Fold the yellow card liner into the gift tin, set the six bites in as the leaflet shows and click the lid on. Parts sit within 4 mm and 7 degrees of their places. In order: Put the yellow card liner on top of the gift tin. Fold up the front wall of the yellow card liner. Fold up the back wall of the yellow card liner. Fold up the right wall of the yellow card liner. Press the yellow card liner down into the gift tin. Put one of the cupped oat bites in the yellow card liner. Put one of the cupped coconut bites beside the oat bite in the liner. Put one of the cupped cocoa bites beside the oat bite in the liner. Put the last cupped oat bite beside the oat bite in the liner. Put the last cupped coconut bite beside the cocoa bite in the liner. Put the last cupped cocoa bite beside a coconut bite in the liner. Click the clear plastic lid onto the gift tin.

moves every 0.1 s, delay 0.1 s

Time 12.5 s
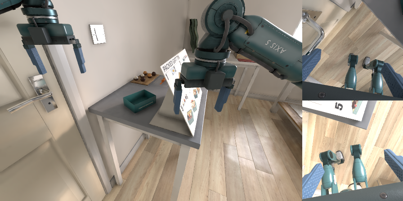C531 R534551319500600499600500509110e600529302 L432530342500600500599500511110e403509282 E495531

hold
R500499500 L500499500
R500495500e500495500 L500495500e500495500
R500489500e500489500 L500489500e500489500
R500484500e500483500 L500484500e499483500
R500480500e500480500 L500480500e499480500
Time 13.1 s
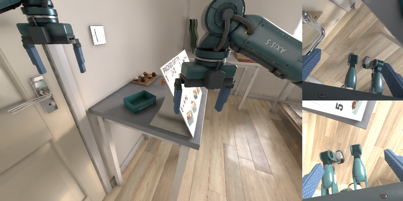C531 R534550319500600499600500509110e600528302 L432530342500600500599500511110e403509282 E495531

R500476500e500476500 L500476500e500477500
R500473500e499475500 L500473500e502475500
R500472500e499475500 L500471500e503474500
R500475500e499477500 L500475500e501477500
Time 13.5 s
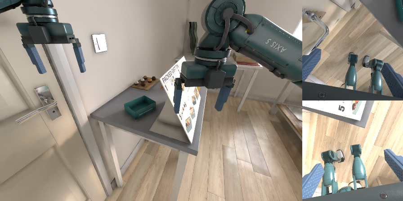C531 R534550319500600499600500509110e600528303 L432529342500600500599500511110e404508282 E495531

R500478500e500478500 L500478500e500478500
R500479500e500478500 L500480500e500479500
R500481500e500480500 L500480500e500480500
R500479500e500479500 L500479500e500479500
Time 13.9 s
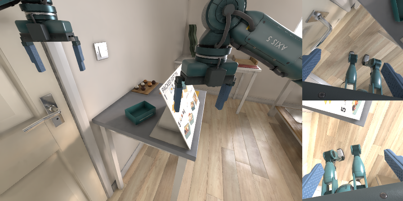C531 R534549319500600499600500509110e599528303 L432528342500600500599500511110e404508282 E495531

R500480500e500480500 L500480500e499479500
R500479500e500479500 L500480500e499479500
R500479500e500478500 L500479500e500479500
R500479500e500479500 L500479500e501479500
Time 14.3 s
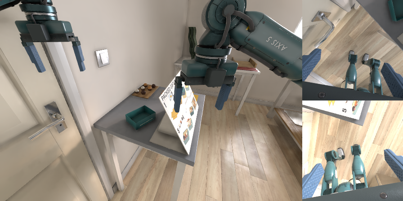C531 R534549319500600499600500509110e599528303 L432529342500600500599500511110e404508282 E495531

R500480500e500480500 L500480500e500480500
R500481500e500480500 L500481500e500480500
R500481500e500481500 L500481500e500480500
R500480500e500480500 L500479500e500480500
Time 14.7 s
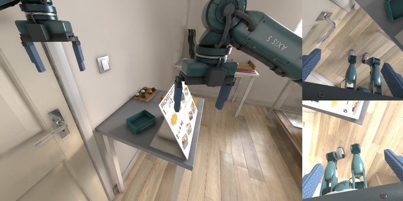C531 R534549319500600499600500509110e599528303 L432528342500600500599500511110e404508282 E495531

R500480500e500480500 L500480500e500480501
R500480500e500479500 L500480500e500480500
R500481500e500481500 L500481500e500481500
R500482500e500482500 L500482500e499481500
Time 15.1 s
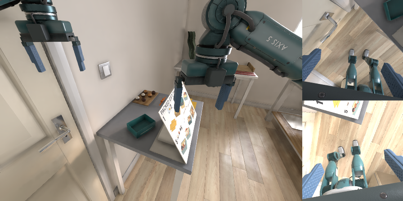C531 R534549319500600499600500509110e599528303 L432528342500600500599500511110e404508282 E495531

R500485500e501482500 L500485500e497482500
R500491500e502487500 L500491500e497487500
R500496500
hold
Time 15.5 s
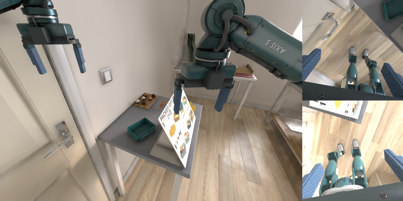C531 R534551319500600499600500509110e600529303 L432530342500600500599500511110e403509282 E495531

hold
hold
hold
L500499500 E499501
E489516
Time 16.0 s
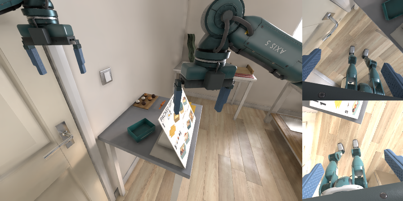C531 R534551319500600499600500509110e600529303 L432530342500600500599500511110e403509282 E495531

E470544
E451573
E441588
E446581
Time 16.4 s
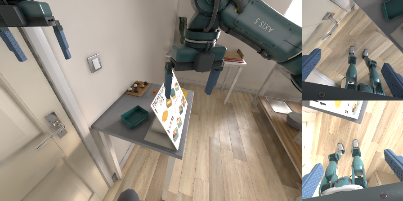C539 R525548323500600499598500519110e592525313 L421527336500600500598500520110e398506273 E489539

E464554
hold
hold
hold
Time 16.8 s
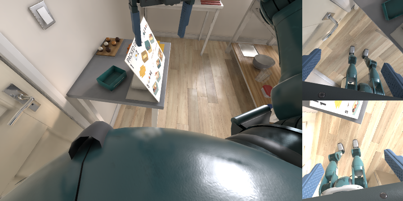C555 R508542329500600499593500536110e575520331 L403521323500600500593500538110e392500257 E479555

hold
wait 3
B500498500
B501496501
B502493502
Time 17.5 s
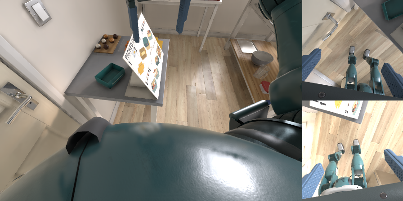C556 R507542330500600499593500537110e575520332 L402521322500600500592500539110e392500257 E478556

B503489503
B504486503
B504483504
B505481505
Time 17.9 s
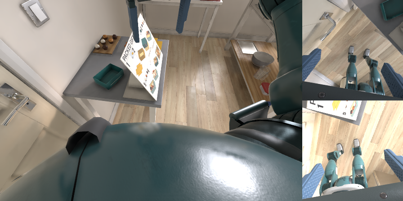C556 R507542330500600499593500537110e575520332 L402521322500600500592500539110e392500257 E478556

B505478506
B506475506
B507473506
B508471507
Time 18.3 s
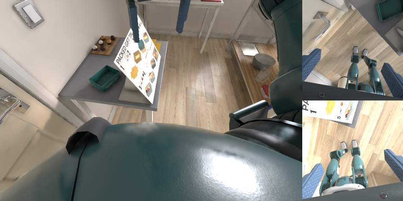C556 R507542330500600499593500537110e575520332 L402521322500600500592500539110e392500257 E478556

B508469508
B508467509
B509465509
B510463509
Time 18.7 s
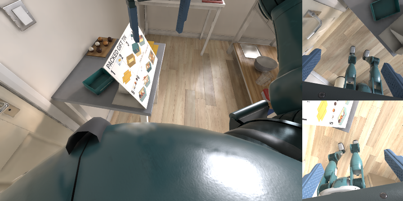C556 R507542330500600499593500537110e575520332 L402521322500600500592500539110e392500257 E478556

B510462509
B510461509
B510461510
B510461510
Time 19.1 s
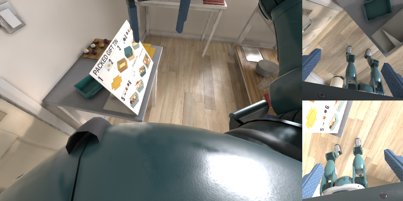C556 R507542330500600499593500537110e575520332 L402521322500600500592500539110e392500257 E478556

B510460510
B510459510
B510460510
B510461510
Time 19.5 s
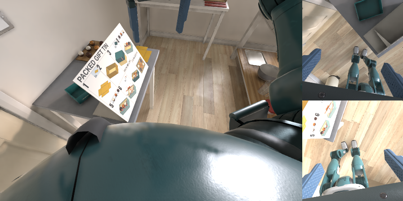C556 R507542330500600499593500537110e575520332 L402521322500600500592500539110e392500257 E478556

B510462509
B510462509
B510464509
B509466509
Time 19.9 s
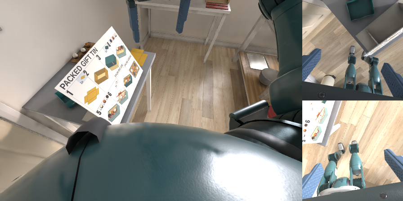C556 R507542330500600499593500537110e575520332 L402521322500600500592500539110e392500257 E478556

B508467508
B508469507
B508470507
B507473507
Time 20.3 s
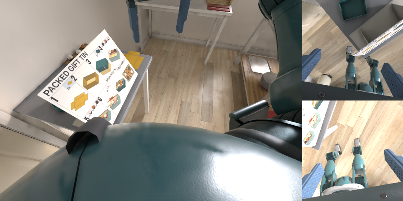C556 R507542330500600499593500537110e575520332 L402521322500600500592500539110e392500257 E478556

B506475507
B505478506
B505481505
B504483504
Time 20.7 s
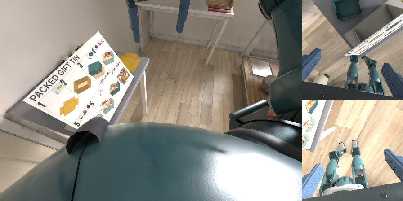C556 R507542330500600499593500537110e574520332 L402521322500600500592500539110e392500257 E478556

B504486503
B503489502
B502493502
B501496501
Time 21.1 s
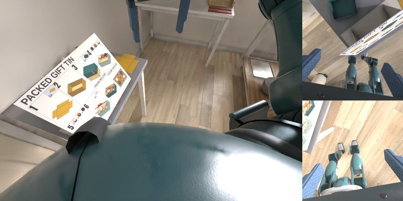C556 R507542330500600499593501537110e574520332 L402521322500600500592500539110e391500257 E478556

B501498501
B502496503
B505493508
B508488514
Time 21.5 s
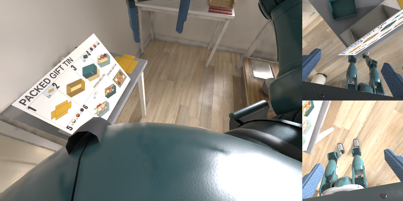C556 R507542330500600499593500537110e575520332 L402521322500600500592500539110e392500257 E478556

B512483519
B515478523
B518475527
B520472531
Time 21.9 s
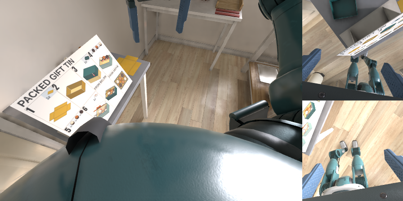C556 R507542330500600499593500537110e575520332 L402521322500600500592500539110e392500257 E478556

B522469534
B524467537
B525465539
B526464541
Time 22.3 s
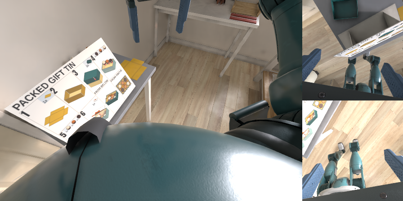C556 R507542330500600499593500537110e574520332 L402521322500600500592500539110e392500257 E478556

B526463541
B527463541
B526464540
B526465540
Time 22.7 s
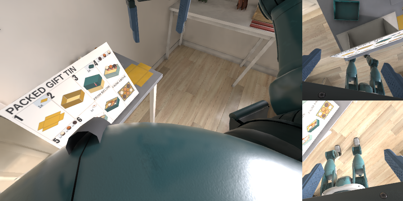C556 R507542330500600499593500537110e574520332 L402521322500600500592500539110e392500257 E478556

B524467538
B523468536
B521471532
B518475528
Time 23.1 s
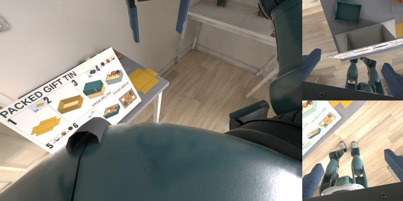C556 R507542330500600499593500537110e575520332 L402521322500600500592500539110e392500257 E478556

B515479524
B512483519
B509487514
B506491510
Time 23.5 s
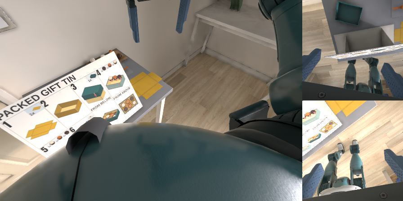C556 R507542330500600499593500537110e574520332 L402521322500600500592500539110e392500256 E478556

B503495505
B505496507
B513492519
B525484536
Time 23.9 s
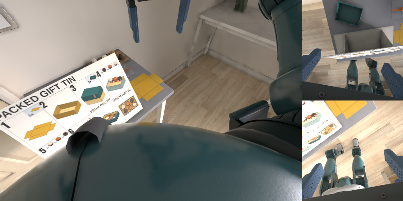C556 R507542330500600499593500537110e574520332 L402521322500600500592500539110e392500257 E478556

B536477551
B543473562
B547471568
B549471570
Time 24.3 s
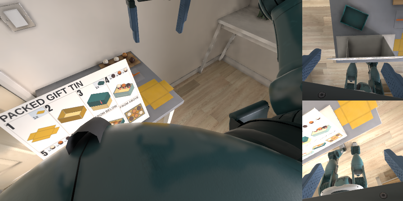C556 R507542330500600499593501537110e574520332 L402521322500600500592500539110e391500256 E478556

B547472567
B542474561
B534479549
B525484536
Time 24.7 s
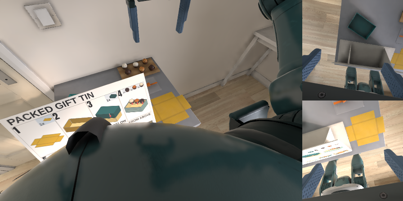C556 R507542330500600499593500537110e575520331 L402521322500600499592500539110e392500256 E478556

B513491520
hold
hold
hold
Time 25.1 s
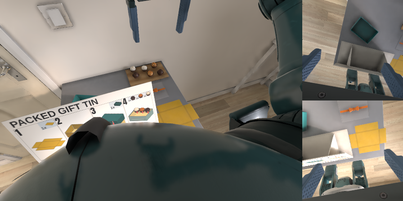C556 R507542330500600499593500537110e575520331 L402521322500600499592500539110e392500256 E478556

hold
hold
hold
hold
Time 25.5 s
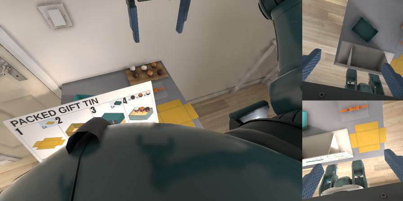C556 R507542330500600499593500537110e575520332 L402521322500600500592500539110e392500256 E478556

R503506499500504500500e508498497 L500507500500501500460e498500497
R508515500500508500500e517496494 L500517502500502500460e496500494
R516528500500515500500e529496489 L500532504500504500460e493502492
R522540499500522500500e536499485 L501545505500507500460e490510494
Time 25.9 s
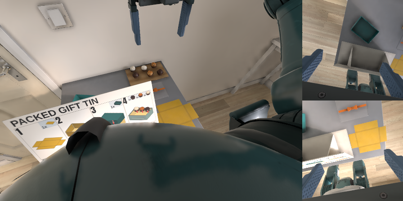C556 R509545330500600499595500532110e578519331 L402525322500600500593500537099e391500255 E478556

R527548499500526500500e538509484 L500555506500508500460e488520497
R529553499500529500500e537519484 L500560507500508500460e488525500
R529554499500530500500 L500560507500508500460e490525501
R530554498500530500500 L501560507501509500462e492526504
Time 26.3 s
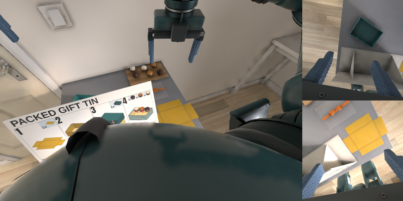C556 R519564329500600500600500495110e593522324 L402547325500600499596501527063e386507254 E478556

R530554498500529500500 L500560507501509499500e493530505
R530554499500529500500 L500559507500508499500
R529554499500530500500 L500560506500508500500
R529553498501530500500 L501560506501509500500
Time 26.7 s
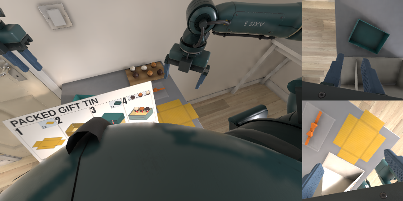C556 R532588329500600499588500453110e606532316 L402572328500600499599500515027e384519256 E478556

R529553498501529500500 L501559506501509500500
R530554499500529500500 L501560507500508500500
R528550500500527500500 L501557507500507500500
R526545499500525500500 L500552506501507500500
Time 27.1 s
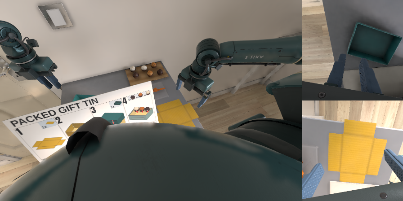C556 R545611328500600500560500420110e615538307 L402598331500600500600500502025e384531260 E478556

R519533499501519500500 L500537504501505500500
R511520499501511500500 L500523502500503500500
R505509500500505500500 L500511501
hold
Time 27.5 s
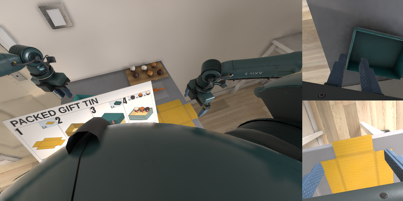C556 R553626327500600500535500406110e617540303 L403615333500600500600500494025e387539263 E478556

R500500500
hold
hold
hold
R500505500 L499505500
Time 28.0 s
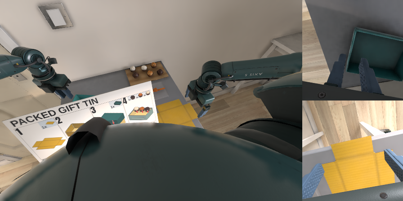C556 R554627327500600500533500406110e617541303 L403616333500600500600500494025e387540263 E478556

R501511500 L498511499e501503501
R502519500 L498519498e502506502
R502524500500500501500 L498522499501499500500
R501522500 L499523499
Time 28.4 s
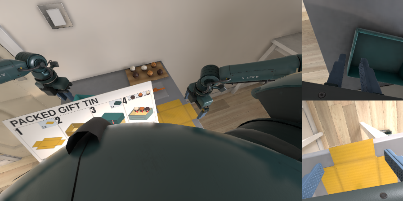C556 R554632327500600500534500406110e617542304 L402621332500600500600500494025e387541264 E478556

R501516500 L499518499
R500512500 L500514499
R500510500 L500512500
R500506500 L500507500
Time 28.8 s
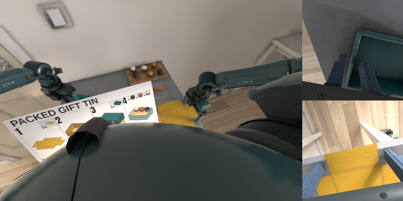C556 R555639327499600500534500406110e615544305 L402629332500600500600500495025e388545264 E478556

hold
hold
R500502500500500500477 L500500500500500501474
hold
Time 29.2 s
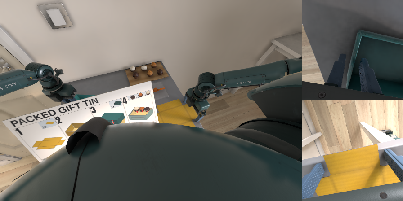C556 R555640327500600500534500406110e614545306 L402630332500600500600500495025e389546264 E478556

hold
hold
hold
hold
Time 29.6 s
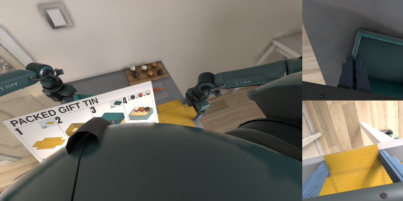C556 R555640328500600500534500406092e614545306 L402630332500600500600500495002e389546265 E478556

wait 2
R501494500 L505500500499494500500
R501484501 L509500500499487499500
R501470508 L513500499500482499500
R500462516 L515500498500481500500
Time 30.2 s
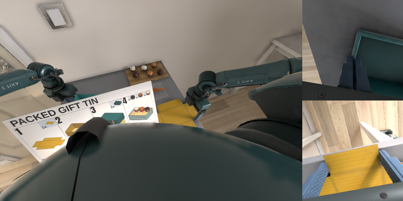C556 R555637327500600500534500406092e615544305 L403630332500600500600500504002e389546265 E478556

R492466528 L514500498500482500500
R483476538e485495521 L511499499500485499522
R476484544e475499530 L506500500500491499500
R473488544 L502500500
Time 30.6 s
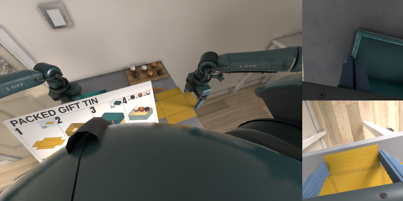C556 R551623339500600499534500406092e614541307 L409630331500600500595500530005e389546266 E478556

R469491540
R465492537
R458493529
R453495518 L500499500
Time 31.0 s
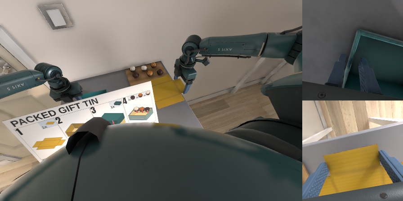C556 R538619356500600499533499406092e600542320 L409630331500600500595500533024e390546266 E478556

R449497508501500500500 L500494500
R448498499e460502519 L500487500
R448499494e460501516 L499479499
R449500491501501500500 L498474498
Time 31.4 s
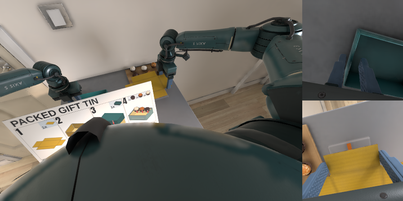C556 R517618360500600500533500406092e583544330 L409628331500600500595500532024e389545265 E478556

R449501489 L494470495
R448501489 L489468492
R448500490 L484468488
R448500490500501501500 L483469487
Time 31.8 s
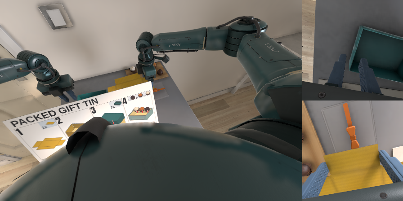C556 R495618356501600500533500405092e564546334 L407615329500600501595500532024e385538261 E478556

R449500490 L486476489
R454500491 L491485493499499500500
R464500493 L496493497
R476501495 L498498499
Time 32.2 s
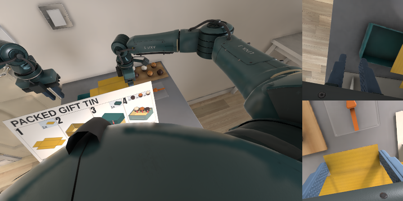C556 R474618352500600500532500405092e545548335 L401605325500600500594500533024e381533255 E478556

R489500498
R497500499500500500500
hold
hold
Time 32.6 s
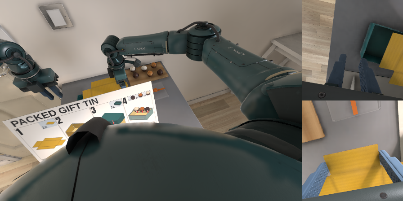C556 R467618351500600500532500405092e539548333 L401605324500600500594500533024e381533255 E478556

R495501498
R487503494500501500500
R476506488500502500500
R467508484500503500500 L500500500
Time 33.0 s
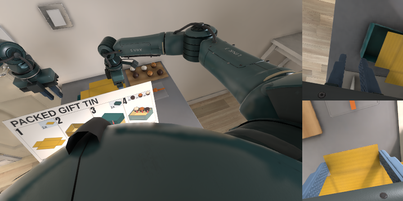C556 R464619349500600500531500405092e536549333 L401605324500600500594500533024e381533255 E478556

R465509484
R469509486501502500500
R480510490
R490511495500501501500
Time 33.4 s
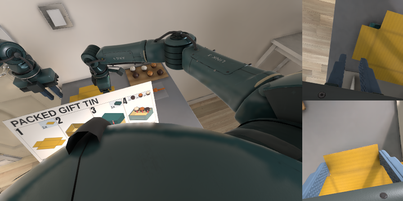C556 R450623342501600500528500404092e523551328 L401605324500600500594500533024e381533255 E478556

R497511499
R499510500500500500514
R500507500500500500510
hold
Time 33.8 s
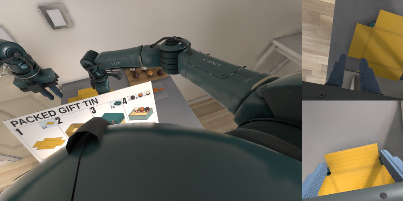C556 R448628342500600500527500404102e519554325 L401605324500600500594500533024e381533255 E478556

hold
R500498500
R500491500
R500483500
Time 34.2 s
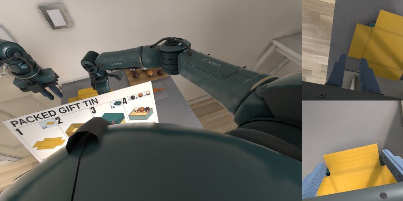C556 R448627342500600500527500404102e520554325 L401605324500600500594500533024e381533255 E478556

R504478496498498505500
R508478490494495513460 L501500501500500500540
R514488483490491523460 L507504503500501500540
R517500477486489530460 L514510506500501500540
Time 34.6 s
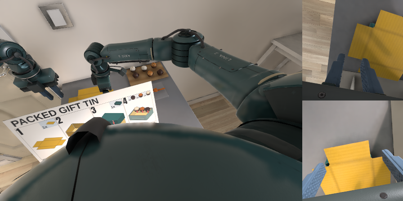C556 R451618339487599494532499405098e528551330 L401605325500600500594500533034e381533255 E478556

R520505475485488534460 L525518512500501500540e513505520
R520505475485488533460 L534524517500502500537
R517504479488490527460 L539528519
R511503486492493519460 L538527517500502500500
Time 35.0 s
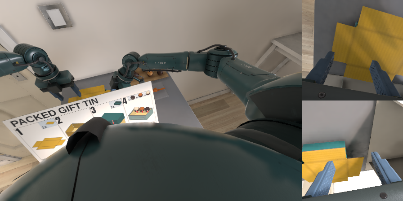C556 R459620328448580470548499412062e557563330 L413613330500600500595500531070e386536262 E478556

R505502493496496510460 L529520513
R502501497498499503460 L520514509501501500500
R500500500499500500460 L509507504
hold
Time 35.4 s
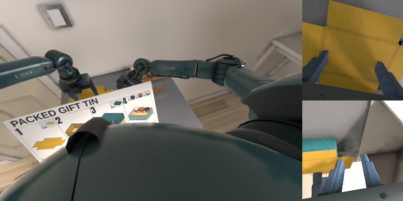C556 R461620326440571463552500415026e566569327 L424621335500600500596500529084e394541271 E478556

hold
hold
hold
L500504501500501500500
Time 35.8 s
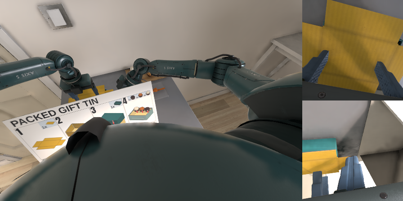C556 R461620326440571463552500415000e565570327 L424621335500600500596500529084e395542271 E478556

R499502499 L499509501
R492510498500502500500 L500511500
R484518496500504500500 L500511500
R480521494 L500510500
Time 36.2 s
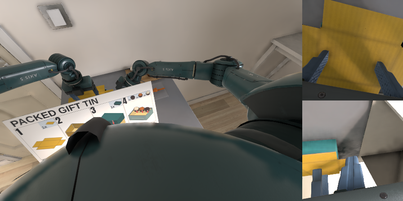C556 R459623325439571464551500414000e564570326 L424625336500600500596500528084e395543272 E478556

R480520494 L500508500
R481519493 L500506500
R481516493500499500500
R486498496
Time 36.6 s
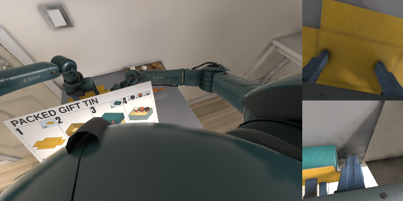C556 R450632322439571465550500413000e556575325 L423626336500600500596500529084e396545273 E478556

R491478498
R492467504500504500500
R489464508500508501500e501481511
R490472512500512501500
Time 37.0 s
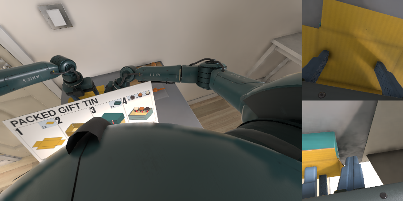C556 R446624322438571467547499412000e553573326 L423626336500600500596500528084e395544272 E478556

R497484516500513501500
R512492516500509501500
R523497517500505500500
R517504529500508500500
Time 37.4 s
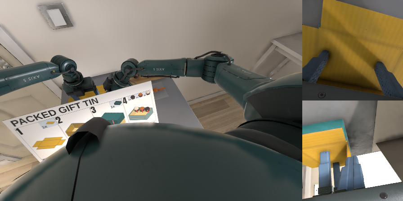C556 R448617329433571477533500406000e556568329 L423626336499600500596500529084e396544272 E478556

R501510542500512500500
R492513549500514500500
R490513550500515500500
R491514551500516500500
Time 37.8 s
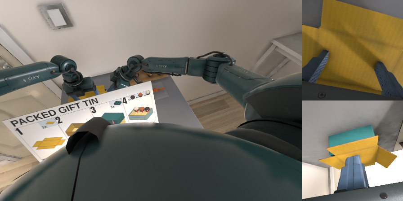C556 R449621346430571488516500401000e558568328 L423626336499600500596500529084e396544272 E478556

R491514547500515500500
R487516529500510500500
R481518509
R479520498
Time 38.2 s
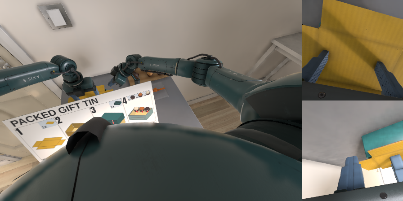C556 R444627361429571500499500400000e548570327 L423626336499600500596500529084e396544272 E478556

R480516497
R485498498
R490479498500499500500
R495467490500495500500
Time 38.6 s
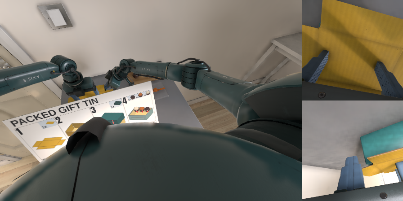C556 R437630360430571500499500400000e539572325 L423626336499600500596500529084e396544272 E478556

R496464481500490500500
R500472479500486501500
R505484482500486501500
R518493493500491500500
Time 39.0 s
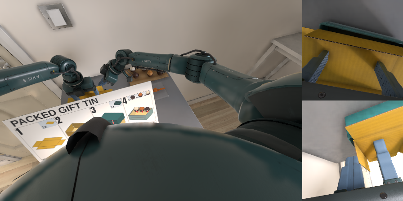C556 R437618354430571490514500401000e542567328 L423626336500600501596500529084e396544272 E478556

R529498501500495500540
R537508496499497500540
R538518487499496500540
R538523482500495500540
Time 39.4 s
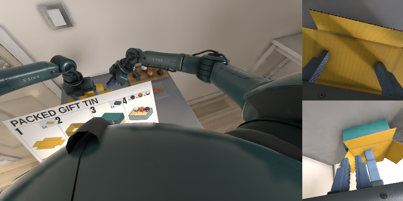C556 R450619351431571485522500402015e553568329 L423626336499600501596500529084e396544272 E478556

R533524482500496500540
R507528485499497500500
R483529489
R478507493
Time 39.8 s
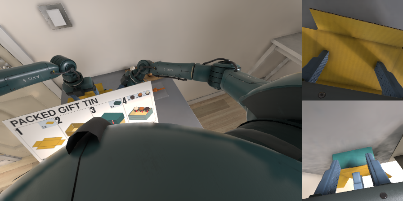C556 R457630344432570481527500404051e563573326 L423626336499600501596500529084e395544272 E478556

R488483498
R490472498
R485475496
R480484495
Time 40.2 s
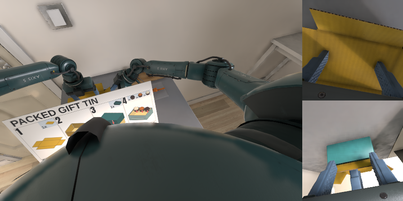C556 R451624342432571481527500404060e558572327 L423626336499600501596500529084e396544272 E478556

R480492495500500500540
R487498497500500500540
R495501500500500500540
R507504505500500500540
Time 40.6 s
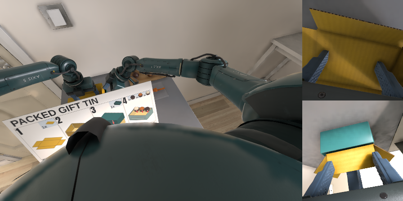C556 R445621340432571481527500404074e553570328 L423626336499600501596500529084e396544272 E478556

R516509508 L501505498
R512519507 L501501498
R502527502 L501496498
R493524498 L500490500500500498500
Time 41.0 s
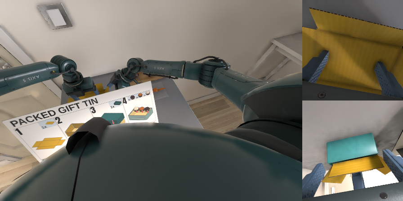C556 R449627343432571481527500404109e555572326 L423626336500600500596500528084e396544272 E478556

R490518497 L501486501501500497460
R489513497 L503488502501500495460
R491511497500501500490 L505491504502500492460
R494507498 L508494506503500489460
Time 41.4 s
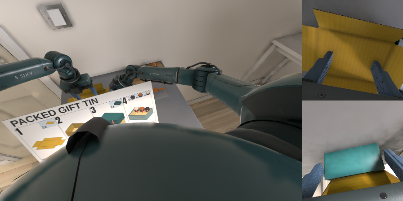C556 R445634341432571481527500404109e550576324 L424621336505600501596495528065e394543271 E478556

L510496507504500488460
L512499509504500487460
R500502500500499499493 L513501510504500486460
R500502500500499499504 L513503510504500487466
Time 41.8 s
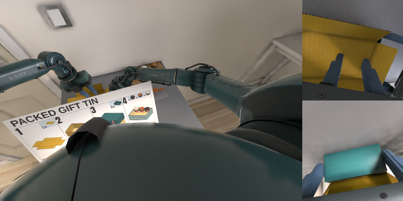C556 R444635341431570481526500404106e548576324 L429620340523597507593476527029e392545268 E478556

L512505508503500489500
L508504505502500493500
hold
hold
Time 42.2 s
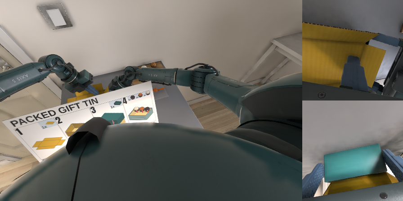C556 R444635341432570481527500404106e548576324 L433621342536593511589462526000e393550268 E478556

hold
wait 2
Le500492502
Le501483506
Le502481507
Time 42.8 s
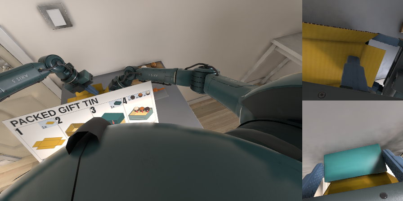C556 R444635341432570481527500404106e548576324 L433621342536593511589462526000e393549268 E478556

Le503481507
Le504481507
Le505480507
Le506481507
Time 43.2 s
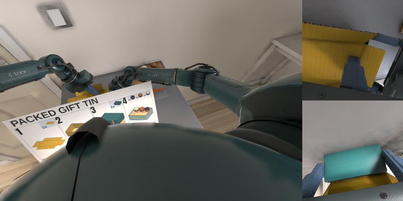C556 R444635341432570481527500404106e548576324 L433621342536593511589462526000e394541271 E478556

L499500501500500501500e506484506
Le504491504
hold
hold
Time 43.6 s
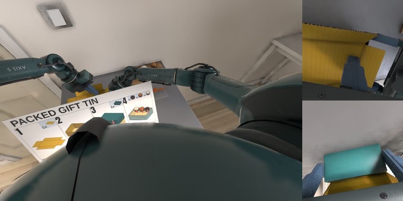C556 R444635341432570481527500404106e548576324 L433621343536593511589463526000e396535273 E478556

hold
L507509508e507515506
L512518516
L509519515
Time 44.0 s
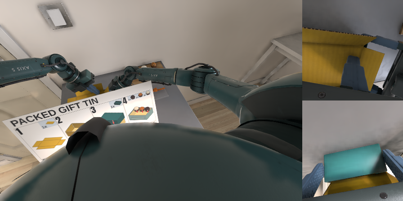C556 R444635342432570481527500404106e548576324 L435623345536593511589463526000e397537274 E478556

L501512511
L497507509
L497507510
L498506508
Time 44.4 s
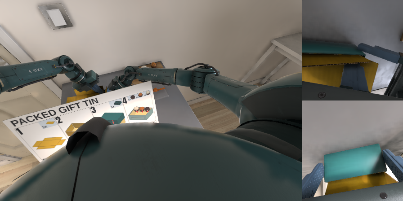C556 R444635342432571481527500404106e548576324 L436628349536593510589463526000e403543278 E478556

L499506506
L501507504
L503508503
L505507503
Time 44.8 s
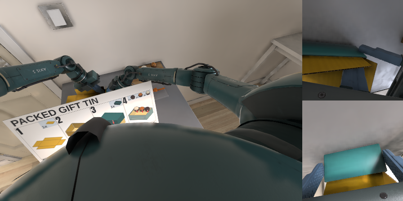C556 R444635343432571482526500403106e548576324 L436629350536593509589463526000e404545279 E478556

L504503501
L501493494
R500502496500499500500 L500483485
L504482470
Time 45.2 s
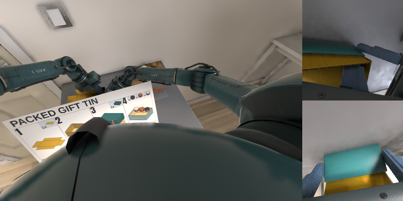C556 R444634342432571481526500404106e548576324 L437628348536593510589463526000e403544278 E478556

L510489460
L510501469
L507510484
L504515496
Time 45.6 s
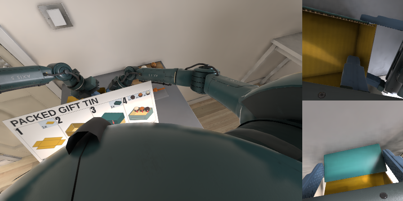C556 R444635341431570481526500404106e548576324 L441625336535593511589463526000e394535272 E478556

L503512500e501513500
L496500501498500505500
L487489501496500510500
L472484503497500512500
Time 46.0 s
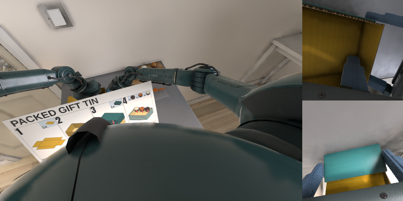C556 R444635341431570481527500404106e549576324 L440627335531595509591468527000e395538272 E478556

L459488503497500512500
L453494499496500512500e494495494
L455499495496500512500e493499493
L460503492496500512500
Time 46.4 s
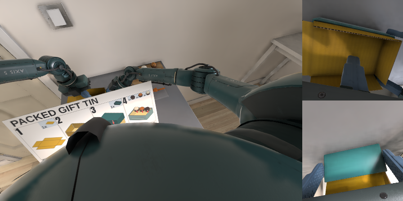C556 R444634341431570481527500404106e548576324 L423623335514599504595486528000e394532272 E478556

L468506492497500512500
L482510495498500508500e500506501
L495512498e500511501
L502510500e502509502
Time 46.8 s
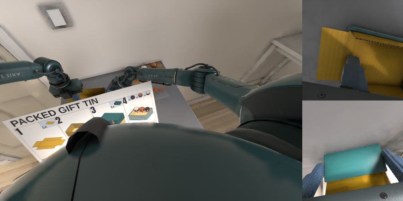C556 R444635341431570481527500404106e548576324 L412626332500600500596500528000e393533271 E478556

L506506502e503505503
L507506502e503506503
L506508502
L505510501
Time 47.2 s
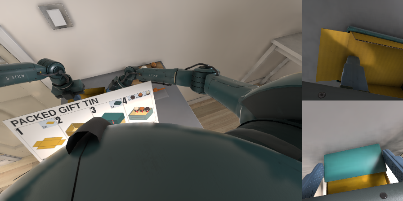C556 R444635342431570481526500404106e548577324 L413627333499600500596501529000e394535271 E478556

L505512501
L505511501
hold
hold
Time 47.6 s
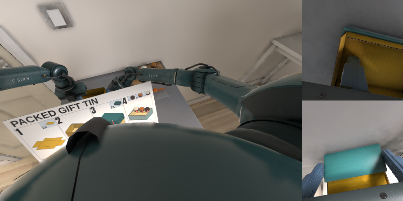C556 R444635341431570481526500404106e548576323 L414630333500600500596500528000e394537272 E478556

R500502500500500499514 L504497501
L509495503
L518496506
L525500507500500500540
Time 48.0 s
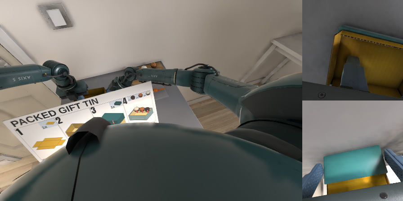C556 R444635341432571481526500404110e548576323 L417629333500600500596500529000e395537272 E478556

L523504506500500500540
R501499501 L515507504500500500540
R506494502 L507510502500500500540
R512488503 L502512501500500500540
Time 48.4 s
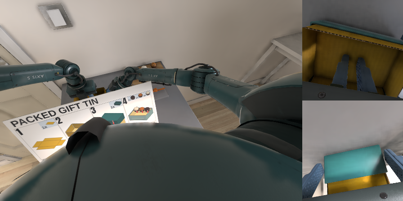C556 R445635341432571481526500404110e548576324 L425631336500600500596500528019e400538276 E478556

R517482505 L500514500500500500534
R520479505 L500514500
R519481505 L499512500
R515485504 L500510500
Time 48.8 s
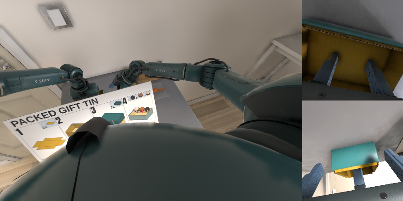C556 R452627343432571482526500403110e556573326 L425636336500600500596500528055e401542277 E478556

R508491502500499500500 L500506500
hold
hold
hold
hold
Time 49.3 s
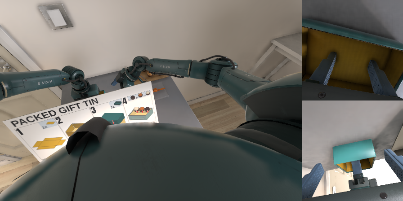C556 R455624344432571481527500404110e560571327 L425638336500600500596500529058e402543278 E478556

R505500504502497498460 L500490500
R512499510504493496460 L500477500
R523497519508486493460 L499469501e493476496
R532496526512479489460 L499469499
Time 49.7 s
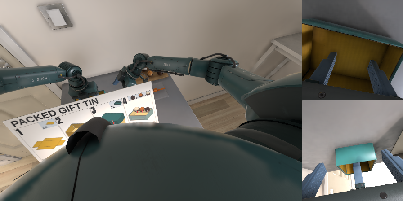C556 R458624347436574479534503406097e561570327 L425632336500600500596500529058e401540277 E478556

R538496532514475487460 L493466497500499500500
R539496533515474486463 L485466492500498500500
R541495535516474485500 L473470487499496500500
R542495536516473485500 L464477482499494500500
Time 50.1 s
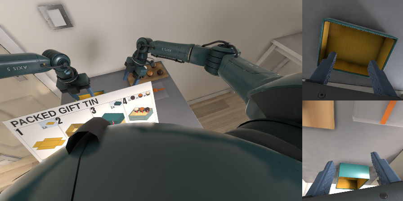C556 R474622360460589478567512426061e558561331 L421618334500600501595500530058e396530273 E478556

R541495536515474486500 L460482480500493500500
R540494536515474486500 L459483480500493500500
R539494535515475486500 L458483480500493500500
R536495533514477487500 L459483479499493500500e483489471
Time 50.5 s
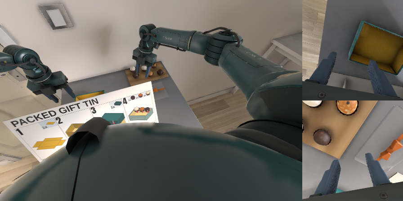C556 R494619378489599490593507464046e556552334 L402608324500600501591500541058e383524258 E478556

R526496524510483490500 L461484480499494500500
R516497516506489494500 L464485483500494500500
R507498508503495497500 L473489487500496500500
R503500502 L483493491499497500500
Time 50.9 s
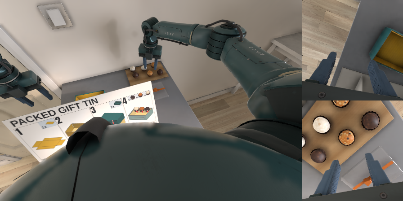C556 R502617385499600499598500482046e556549335 L388603317500600501588499548058e379521249 E478556

L492496496
L497499499
hold
hold
hold
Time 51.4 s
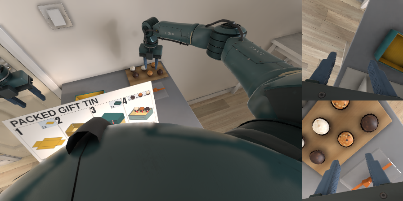C556 R502617385500600500598500482046e556549335 L385601315500600500587500550058e378521246 E478556

R501500500
R503500500 B499500502
R505500501500501500500 B499501504
R506500501 B499501506
R508500501500501500500 B500501508
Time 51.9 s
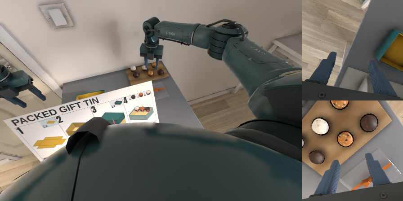C556 R504617386500600500598500481046e557549335 L385601315500600500587500550058e378521246 E478556

R511501501500502500500 B499500509
R512500501500503500500 B499500510
R514500501 B498501512
R516500501500502500500 B498501514
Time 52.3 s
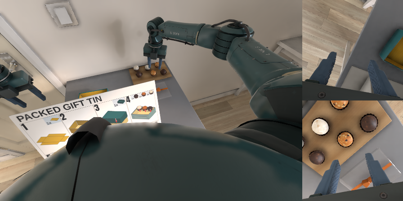C556 R508617386500600500598500478046e561549334 L385601315500600500587500550058e378521247 E478556

R517500501500503500500 B498501516
R518500502500504500500 B499501517
R520500502500504500500 B498501518
R521500501500504500500 B498501518
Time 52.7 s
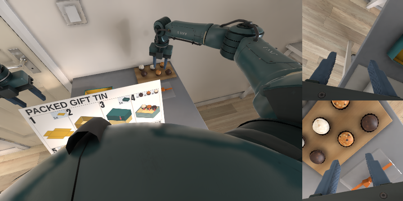C556 R516618387500600500597500474046e567548333 L385601315500600500587500550058e378521247 E478556

R523500500500504500500 B498501519
R524500500500504500500 B498501521
R524500500500504500500e518495496 B497501522
R525500499500504500500 B497501523
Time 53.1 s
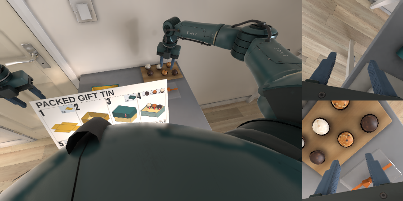C556 R526618387500600500595500468046e575548332 L385601315500600500587500550058e378521247 E478556

R527500498500505500500 B497502523
R527500498500505500500 B498502524
R527500498500505500500 B498502524
R527500498500505500500 B497501524
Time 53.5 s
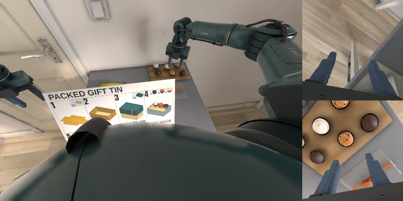C556 R537617386500600501592500462046e584546329 L385601315500600500587500550058e378521247 E478556

R528500497500505500500 B497501524
R529500496500505500500 B497501525
R527500496499505500500 B497502525
R527500496499505500500 B497502525
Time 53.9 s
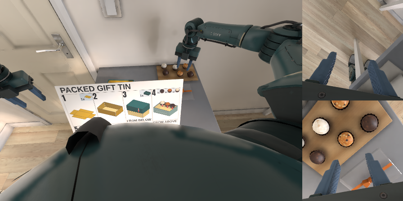C556 R549618385500600500589500455046e592546325 L385601315500600500587500550058e378521247 E478556

R527500494500504500500 B497501525
R527500494500504500500 B497501525
R526501494500505500500 B498501524
R525500494500505500500 B498502523
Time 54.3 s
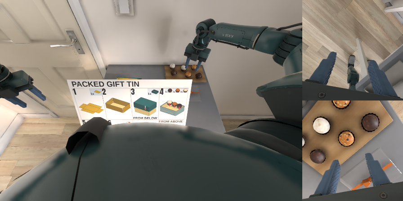C556 R560618383500600500586500449046e599545321 L385601315500600500587500550058e378521247 E478556

R524500494500504500500 B498502522
R523500493500504500500 B497501521
R523500493500504500500 B497501521
R522500494500504500500 B498501519
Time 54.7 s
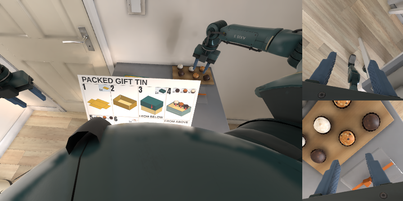C556 R571617380500600500582500443046e606544316 L385601315501600500587500550058e378521247 E478556

R519500494500504500500 B498501518
R517501494500503500500 B498501517
R517500494500503500500 B498501516
R516500494500503500500 B499501515
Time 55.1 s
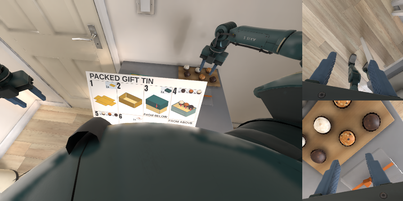C556 R579618377500600500579500439046e610543311 L385601315501600500587500550058e378521247 E478556

R513500495500503500500 B499501513
R512500495 B499501512
R511500496499502500500 B498500510
R509500496 B499500509
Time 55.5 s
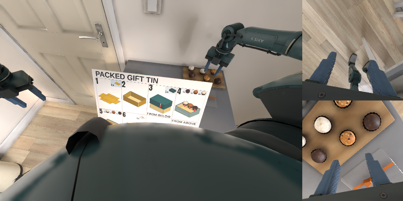C556 R585617375500600500577500436046e613542308 L385601315501600500587500550058e378521247 E478556

R507500497500502500500 B499500507
R505500498 B500501505
R503500499 B500501503
R502500499
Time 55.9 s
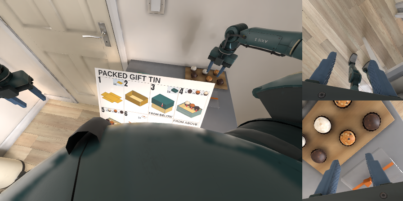C556 R587617374500600500576500435046e614541307 L385601315500600500587500550058e378521246 E478556

hold
hold
hold
R500500500
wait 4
Re499494503
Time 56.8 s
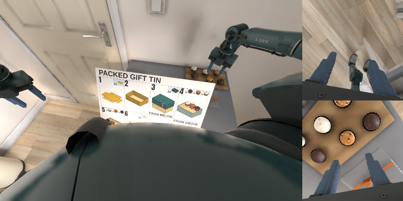C556 R588618374500600500576500435046e614541307 L385601315500600500587500550058e378521246 E478556

Re499490503
Re499490503
Re499490503
hold
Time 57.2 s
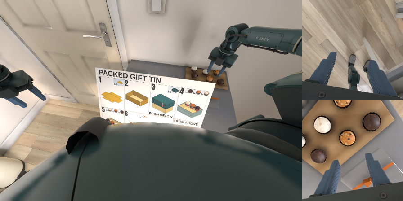C556 R588617374500600500576500435046e614538308 L385601315500600500587500550058e378521246 E478556

Re499493503
Re498491503 Le500500500
hold
hold
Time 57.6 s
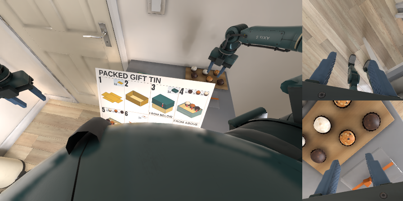C556 R588618374500600500576500435046e613535309 L385601315500600500587500550058e378521246 E478556

hold
hold
R502505502
R503511506
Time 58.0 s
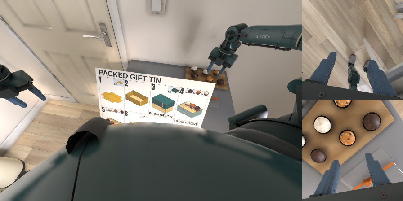C556 R588618374500600500576500435046e613534309 L385601315500600500587500550058e378521246 E478556

R505520511
R508526514
R507526512
R504521508
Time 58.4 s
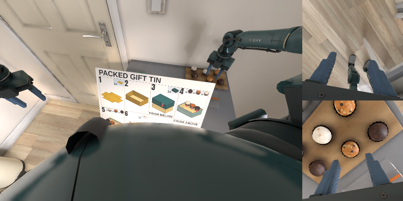C556 R591627378500600500576500435046e609537313 L385601315500600500587500550058e378521246 E478556

R502515504
R501512501
hold
R500502500
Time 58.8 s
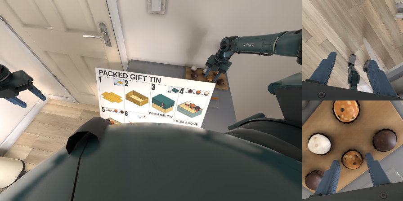C556 R591633380500600500576500435046e605540316 L385601315500600500587500550058e378521246 E478556

hold
R500500500500500500483
hold
hold
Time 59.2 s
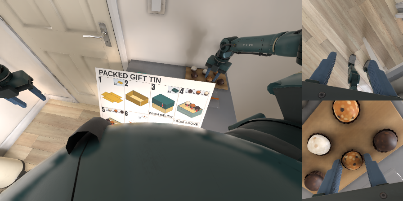C556 R591633380500600500576500435036e605540316 L385601315500600500587500550058e378521246 E478556

hold
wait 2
R500491500
R498481500
R492468500500499500500
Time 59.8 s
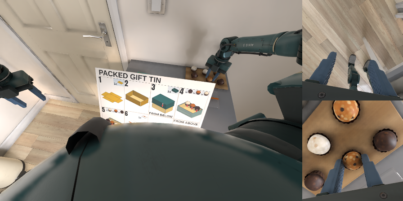C556 R591632380500600500576500435033e606540316 L385601315500600500587500550058e378521246 E478556

R482463499500498500500e506484496
R465474499500495500500e498487504
R452490499499493500500e487494512
R445499499499492500500e481499517
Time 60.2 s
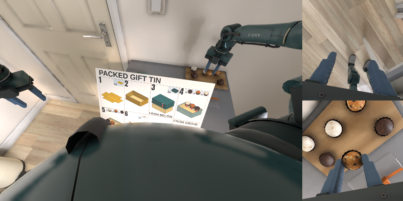C556 R583619380500600501578501438033e607534315 L385601316500600500587500550058e378521246 E478556

R443500499500492500500e478498518
R444500498500493500500e475499519
R444500498500493500500e472498519
R444501498500492500500
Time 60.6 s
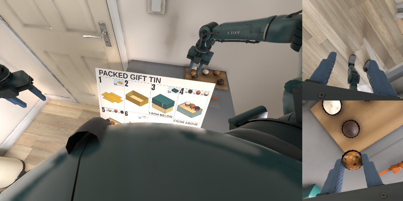C556 R559619379500600500585500447033e598533322 L385601315500600500587500550058e378521246 E478556

R444500499500492501500
R443500498500492501500
R444500499500492500500
R444500499500492500500
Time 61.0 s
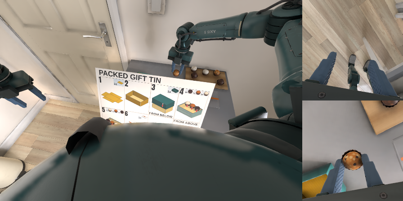C556 R535619378500600500590500457033e584534330 L385601315500600500587500550058e378521246 E478556

R444500499500493500500
R444501498501493500500e455502510
R447500498501493500500
R461500499500494501500
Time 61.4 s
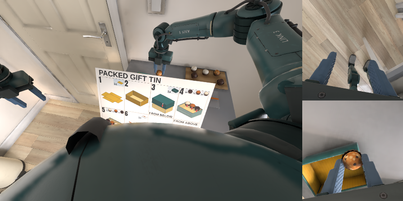C556 R511620378500600500595499467033e566535335 L385601315500600500587500550058e378521246 E478556

R475500500500496501500
R488500500
hold
hold
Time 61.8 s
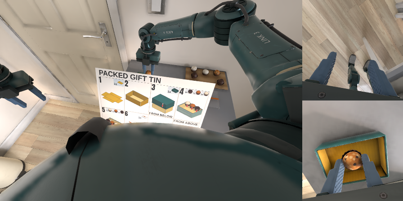C556 R499619377500600500596500473033e555537336 L385601315500600500587500550058e378521246 E478556

R500500500
R500501500
R499506499
R498513499
R499521499
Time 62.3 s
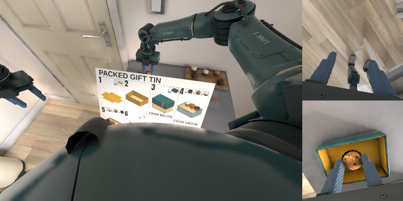C556 R499620377500600500596500473033e555537336 L385601315500600500587500550058e378521246 E478556

R500526500
R500523500
R499518500
R500513500
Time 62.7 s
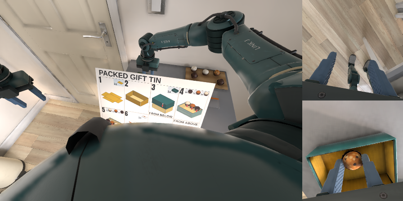C556 R498630377500600500596500473033e552543336 L385601315500600500587500550058e378521246 E478556

R500510500500500500514
R500506500500500500507
hold
hold
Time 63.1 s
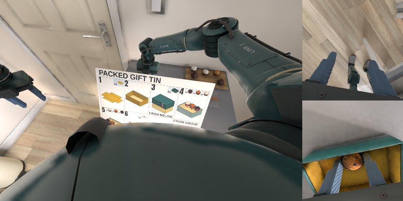C556 R498635377500600500596500473040e551546335 L385601315500600500587500550058e378521246 E478556

hold
hold
R500482500
R502465501
R512461504501499500500
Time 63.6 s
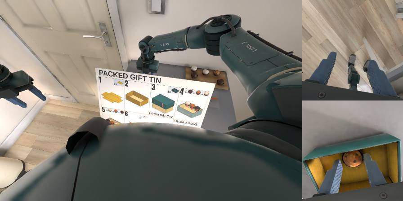C556 R498630377500600500596500473040e552544335 L385601315500600500587500550058e378521246 E478556

R525470508501498499506
R539485513501496499500
R547498516502495500500e533494496
R551504517503495500500e531497496
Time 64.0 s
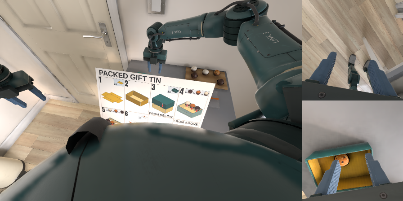C556 R511620381500600502597500477046e562537336 L385601315501600500587500550058e378521246 E478556

R550505517503495500500
R551505517503495499500
R551506517502495499500
R551505518502495499500
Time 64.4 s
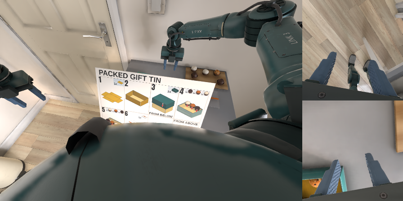C556 R532621388501600507599500485046e576536333 L385601315500600500587500550058e378521246 E478556

R550505518503495500500
R550505518503495500500
R550505517503495499500
R549504517503495499500
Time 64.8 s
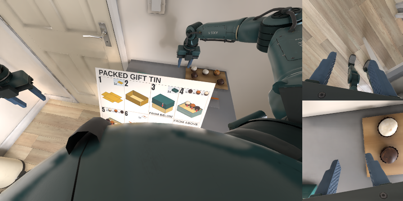C556 R554624396500599510600501492046e585539330 L385601315500600500587500550058e378521246 E478556

R547505516503496500500
R536504512502497500500
R523502508501498499500
R509500504
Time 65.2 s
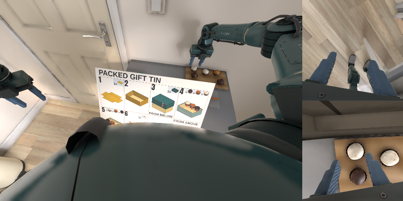C556 R571625402500599513600500498046e589542327 L385601315500600500587500550058e377521246 E478556

R503500501501499500500
hold
R500500500500500500500
hold
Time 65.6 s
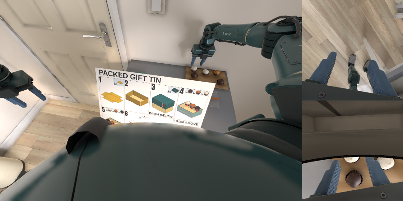C556 R573625403500599514600500499046e589542327 L385601315500600500587500550058e378521246 E478556

hold
R499505500
R499510500
R498514500
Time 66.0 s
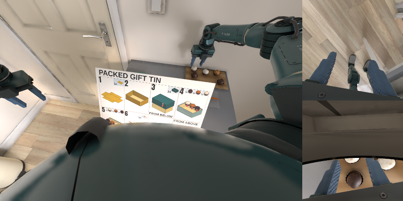C556 R573627403500599514600500499046e589543327 L385601315500600500587500550058e378521246 E478556

R498515500
R499514500
R500511501
R500506500
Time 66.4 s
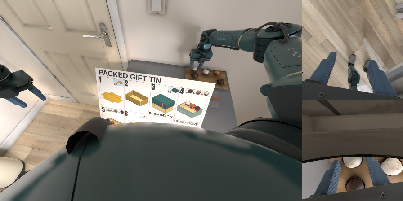C556 R572632402500599514600500499046e586546328 L385601315500600500587500550058e378521246 E478556

hold
hold
R500500500500500500484
hold
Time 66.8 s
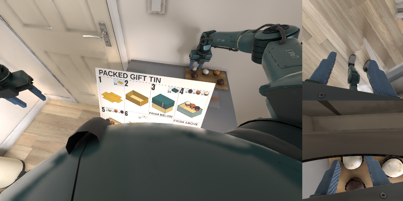C556 R572633403500599514600500499045e586547328 L385601315500600500587500550058e378521246 E478556

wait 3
R500500500500500500496
hold
hold
R500492500
R499482500e506486499
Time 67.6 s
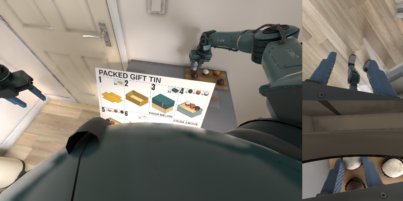C556 R572633403500599514600500499033e586547328 L385601315500600500587500550058e378521246 E478556

R495468499e510479498
R487461496500498500500e511476498
R472471492500495500500
R457487488500492500500
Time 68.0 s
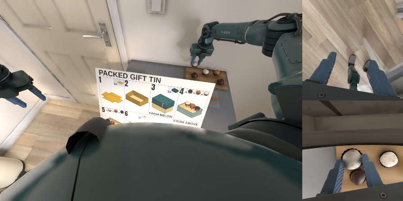C556 R570622402500599514600500500033e590539327 L385601315500600500587500550058e378521246 E478556

R448497486499491500500
R447500485499491500500
R447500485500490500500
R448500486500490500500
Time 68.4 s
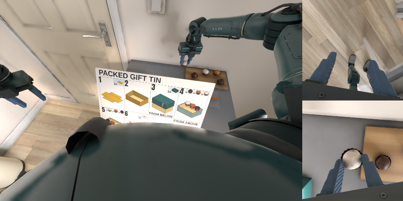C556 R549618396498599513599500512033e586536329 L385601315500600500587500550058e378521246 E478556

R448500486500491500500e476496510
R448501485500491500500
R448500485500491500500
R447500485500491500500
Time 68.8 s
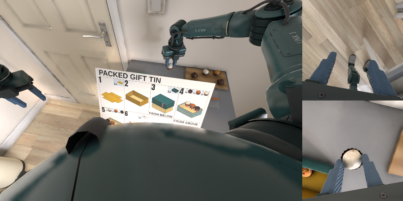C556 R527619390497599513597500526033e577535333 L385601315500600500587500550058e378521246 E478556

R448500486500491501500
R447501486500490501500
R450501486500491500500
R452500486500492500500
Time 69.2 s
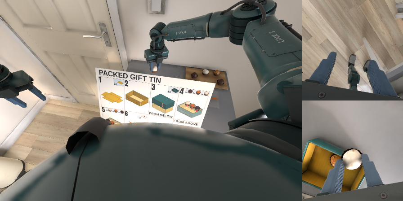C556 R505619384494599513592500539033e564536335 L385601315500600500587500550058e378521246 E478556

R464499490500494500500
R476500494500496500500
R489500497
R496500499500499501500
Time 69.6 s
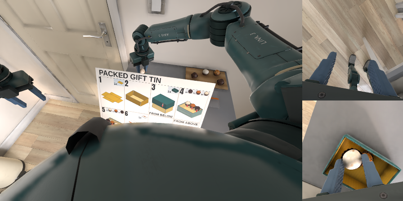C556 R489619379494599512588500548033e552538336 L385601315500600500587500550058e378521246 E478556

R500500500
R501500500500500500500
R500501500
R500506501
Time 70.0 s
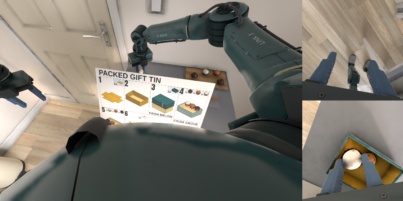C556 R488619379493599512588500548033e552538336 L385601315500600500587500550058e378521246 E478556

R500514501
R500522500
R499526500
R500524500
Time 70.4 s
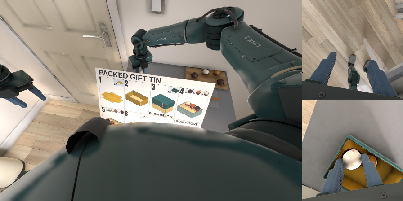C556 R488624379493599512588500548033e550541336 L385601315500600500587500550058e378521246 E478556

R500519500
R500514500e494505499
R500510500500500500514
R499505500500500500504
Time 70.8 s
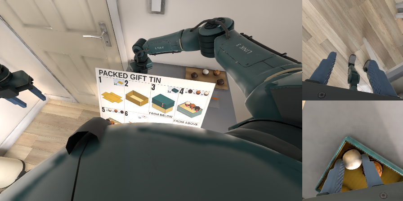C556 R488633379493599512588500548033e548546335 L385601315500600500587500550058e378521246 E478556

R500502500
hold
hold
hold
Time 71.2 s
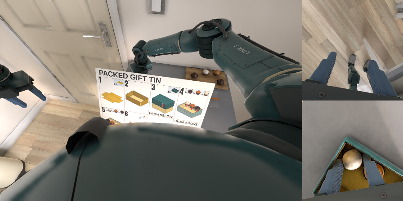C556 R488635379493599512588500548037e547547335 L385602315500600500587500550058e378521246 E478556

R500482500
R503465500
R514462502500504500500
R528471503499508500509
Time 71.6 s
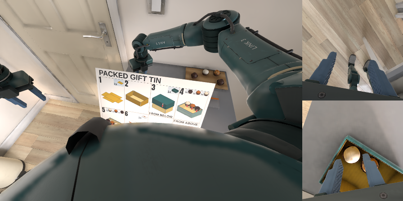C556 R489625379493599512588500548037e550542336 L385601315500600500587500550058e378521246 E478556

R542486505498511500500
R551498506497513500500
R556505507496515499500
R556506507497516499500
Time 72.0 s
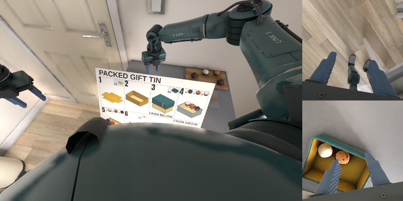C556 R507620382495599510595501532046e564537335 L385601315500600500587500550058e378521246 E478556

R556506506497516500500
R556505506497515500500e530498492
R555505506497515499500
R555505507497515499500
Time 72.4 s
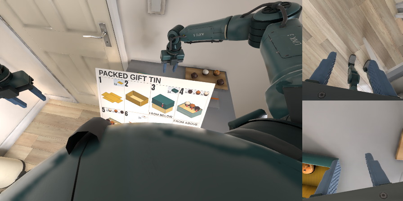C556 R531623384498600507600501509046e578537332 L385601315500600500587500550058e378521246 E478556

R556506506497515500500
R555505507497515500500
R554505506497515499500
R551505506497514499500
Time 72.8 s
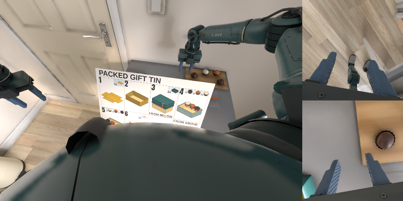C556 R555625387499600502599501486046e589538328 L385602315500600500587500550058e378521246 E478556

R539504505498511500500
R525503503499507500500
R512501501
hold
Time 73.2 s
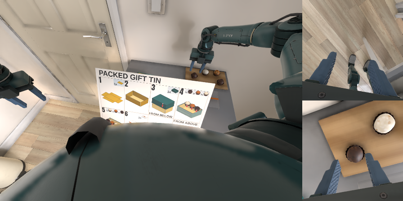C556 R570626389500600500596500472046e593540325 L385602315500600500587500550058e378521246 E478556

hold
hold
R500504499
R500509497
R500513496
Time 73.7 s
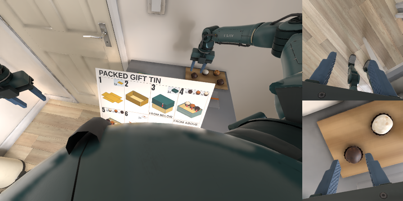C556 R570627389500600500596500472046e594540325 L385602315500600500587500550058e378521246 E478556

R500515497
R500513499
R500510500
R499505500
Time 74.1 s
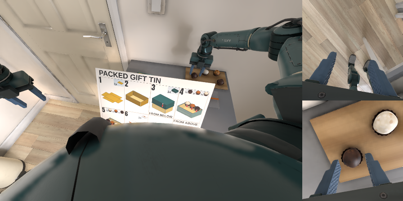C556 R570633388500600500596500472046e593543325 L385602315500600500587500550058e378521246 E478556

R499502500
hold
R501500500500500500484
hold
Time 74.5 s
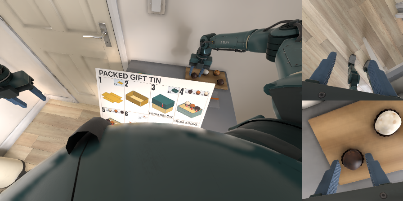C556 R570634388500600500596500473046e592543325 L385602315500600500587500550058e378521246 E478556

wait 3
R500500500500500500496
hold
hold
R500492500
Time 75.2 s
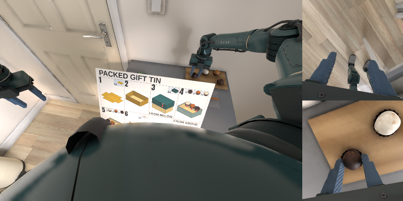C556 R570634388500600500596500473033e592543325 L385602315500600500587500550058e378521246 E478556

R499482500
R494469499500502500500e507483498
R486462497500505500500e507479497
R471472493500510500500e500483501
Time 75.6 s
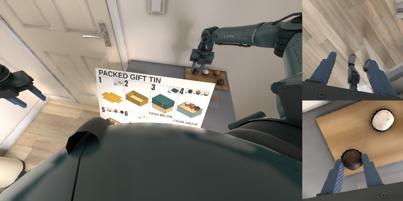C556 R568624387500600500596500470033e594539324 L385601315500600500587500550058e378521246 E478556

R456488490499516500500
R448498488499519500500
R447500488500520500500
R447500488500519500500
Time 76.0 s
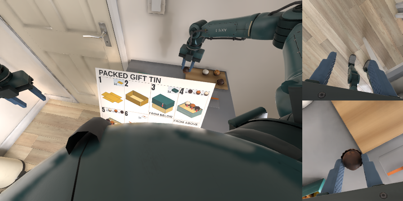C556 R550619383500600500586500449033e591534326 L385601315500600500587500550058e378521246 E478556

R447500488500519500500
R448501488500519500500
R447501488500519501500e469498512
R448500488500519501500
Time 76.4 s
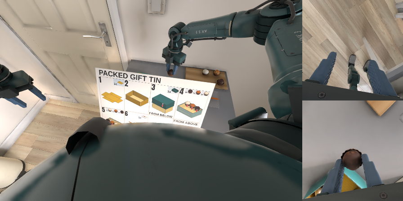C556 R527619378500600500569500427033e580534331 L385601315500600500587500550058e378521246 E478556

R452500490500518500500
R464501492500513500500
R477500495500508500500
R490500498500504501500
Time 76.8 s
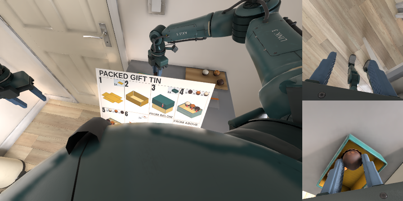C556 R510620374500600500551500414033e567535335 L385602315500600500587500550058e378521246 E478556

R497500499
hold
hold
R501506500
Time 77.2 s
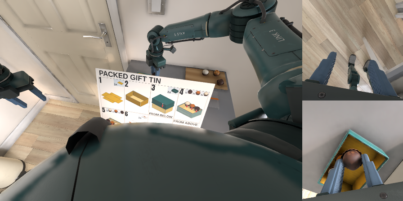C556 R508620373499600500549500413033e565535335 L385602315500600500587500550058e378521246 E478556

R502513499
R502521499
R501526500
R501524500
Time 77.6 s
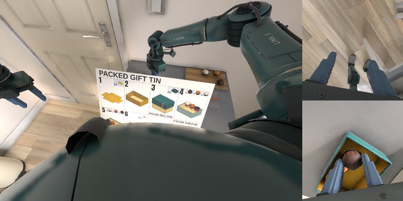C556 R508627373500600500549500413033e565538335 L385602315500600500587500550058e378521246 E478556

R500518500501501500500
R500512500
R500509500500500500514
R500506500500500500504
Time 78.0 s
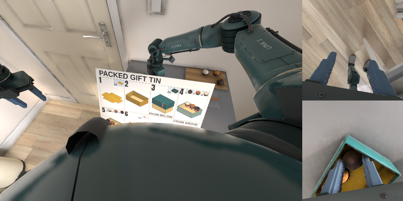C556 R509634373500600500548500412033e563542335 L385602315500600500587500550058e378521246 E478556

hold
hold
hold
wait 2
R500482500
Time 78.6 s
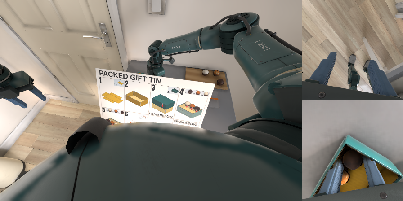C556 R509635373500600500548500412037e562543335 L385602315500600500587500550058e378521246 E478556

R502466501
R512462503500498499500e516475499
R525471504500496499509
R538484507500495499500
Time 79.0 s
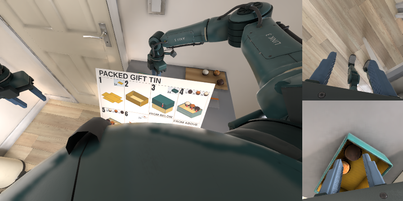C556 R511624374500600501549501413037e567536335 L385602315500600500587500550058e378521246 E478556

R548497510501494498500
R552504511501494498500
R551504511501493498500
R551504511502493498500
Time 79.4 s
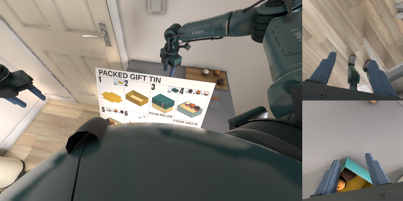C556 R529620378502600502556501417046e580533332 L385601315500600500587500550058e378521246 E478556

R552504511502494498500
R553505511501494498500e524501488
R552504511501493498500e521500489
R552504511501493498500e519501488
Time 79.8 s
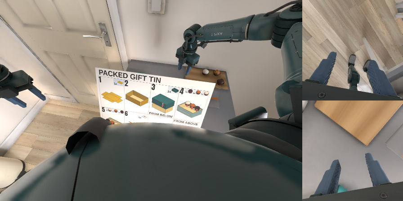C556 R551622382504600505564501423046e591534327 L385601315501600500587500550058e378521246 E478556

R551504511502494499500e517503490
R551504511502494499500
R552504511502493498500
R552504511501493498500
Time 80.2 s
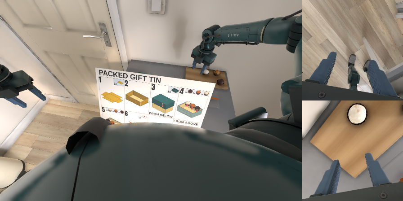C556 R573623387505600507571501430046e599535322 L385601315500600500587500550058e378521246 E478556

R551504511501494498500
R550504511502494498500
R546504510502494498500
R535503507501495499500
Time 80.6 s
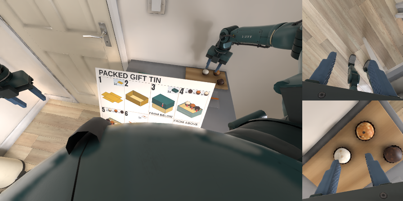C556 R596625392507599510578500437046e602538319 L385601315500600500587500550058e378521246 E478556

R523502505
R511500503
hold
hold
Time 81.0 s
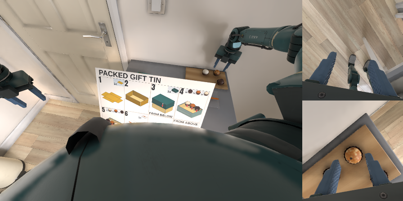C556 R607626394508599511581500441046e602541319 L385601315500600500587500550058e378521246 E478556

R500508500
R501515500
R500518500
R500516501
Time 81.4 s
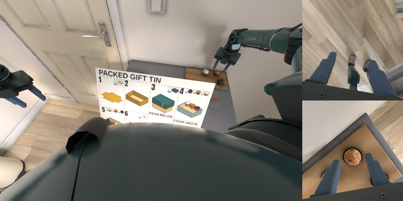C556 R607629394508599511581500441046e601542320 L385601315500600500587500550058e378521246 E478556

R500510500
hold
hold
R500500500500499500484
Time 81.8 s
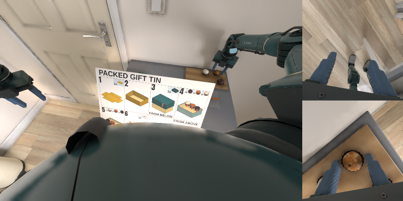C556 R607633394508599511581500441046e599545321 L385601315500600500587500550058e378521246 E478556

hold
hold
hold
hold
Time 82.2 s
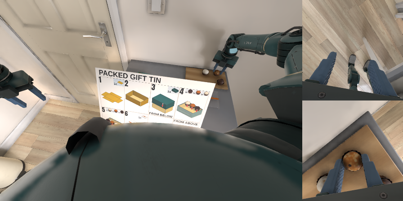C556 R607633394508599511581500441033e599545321 L385601315500600500587500550058e378521246 E478556

hold
R500491500500500500497
R499481500500500500497
R493468498
R484462495500499500500e515475491
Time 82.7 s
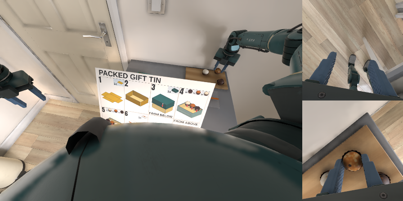C556 R607628394508599511581500442033e600543320 L385601315500600500587500550058e378521246 E478556

R468472492500497500500
R454488488500496499500
R447498486500495499500
R446500487500495500500
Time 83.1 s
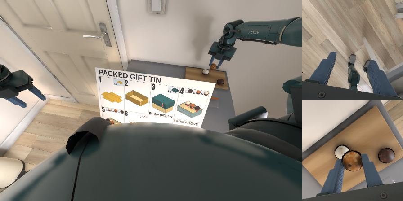C556 R591618390508599512584500445033e605535317 L385601315500600500587500550058e378521246 E478556

R445500487500495501500
R445500486500495501500
R446500486499495500500e485495511
R446500486499495500500e481494514
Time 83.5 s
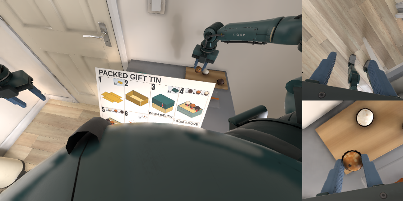C556 R568618384507599513587500452033e603533319 L385601315500600500587500550058e378521246 E478556

R445501486500495500500e479497515
R446501486500495500500e476497515
R446501486500495501500
R445500486500495501500
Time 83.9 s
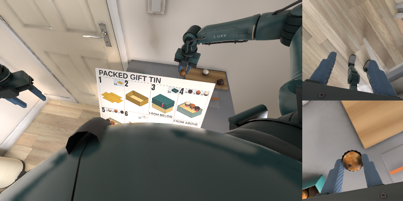C556 R545618378506599513591500458033e593531325 L385601315500600500587500550058e378520246 E478556

R446499486500496500500
R446500486500495500500
R445500487500495500500
R447501487500495500497
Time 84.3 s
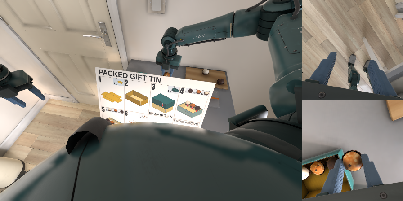C556 R521618372505599513594500465033e580531332 L385601315500600500587500550058e378521246 E478556

R447500487500495501497e461499509
R450500487500496501497
R462500490500497500497
R475500493
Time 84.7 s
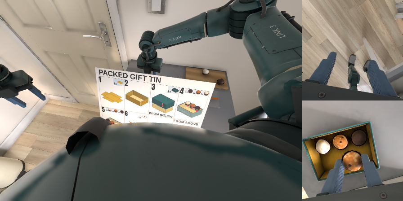C556 R500619367504599514596500471033e563532336 L385601315500600500587500550058e378521246 E478556

R488500497500499501500
R496500499
R500500500500499500500
hold
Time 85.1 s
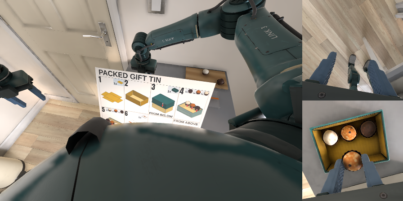C556 R495619365503599514596501472033e558533336 L385601315500600500587500550058e378521246 E478556

hold
R500506501
R500513501
R501522501500500500497
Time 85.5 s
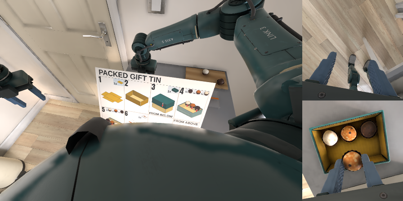C556 R495620366504599514596500472033e558533336 L385601315500600500587500550058e378521246 E478556

R501526500500500500497
R500523500500500500497
R500518500500500500497
R500514500
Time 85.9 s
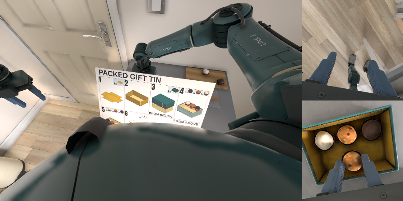C556 R495630366504599513596500472033e555539336 L385601315500600500587500550058e378521246 E478556

R500510500500500500514
R500506500500500500507
hold
hold
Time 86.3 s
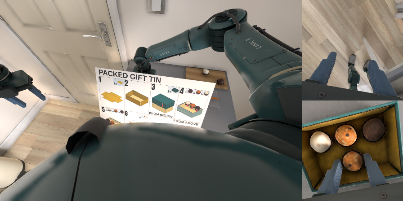C556 R495634366504599513596500472040e554541336 L385601315500600500587500550058e378521246 E478556

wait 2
R500482500
R502466501
R512462504
R524470507499500500506
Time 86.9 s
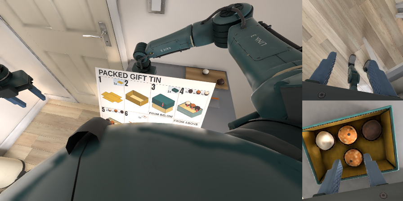C556 R496627366504599514596500472040e556537336 L385601315500600500587500550058e378521246 E478556

R537484512498499500500
R546497514498499500500
R549504515498499501500e535497492
R549504516498499501500e533499491
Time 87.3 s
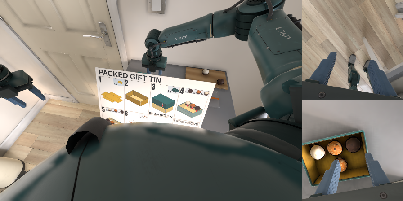C556 R510619370503599512596500473046e570533334 L385601315501600500587500550058e378521246 E478556

R550504516497498500500e531503490
R550505515e528504490
R550505516498499500500e525503490
R549504516498499500500e522502490
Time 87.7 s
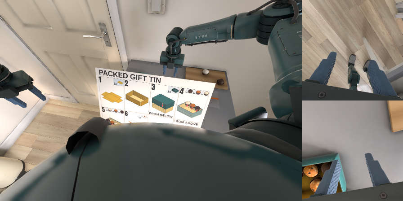C556 R531621377502600508597500475046e583534330 L385601315500600500587500550058e378521246 E478556

R549504516498499500500
R549504516498499501500
R550505515498499501500
R549505515498498500500
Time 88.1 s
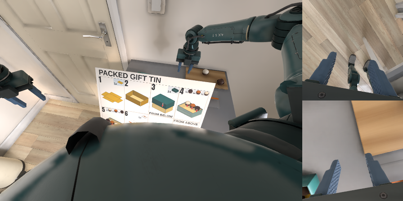C556 R552623384501600505597500477046e592535326 L385601315500600500587500550058e378521246 E478556

R549504515498498500500
R548504516498499500500
R548504515498499500500
R544504514
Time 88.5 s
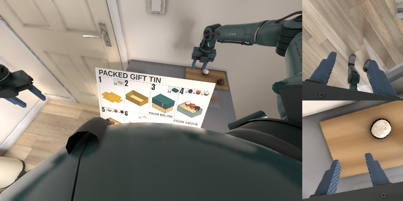C556 R574625391500600502598500479046e595539324 L385601315500600500587500550058e378521246 E478556

R535503511499499500500
R521502507
R510501504
R503500502500500500500
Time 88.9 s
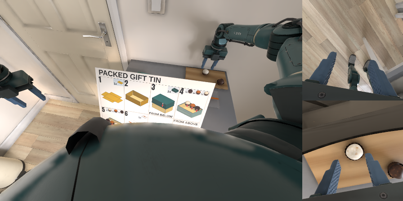C556 R589626395500600500598500480046e592543325 L385601315500600500587500550058e378521246 E478556

hold
hold
R500508502
R501515503
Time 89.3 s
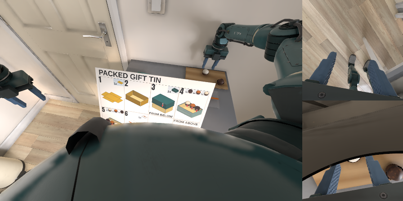C556 R589626396500600500598500480046e592544326 L385601315500600500587500550058e378521246 E478556

R500518503
R500515502
R500509501
hold
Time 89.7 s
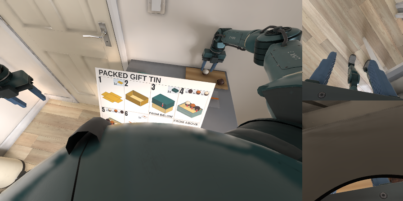C556 R590632397500600500598500480046e587548327 L385601315500600500587500550058e378521246 E478556

hold
R500500500500500500484
hold
hold
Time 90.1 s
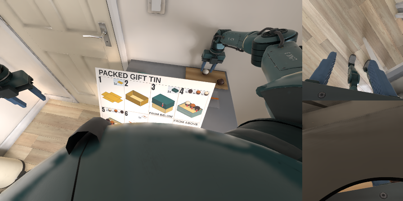C556 R590633397500600500598500480041e586549327 L385601315500600500587500550058e378521246 E478556

hold
hold
R500500500500500500496
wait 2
R500491500
R500481498
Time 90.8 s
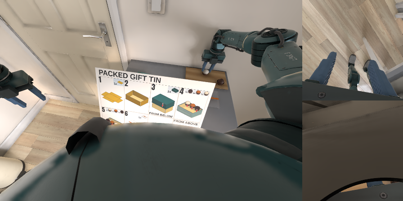C556 R590633397500600500598500480033e586549327 L385601315500600500587500550058e378521246 E478556

R499468492
R497462484e533469484
R495472470e538470477
R491489457e539482471
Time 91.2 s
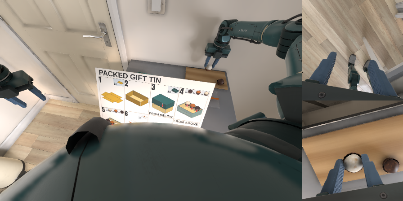C556 R589620392500600501598500480033e596540323 L385601315501600500587500550058e378521246 E478556

R483499452499499500500
R474500455499497500500
R462500464500493500500
R452501477500488500500
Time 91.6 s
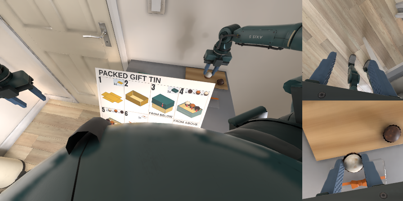C556 R580619373500600500599500483033e610535312 L385601315500600500587500550058e378521246 E478556

R446501487499485500500
R445501493499484500500e479497522
R445500495500485501500e474497522
R445500496500486501500e472499523
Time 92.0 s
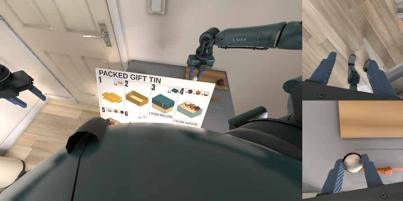C556 R558619368501600500600499505033e606534316 L385602315500600500587500550058e378521246 E478556

R444500495500486500500e468498523
R445500496500486500500
R445500496500486500500
R445501496500486500500
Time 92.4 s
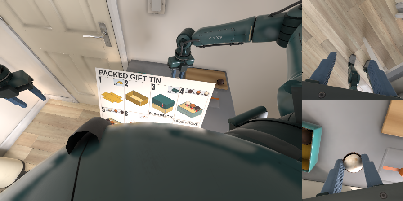C556 R534619366500600500597500525033e593533326 L385601315500600500587500550058e378521246 E478556

R445500496500485501500
R447500496500486501500
R459500497500489500500
R472500498500493500500
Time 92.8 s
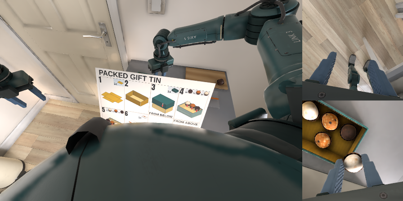C556 R511619364500600500589500545033e576535333 L385601315500600500587500550058e378521246 E478556

R486500499
hold
R500500500
R500500500500499500500
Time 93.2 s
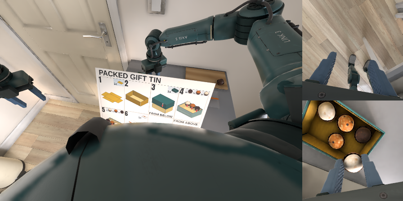C556 R506619364500600500588500548033e569536335 L385601315500600500587500550058e378521246 E478556

hold
hold
R500506500
R499514500
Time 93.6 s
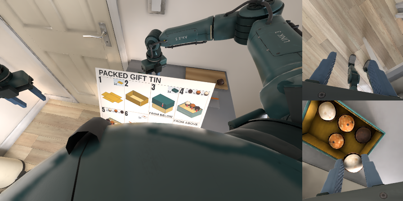C556 R506619364500600500587500549033e569536335 L385601315500600500587500550058e378521246 E478556

R499522500
R499526501e492511501
R500524500e492510501
R500518501
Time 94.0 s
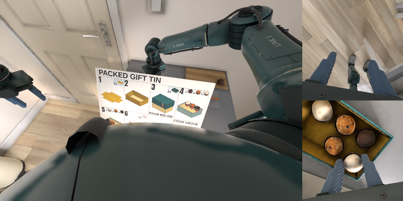C556 R506629364500600500587500549033e567539335 L385601315500600500587500550058e378521246 E478556

R500513500
R500510500501500500514
R500506500500500500504
hold
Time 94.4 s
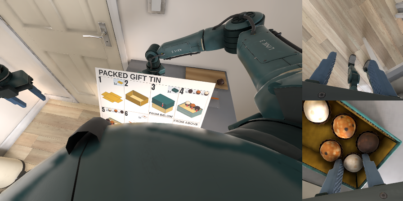C556 R506634364500600500587500549039e565543335 L385601315500600500587500550058e378521246 E478556

hold
hold
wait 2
R500482500
R502465500500501500500
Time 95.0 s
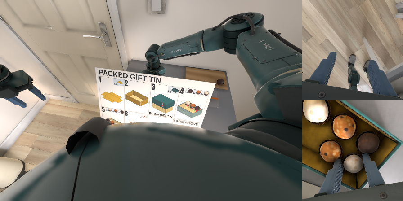C556 R506634364500600500587500549037e565543335 L385601315500600500587500550058e378521246 E478556

R512461501501503500500
R526471502500506500509
R539485504500510500500
R549497506499512500500
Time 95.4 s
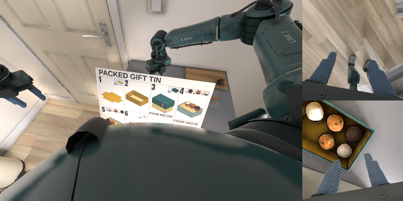C556 R513619365500600501590500543046e573535334 L385601315501600500587500550058e378521246 E478556

R553503506499513500500e537497486
R554505506500514500500e536497485
R552504506500513500500
R554505506500513500500
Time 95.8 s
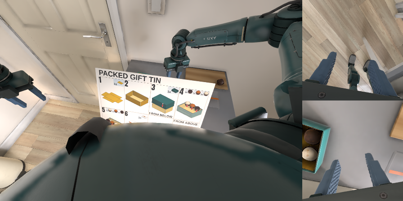C556 R535621367500600500597500525046e589534328 L385601315501600500587500550058e378521246 E478556

R553504506500513500500
R553504506500513499500
R552504506500513499500
R553504506500513500500
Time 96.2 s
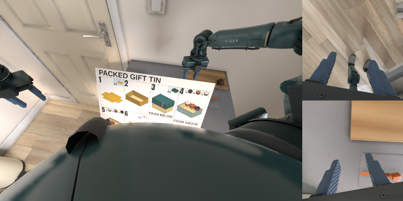C556 R558622370500600500600500506046e602535319 L385601315500600500587500550058e378521246 E478556

R553504506500514500500
R553504506500514500500
R554505506500513500500e512498489
R552504506500513500500e509499489
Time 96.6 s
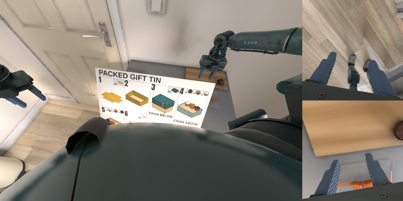C556 R581624372500600500599500485046e610536312 L385601315500600500587500550058e378521246 E478556

R550503506500513500500
R549504504499512500500
R537503504500509500500
R523502503500505499500
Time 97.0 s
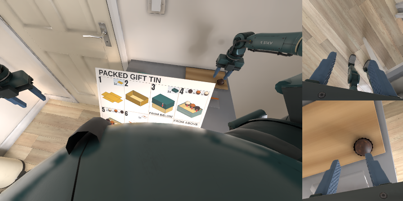C556 R602625374499600500595501468046e613537308 L385601315500600500587500550058e378521246 E478556

R511501502500503499500
hold
hold
hold
R500504501
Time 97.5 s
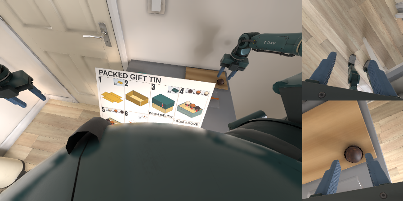C556 R606626375500600500593500464046e613537308 L385601315500600500587500550058e378521246 E478556

R501509502
R502513501
R502514501
R501513501
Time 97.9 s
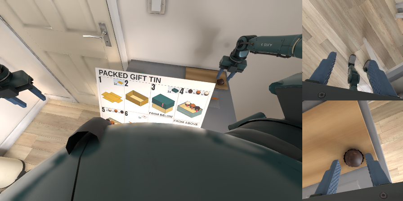C556 R607630376500600500593500464046e612539310 L385601315500600500587500550058e378521246 E478556

R500510500
R500506500
hold
R500500500
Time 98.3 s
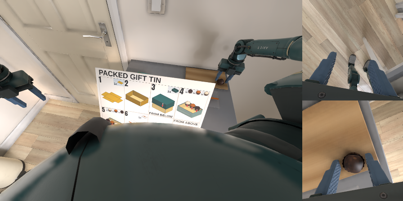C556 R607634376500600500593500464046e611540311 L385601315500600500587500550058e378521246 E478556

R500499500500500500484
hold
R500500500
hold
hold
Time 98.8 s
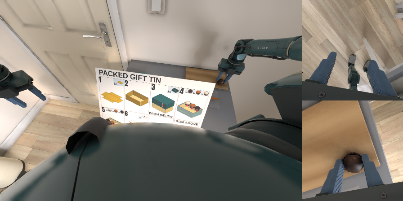C556 R607633376500600500593500464033e611540311 L385601315500600500587500550058e378521246 E478556

hold
R500500500500500500496
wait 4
R500492500
R499482500
R494469499
R485463499500502500500
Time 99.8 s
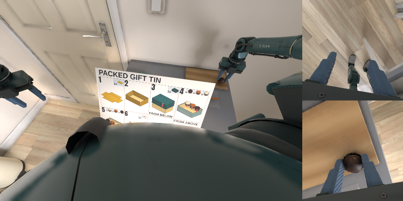C556 R607630376500600500593500464033e612539310 L385601315500600500587500550058e378521246 E478556

R470473498500505500500
R455488498500508500500e496493506
R447498498500509500500
R445500498500509500500
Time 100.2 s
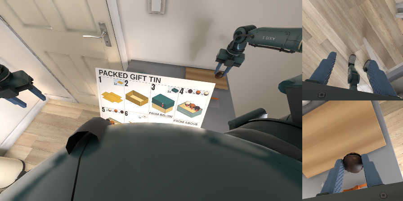C556 R595619375500600500591500458033e614536308 L385601315500600500587500550058e378521246 E478556

R445501496500509500500
R446500497500509500500
R446500497500509501500e479496520 Le500500499
R446500497500509501500
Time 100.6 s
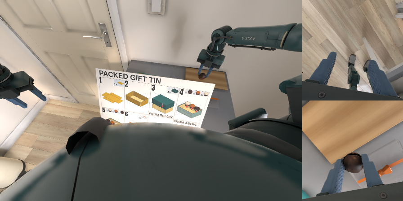C556 R572620374501600500584500446033e607535315 L385602315500600500587500550058e378521246 E478556

R447499497500509500500
R446500497499509500500
R447500497500508500500
R446500498500508501500
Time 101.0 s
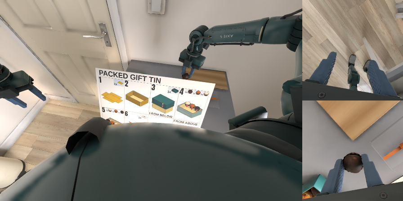C556 R549619373500600500576500436033e596534323 L385602315500600500587500550058e378521246 E478556

R446500497500509501500
R446500497500509500500e462500517
R445500497500509500500e458499516
R447500498500509500500
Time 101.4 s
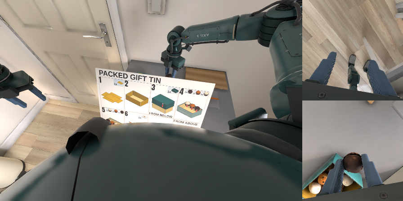C556 R525619371500600500568500426033e581535331 L385601315500600500587500550058e378521246 E478556

R447500497500509500500
R447500497501508501500
R447500498501508501500
R450500498500508500500
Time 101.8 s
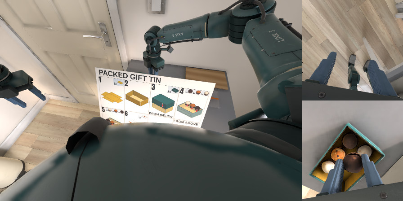C556 R502619370500600500557500418033e563536336 L385601315500600500587500550058e378521246 E478556

R462500498500506500500
R476500498501504500500
R488500499
R497500500500501501500
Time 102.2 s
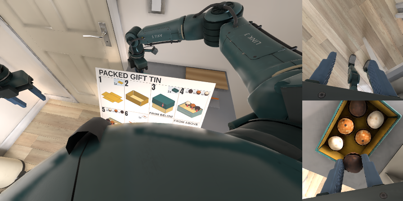C556 R486619369500600500549500413033e548538336 L385601315500600500587500550058e378521246 E478556

hold
hold
R501506500
R502513501
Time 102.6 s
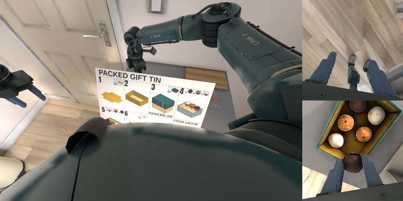C556 R485619369500600500549500413033e547538336 L385601315500600500587500550058e378521246 E478556

R502522501
R501526501
R501523500
R500518500
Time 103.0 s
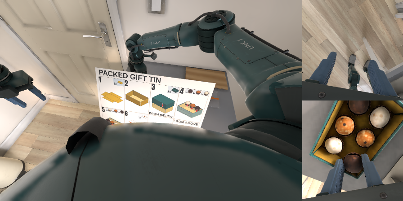C556 R486627369500600500549500413033e546543335 L385601315500600500587500550058e378521246 E478556

R500513500
R500510500500500500514
R500505500500500500504
hold
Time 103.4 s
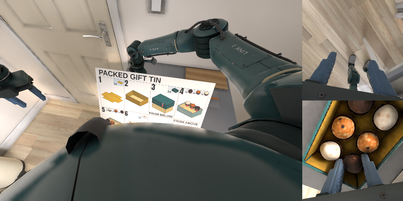C556 R486634369500600500549500413037e544547335 L385601315500600500587500550058e378521246 E478556

hold
R500500500
hold
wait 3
R500483500
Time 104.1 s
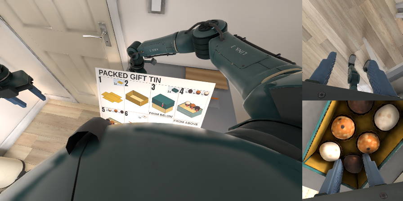C556 R486634369500600500549500413037e544547334 L385601315500600500587500550058e378521246 E478556

R502467499e510476504
R513462498500503500500
R527469494500506499503
R541483491500509500500
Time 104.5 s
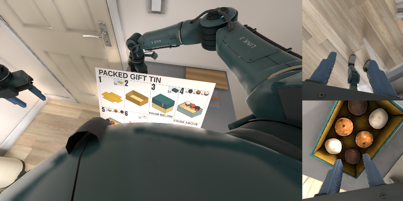C556 R488623369500600500547500412037e549539336 L385601315501600500587500550058e378521246 E478556

R550495489500511500500
R554502488499512500500
R553503487499512500500
R554504487500512500500
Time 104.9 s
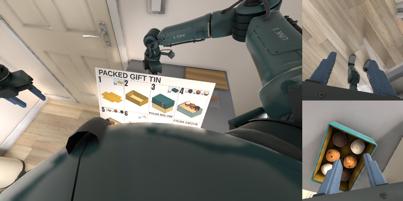C556 R507619365500600500534501406040e569534335 L385601315500600500587500550058e378521246 E478556

R553503488500512500500
R554503488499512499500e543495480
R554503487499512499500
R553503488500512500500
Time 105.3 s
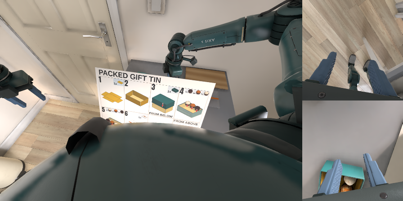C556 R530621359500600500516500401040e590532327 L385601315501600500587500550058e378521246 E478556

R555503487500512500500
R554503488500512500500
R553503488500512500500
R552503488499512500500
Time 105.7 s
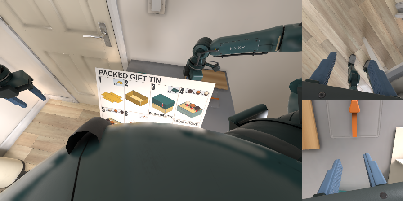C556 R553622354499600501498501400040e608533314 L385601315501600500587500550058e378521246 E478556

R550503489499511499500
R538502492500508499500
R525501494500506499500
R511500497
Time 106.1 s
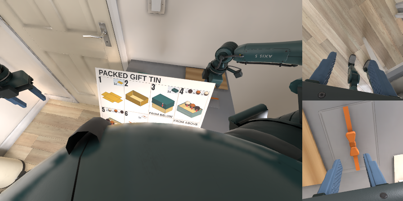C556 R574623349500600500483500402040e620535299 L385601315500600500587500550058e378521246 E478556

hold
R501500500500500500500
hold
R500502500
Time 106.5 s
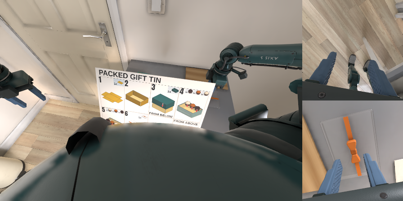C556 R577623348500600500480500402040e621536297 L385601315500600500587500550058e378521246 E478556

R500509500
R500517499
R500522499
R500523499
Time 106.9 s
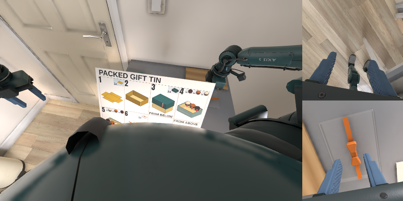C556 R577627348500600500480500402040e620536298 L385601315500600500587500550058e378521246 E478556

R501521499
R500517499
R500509500
hold
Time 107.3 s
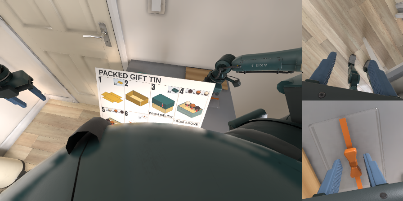C556 R577635348500600500480500402040e618537302 L385601315500600500587500550058e378521246 E478556

R500501500
R500501500500500500460
hold
hold
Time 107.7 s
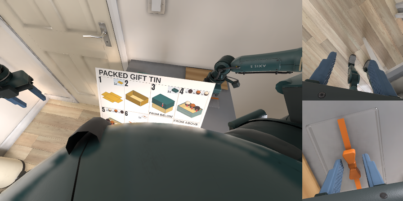C556 R577636348500600500480500402031e618537303 L385601315500600500587500550058e378521246 E478556

hold
hold
hold
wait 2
R500493500
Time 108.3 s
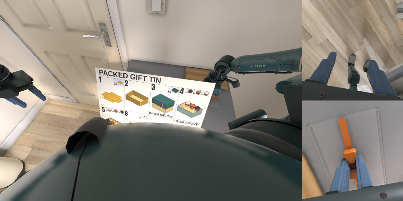C556 R577636348500600500480500402013e618537303 L385601315500600500587500550058e378521246 E478556

R500482500
R499466500
R497457501
R482461505500501500500
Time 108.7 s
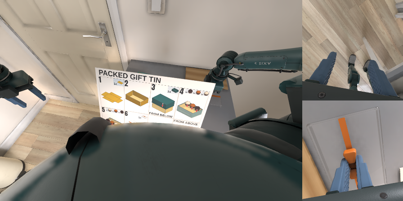C556 R577629348500600500480500402013e620536299 L385601315500600500587500550058e378521246 E478556

R465474510
R453488514499501500500
R449497516500502500500
R448500516500502500500e465494538
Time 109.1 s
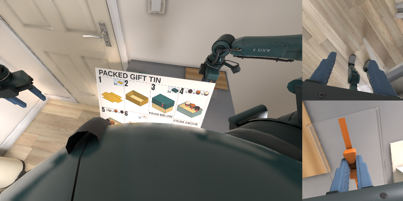C556 R564617352500600500479500402013e616534305 L385601315500600500587500550058e378521246 E478556

R448500515e464494536
R448499516501501501500e460497534
R448500515500502501500
R448500515500502500500
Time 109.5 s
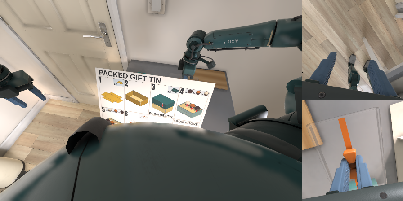C556 R542617358500600500477500403013e600533321 L385601315500600500587500550058e378521246 E478556

R448500515
R448500515501501500500
R448500516501502501500
R449500515500502501500
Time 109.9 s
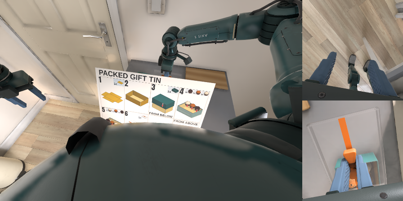C556 R520617365501600500474500403013e581534331 L385601315500600500587500550058e378521246 E478556

R452500514
R463500511501501500500
R477500507501501500500
R489499504
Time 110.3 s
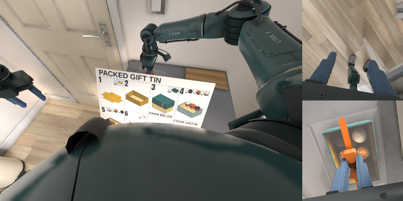C556 R500617370500600499472500404013e562537336 L385601315500600500587500550058e378521246 E478556

hold
hold
R501501497503499500500
R502503494506499501500e508494500
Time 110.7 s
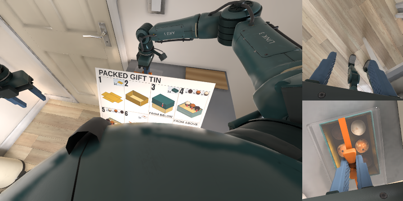C556 R497617371500600500472500404013e559537336 L385601315500600500587500550058e378521246 E478556

R502507494506499502500e510495499
R502509497505500502500
R501511499
R500509501
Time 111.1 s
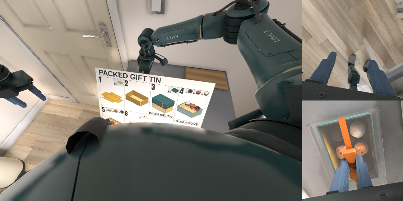C556 R498620369498600508473507404013e562536336 L385601315500600500587500550058e378521246 E478556

R497505504
R496502507
R497502506496500501500
R498504503492499502500
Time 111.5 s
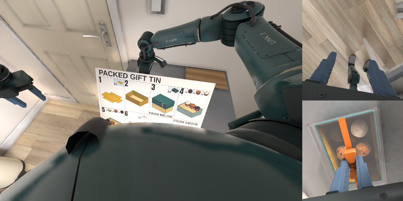C556 R497622371498600509472508404013e560538336 L385601315500600500587500550058e378521246 E478556

R499507501493500498500
R499508499496500494500
R500507499499500494500
R500506499
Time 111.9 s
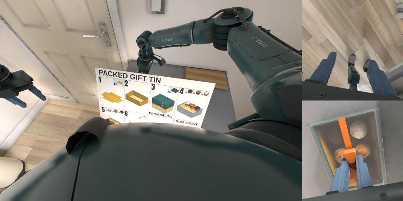C556 R496625371502600499473500404013e554541336 L385601315500600500587500550058e378521246 E478556

R501507500500500500500
R501510499
R501511499
R501513499
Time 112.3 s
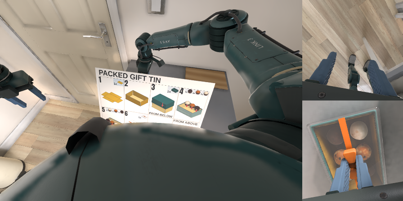C556 R496626372502600500473500404013e554542336 L385601316500600500587500550058e378521246 E478556

hold
hold
R500507499
R500502499
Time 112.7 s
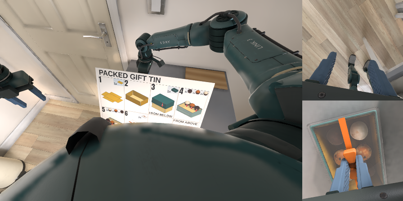C556 R496627372501600500473500404013e554542336 L385601316500600500587500550058e377521247 E478556

R500498499
R500495499
hold
R500496501
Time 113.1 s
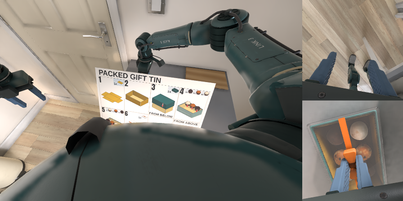C556 R497626371503600499473500404013e554541336 L385601315500600500587500550058e378521246 E478556

hold
hold
hold
R500501500
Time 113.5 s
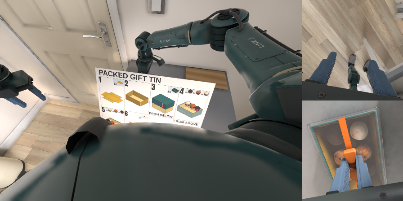C556 R497625371503600499473500404013e554541336 L385601315500600500587500550058e378521246 E478556

R500504500500500500521
hold
hold
hold
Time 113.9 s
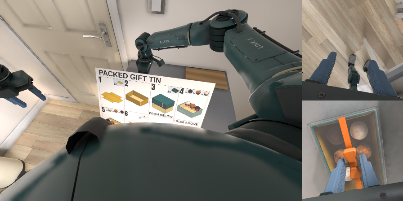C556 R497626372503600499473500404030e554542336 L385601315500600500587500550058e378521246 E478556

R500499499500500500540
R500493499500500500540
R501484500500500500537
R502470500
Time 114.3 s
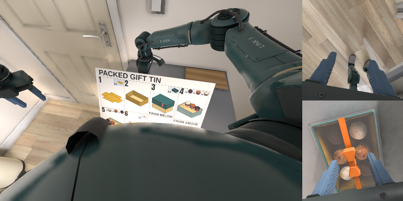C556 R497624371503600499473500404056e554541336 L385601315500600500587500550058e378521246 E478556

R503459499
R505454498
R508456498
R508466498
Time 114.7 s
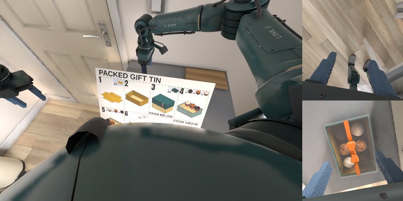C556 R498607371502600500473500404080e559533336 L385601315500600500587500550058e378521246 E478556

R505479498
R502491499
R500497500
hold
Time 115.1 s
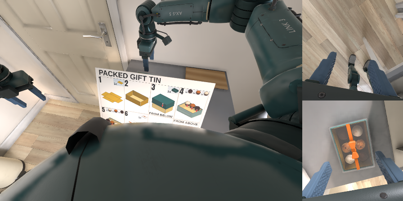C556 R500599370502600499473500404080e563528335 L385601315500600500587500550058e378521246 E478556

hold
hold
hold
hold
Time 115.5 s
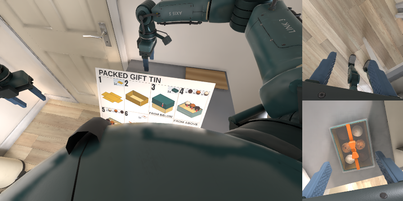C556 R500599370502600499473500404080e563528335 L385601315500600500587500550058e378521246 E478556

hold
hold
hold
hold
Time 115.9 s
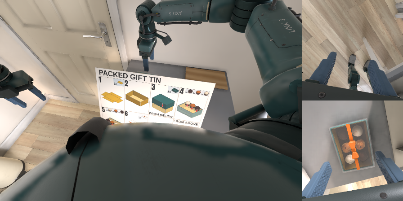C556 R500599370502600499473500404080e563528335 L385601315500600500587500550058e378521246 E478556

done
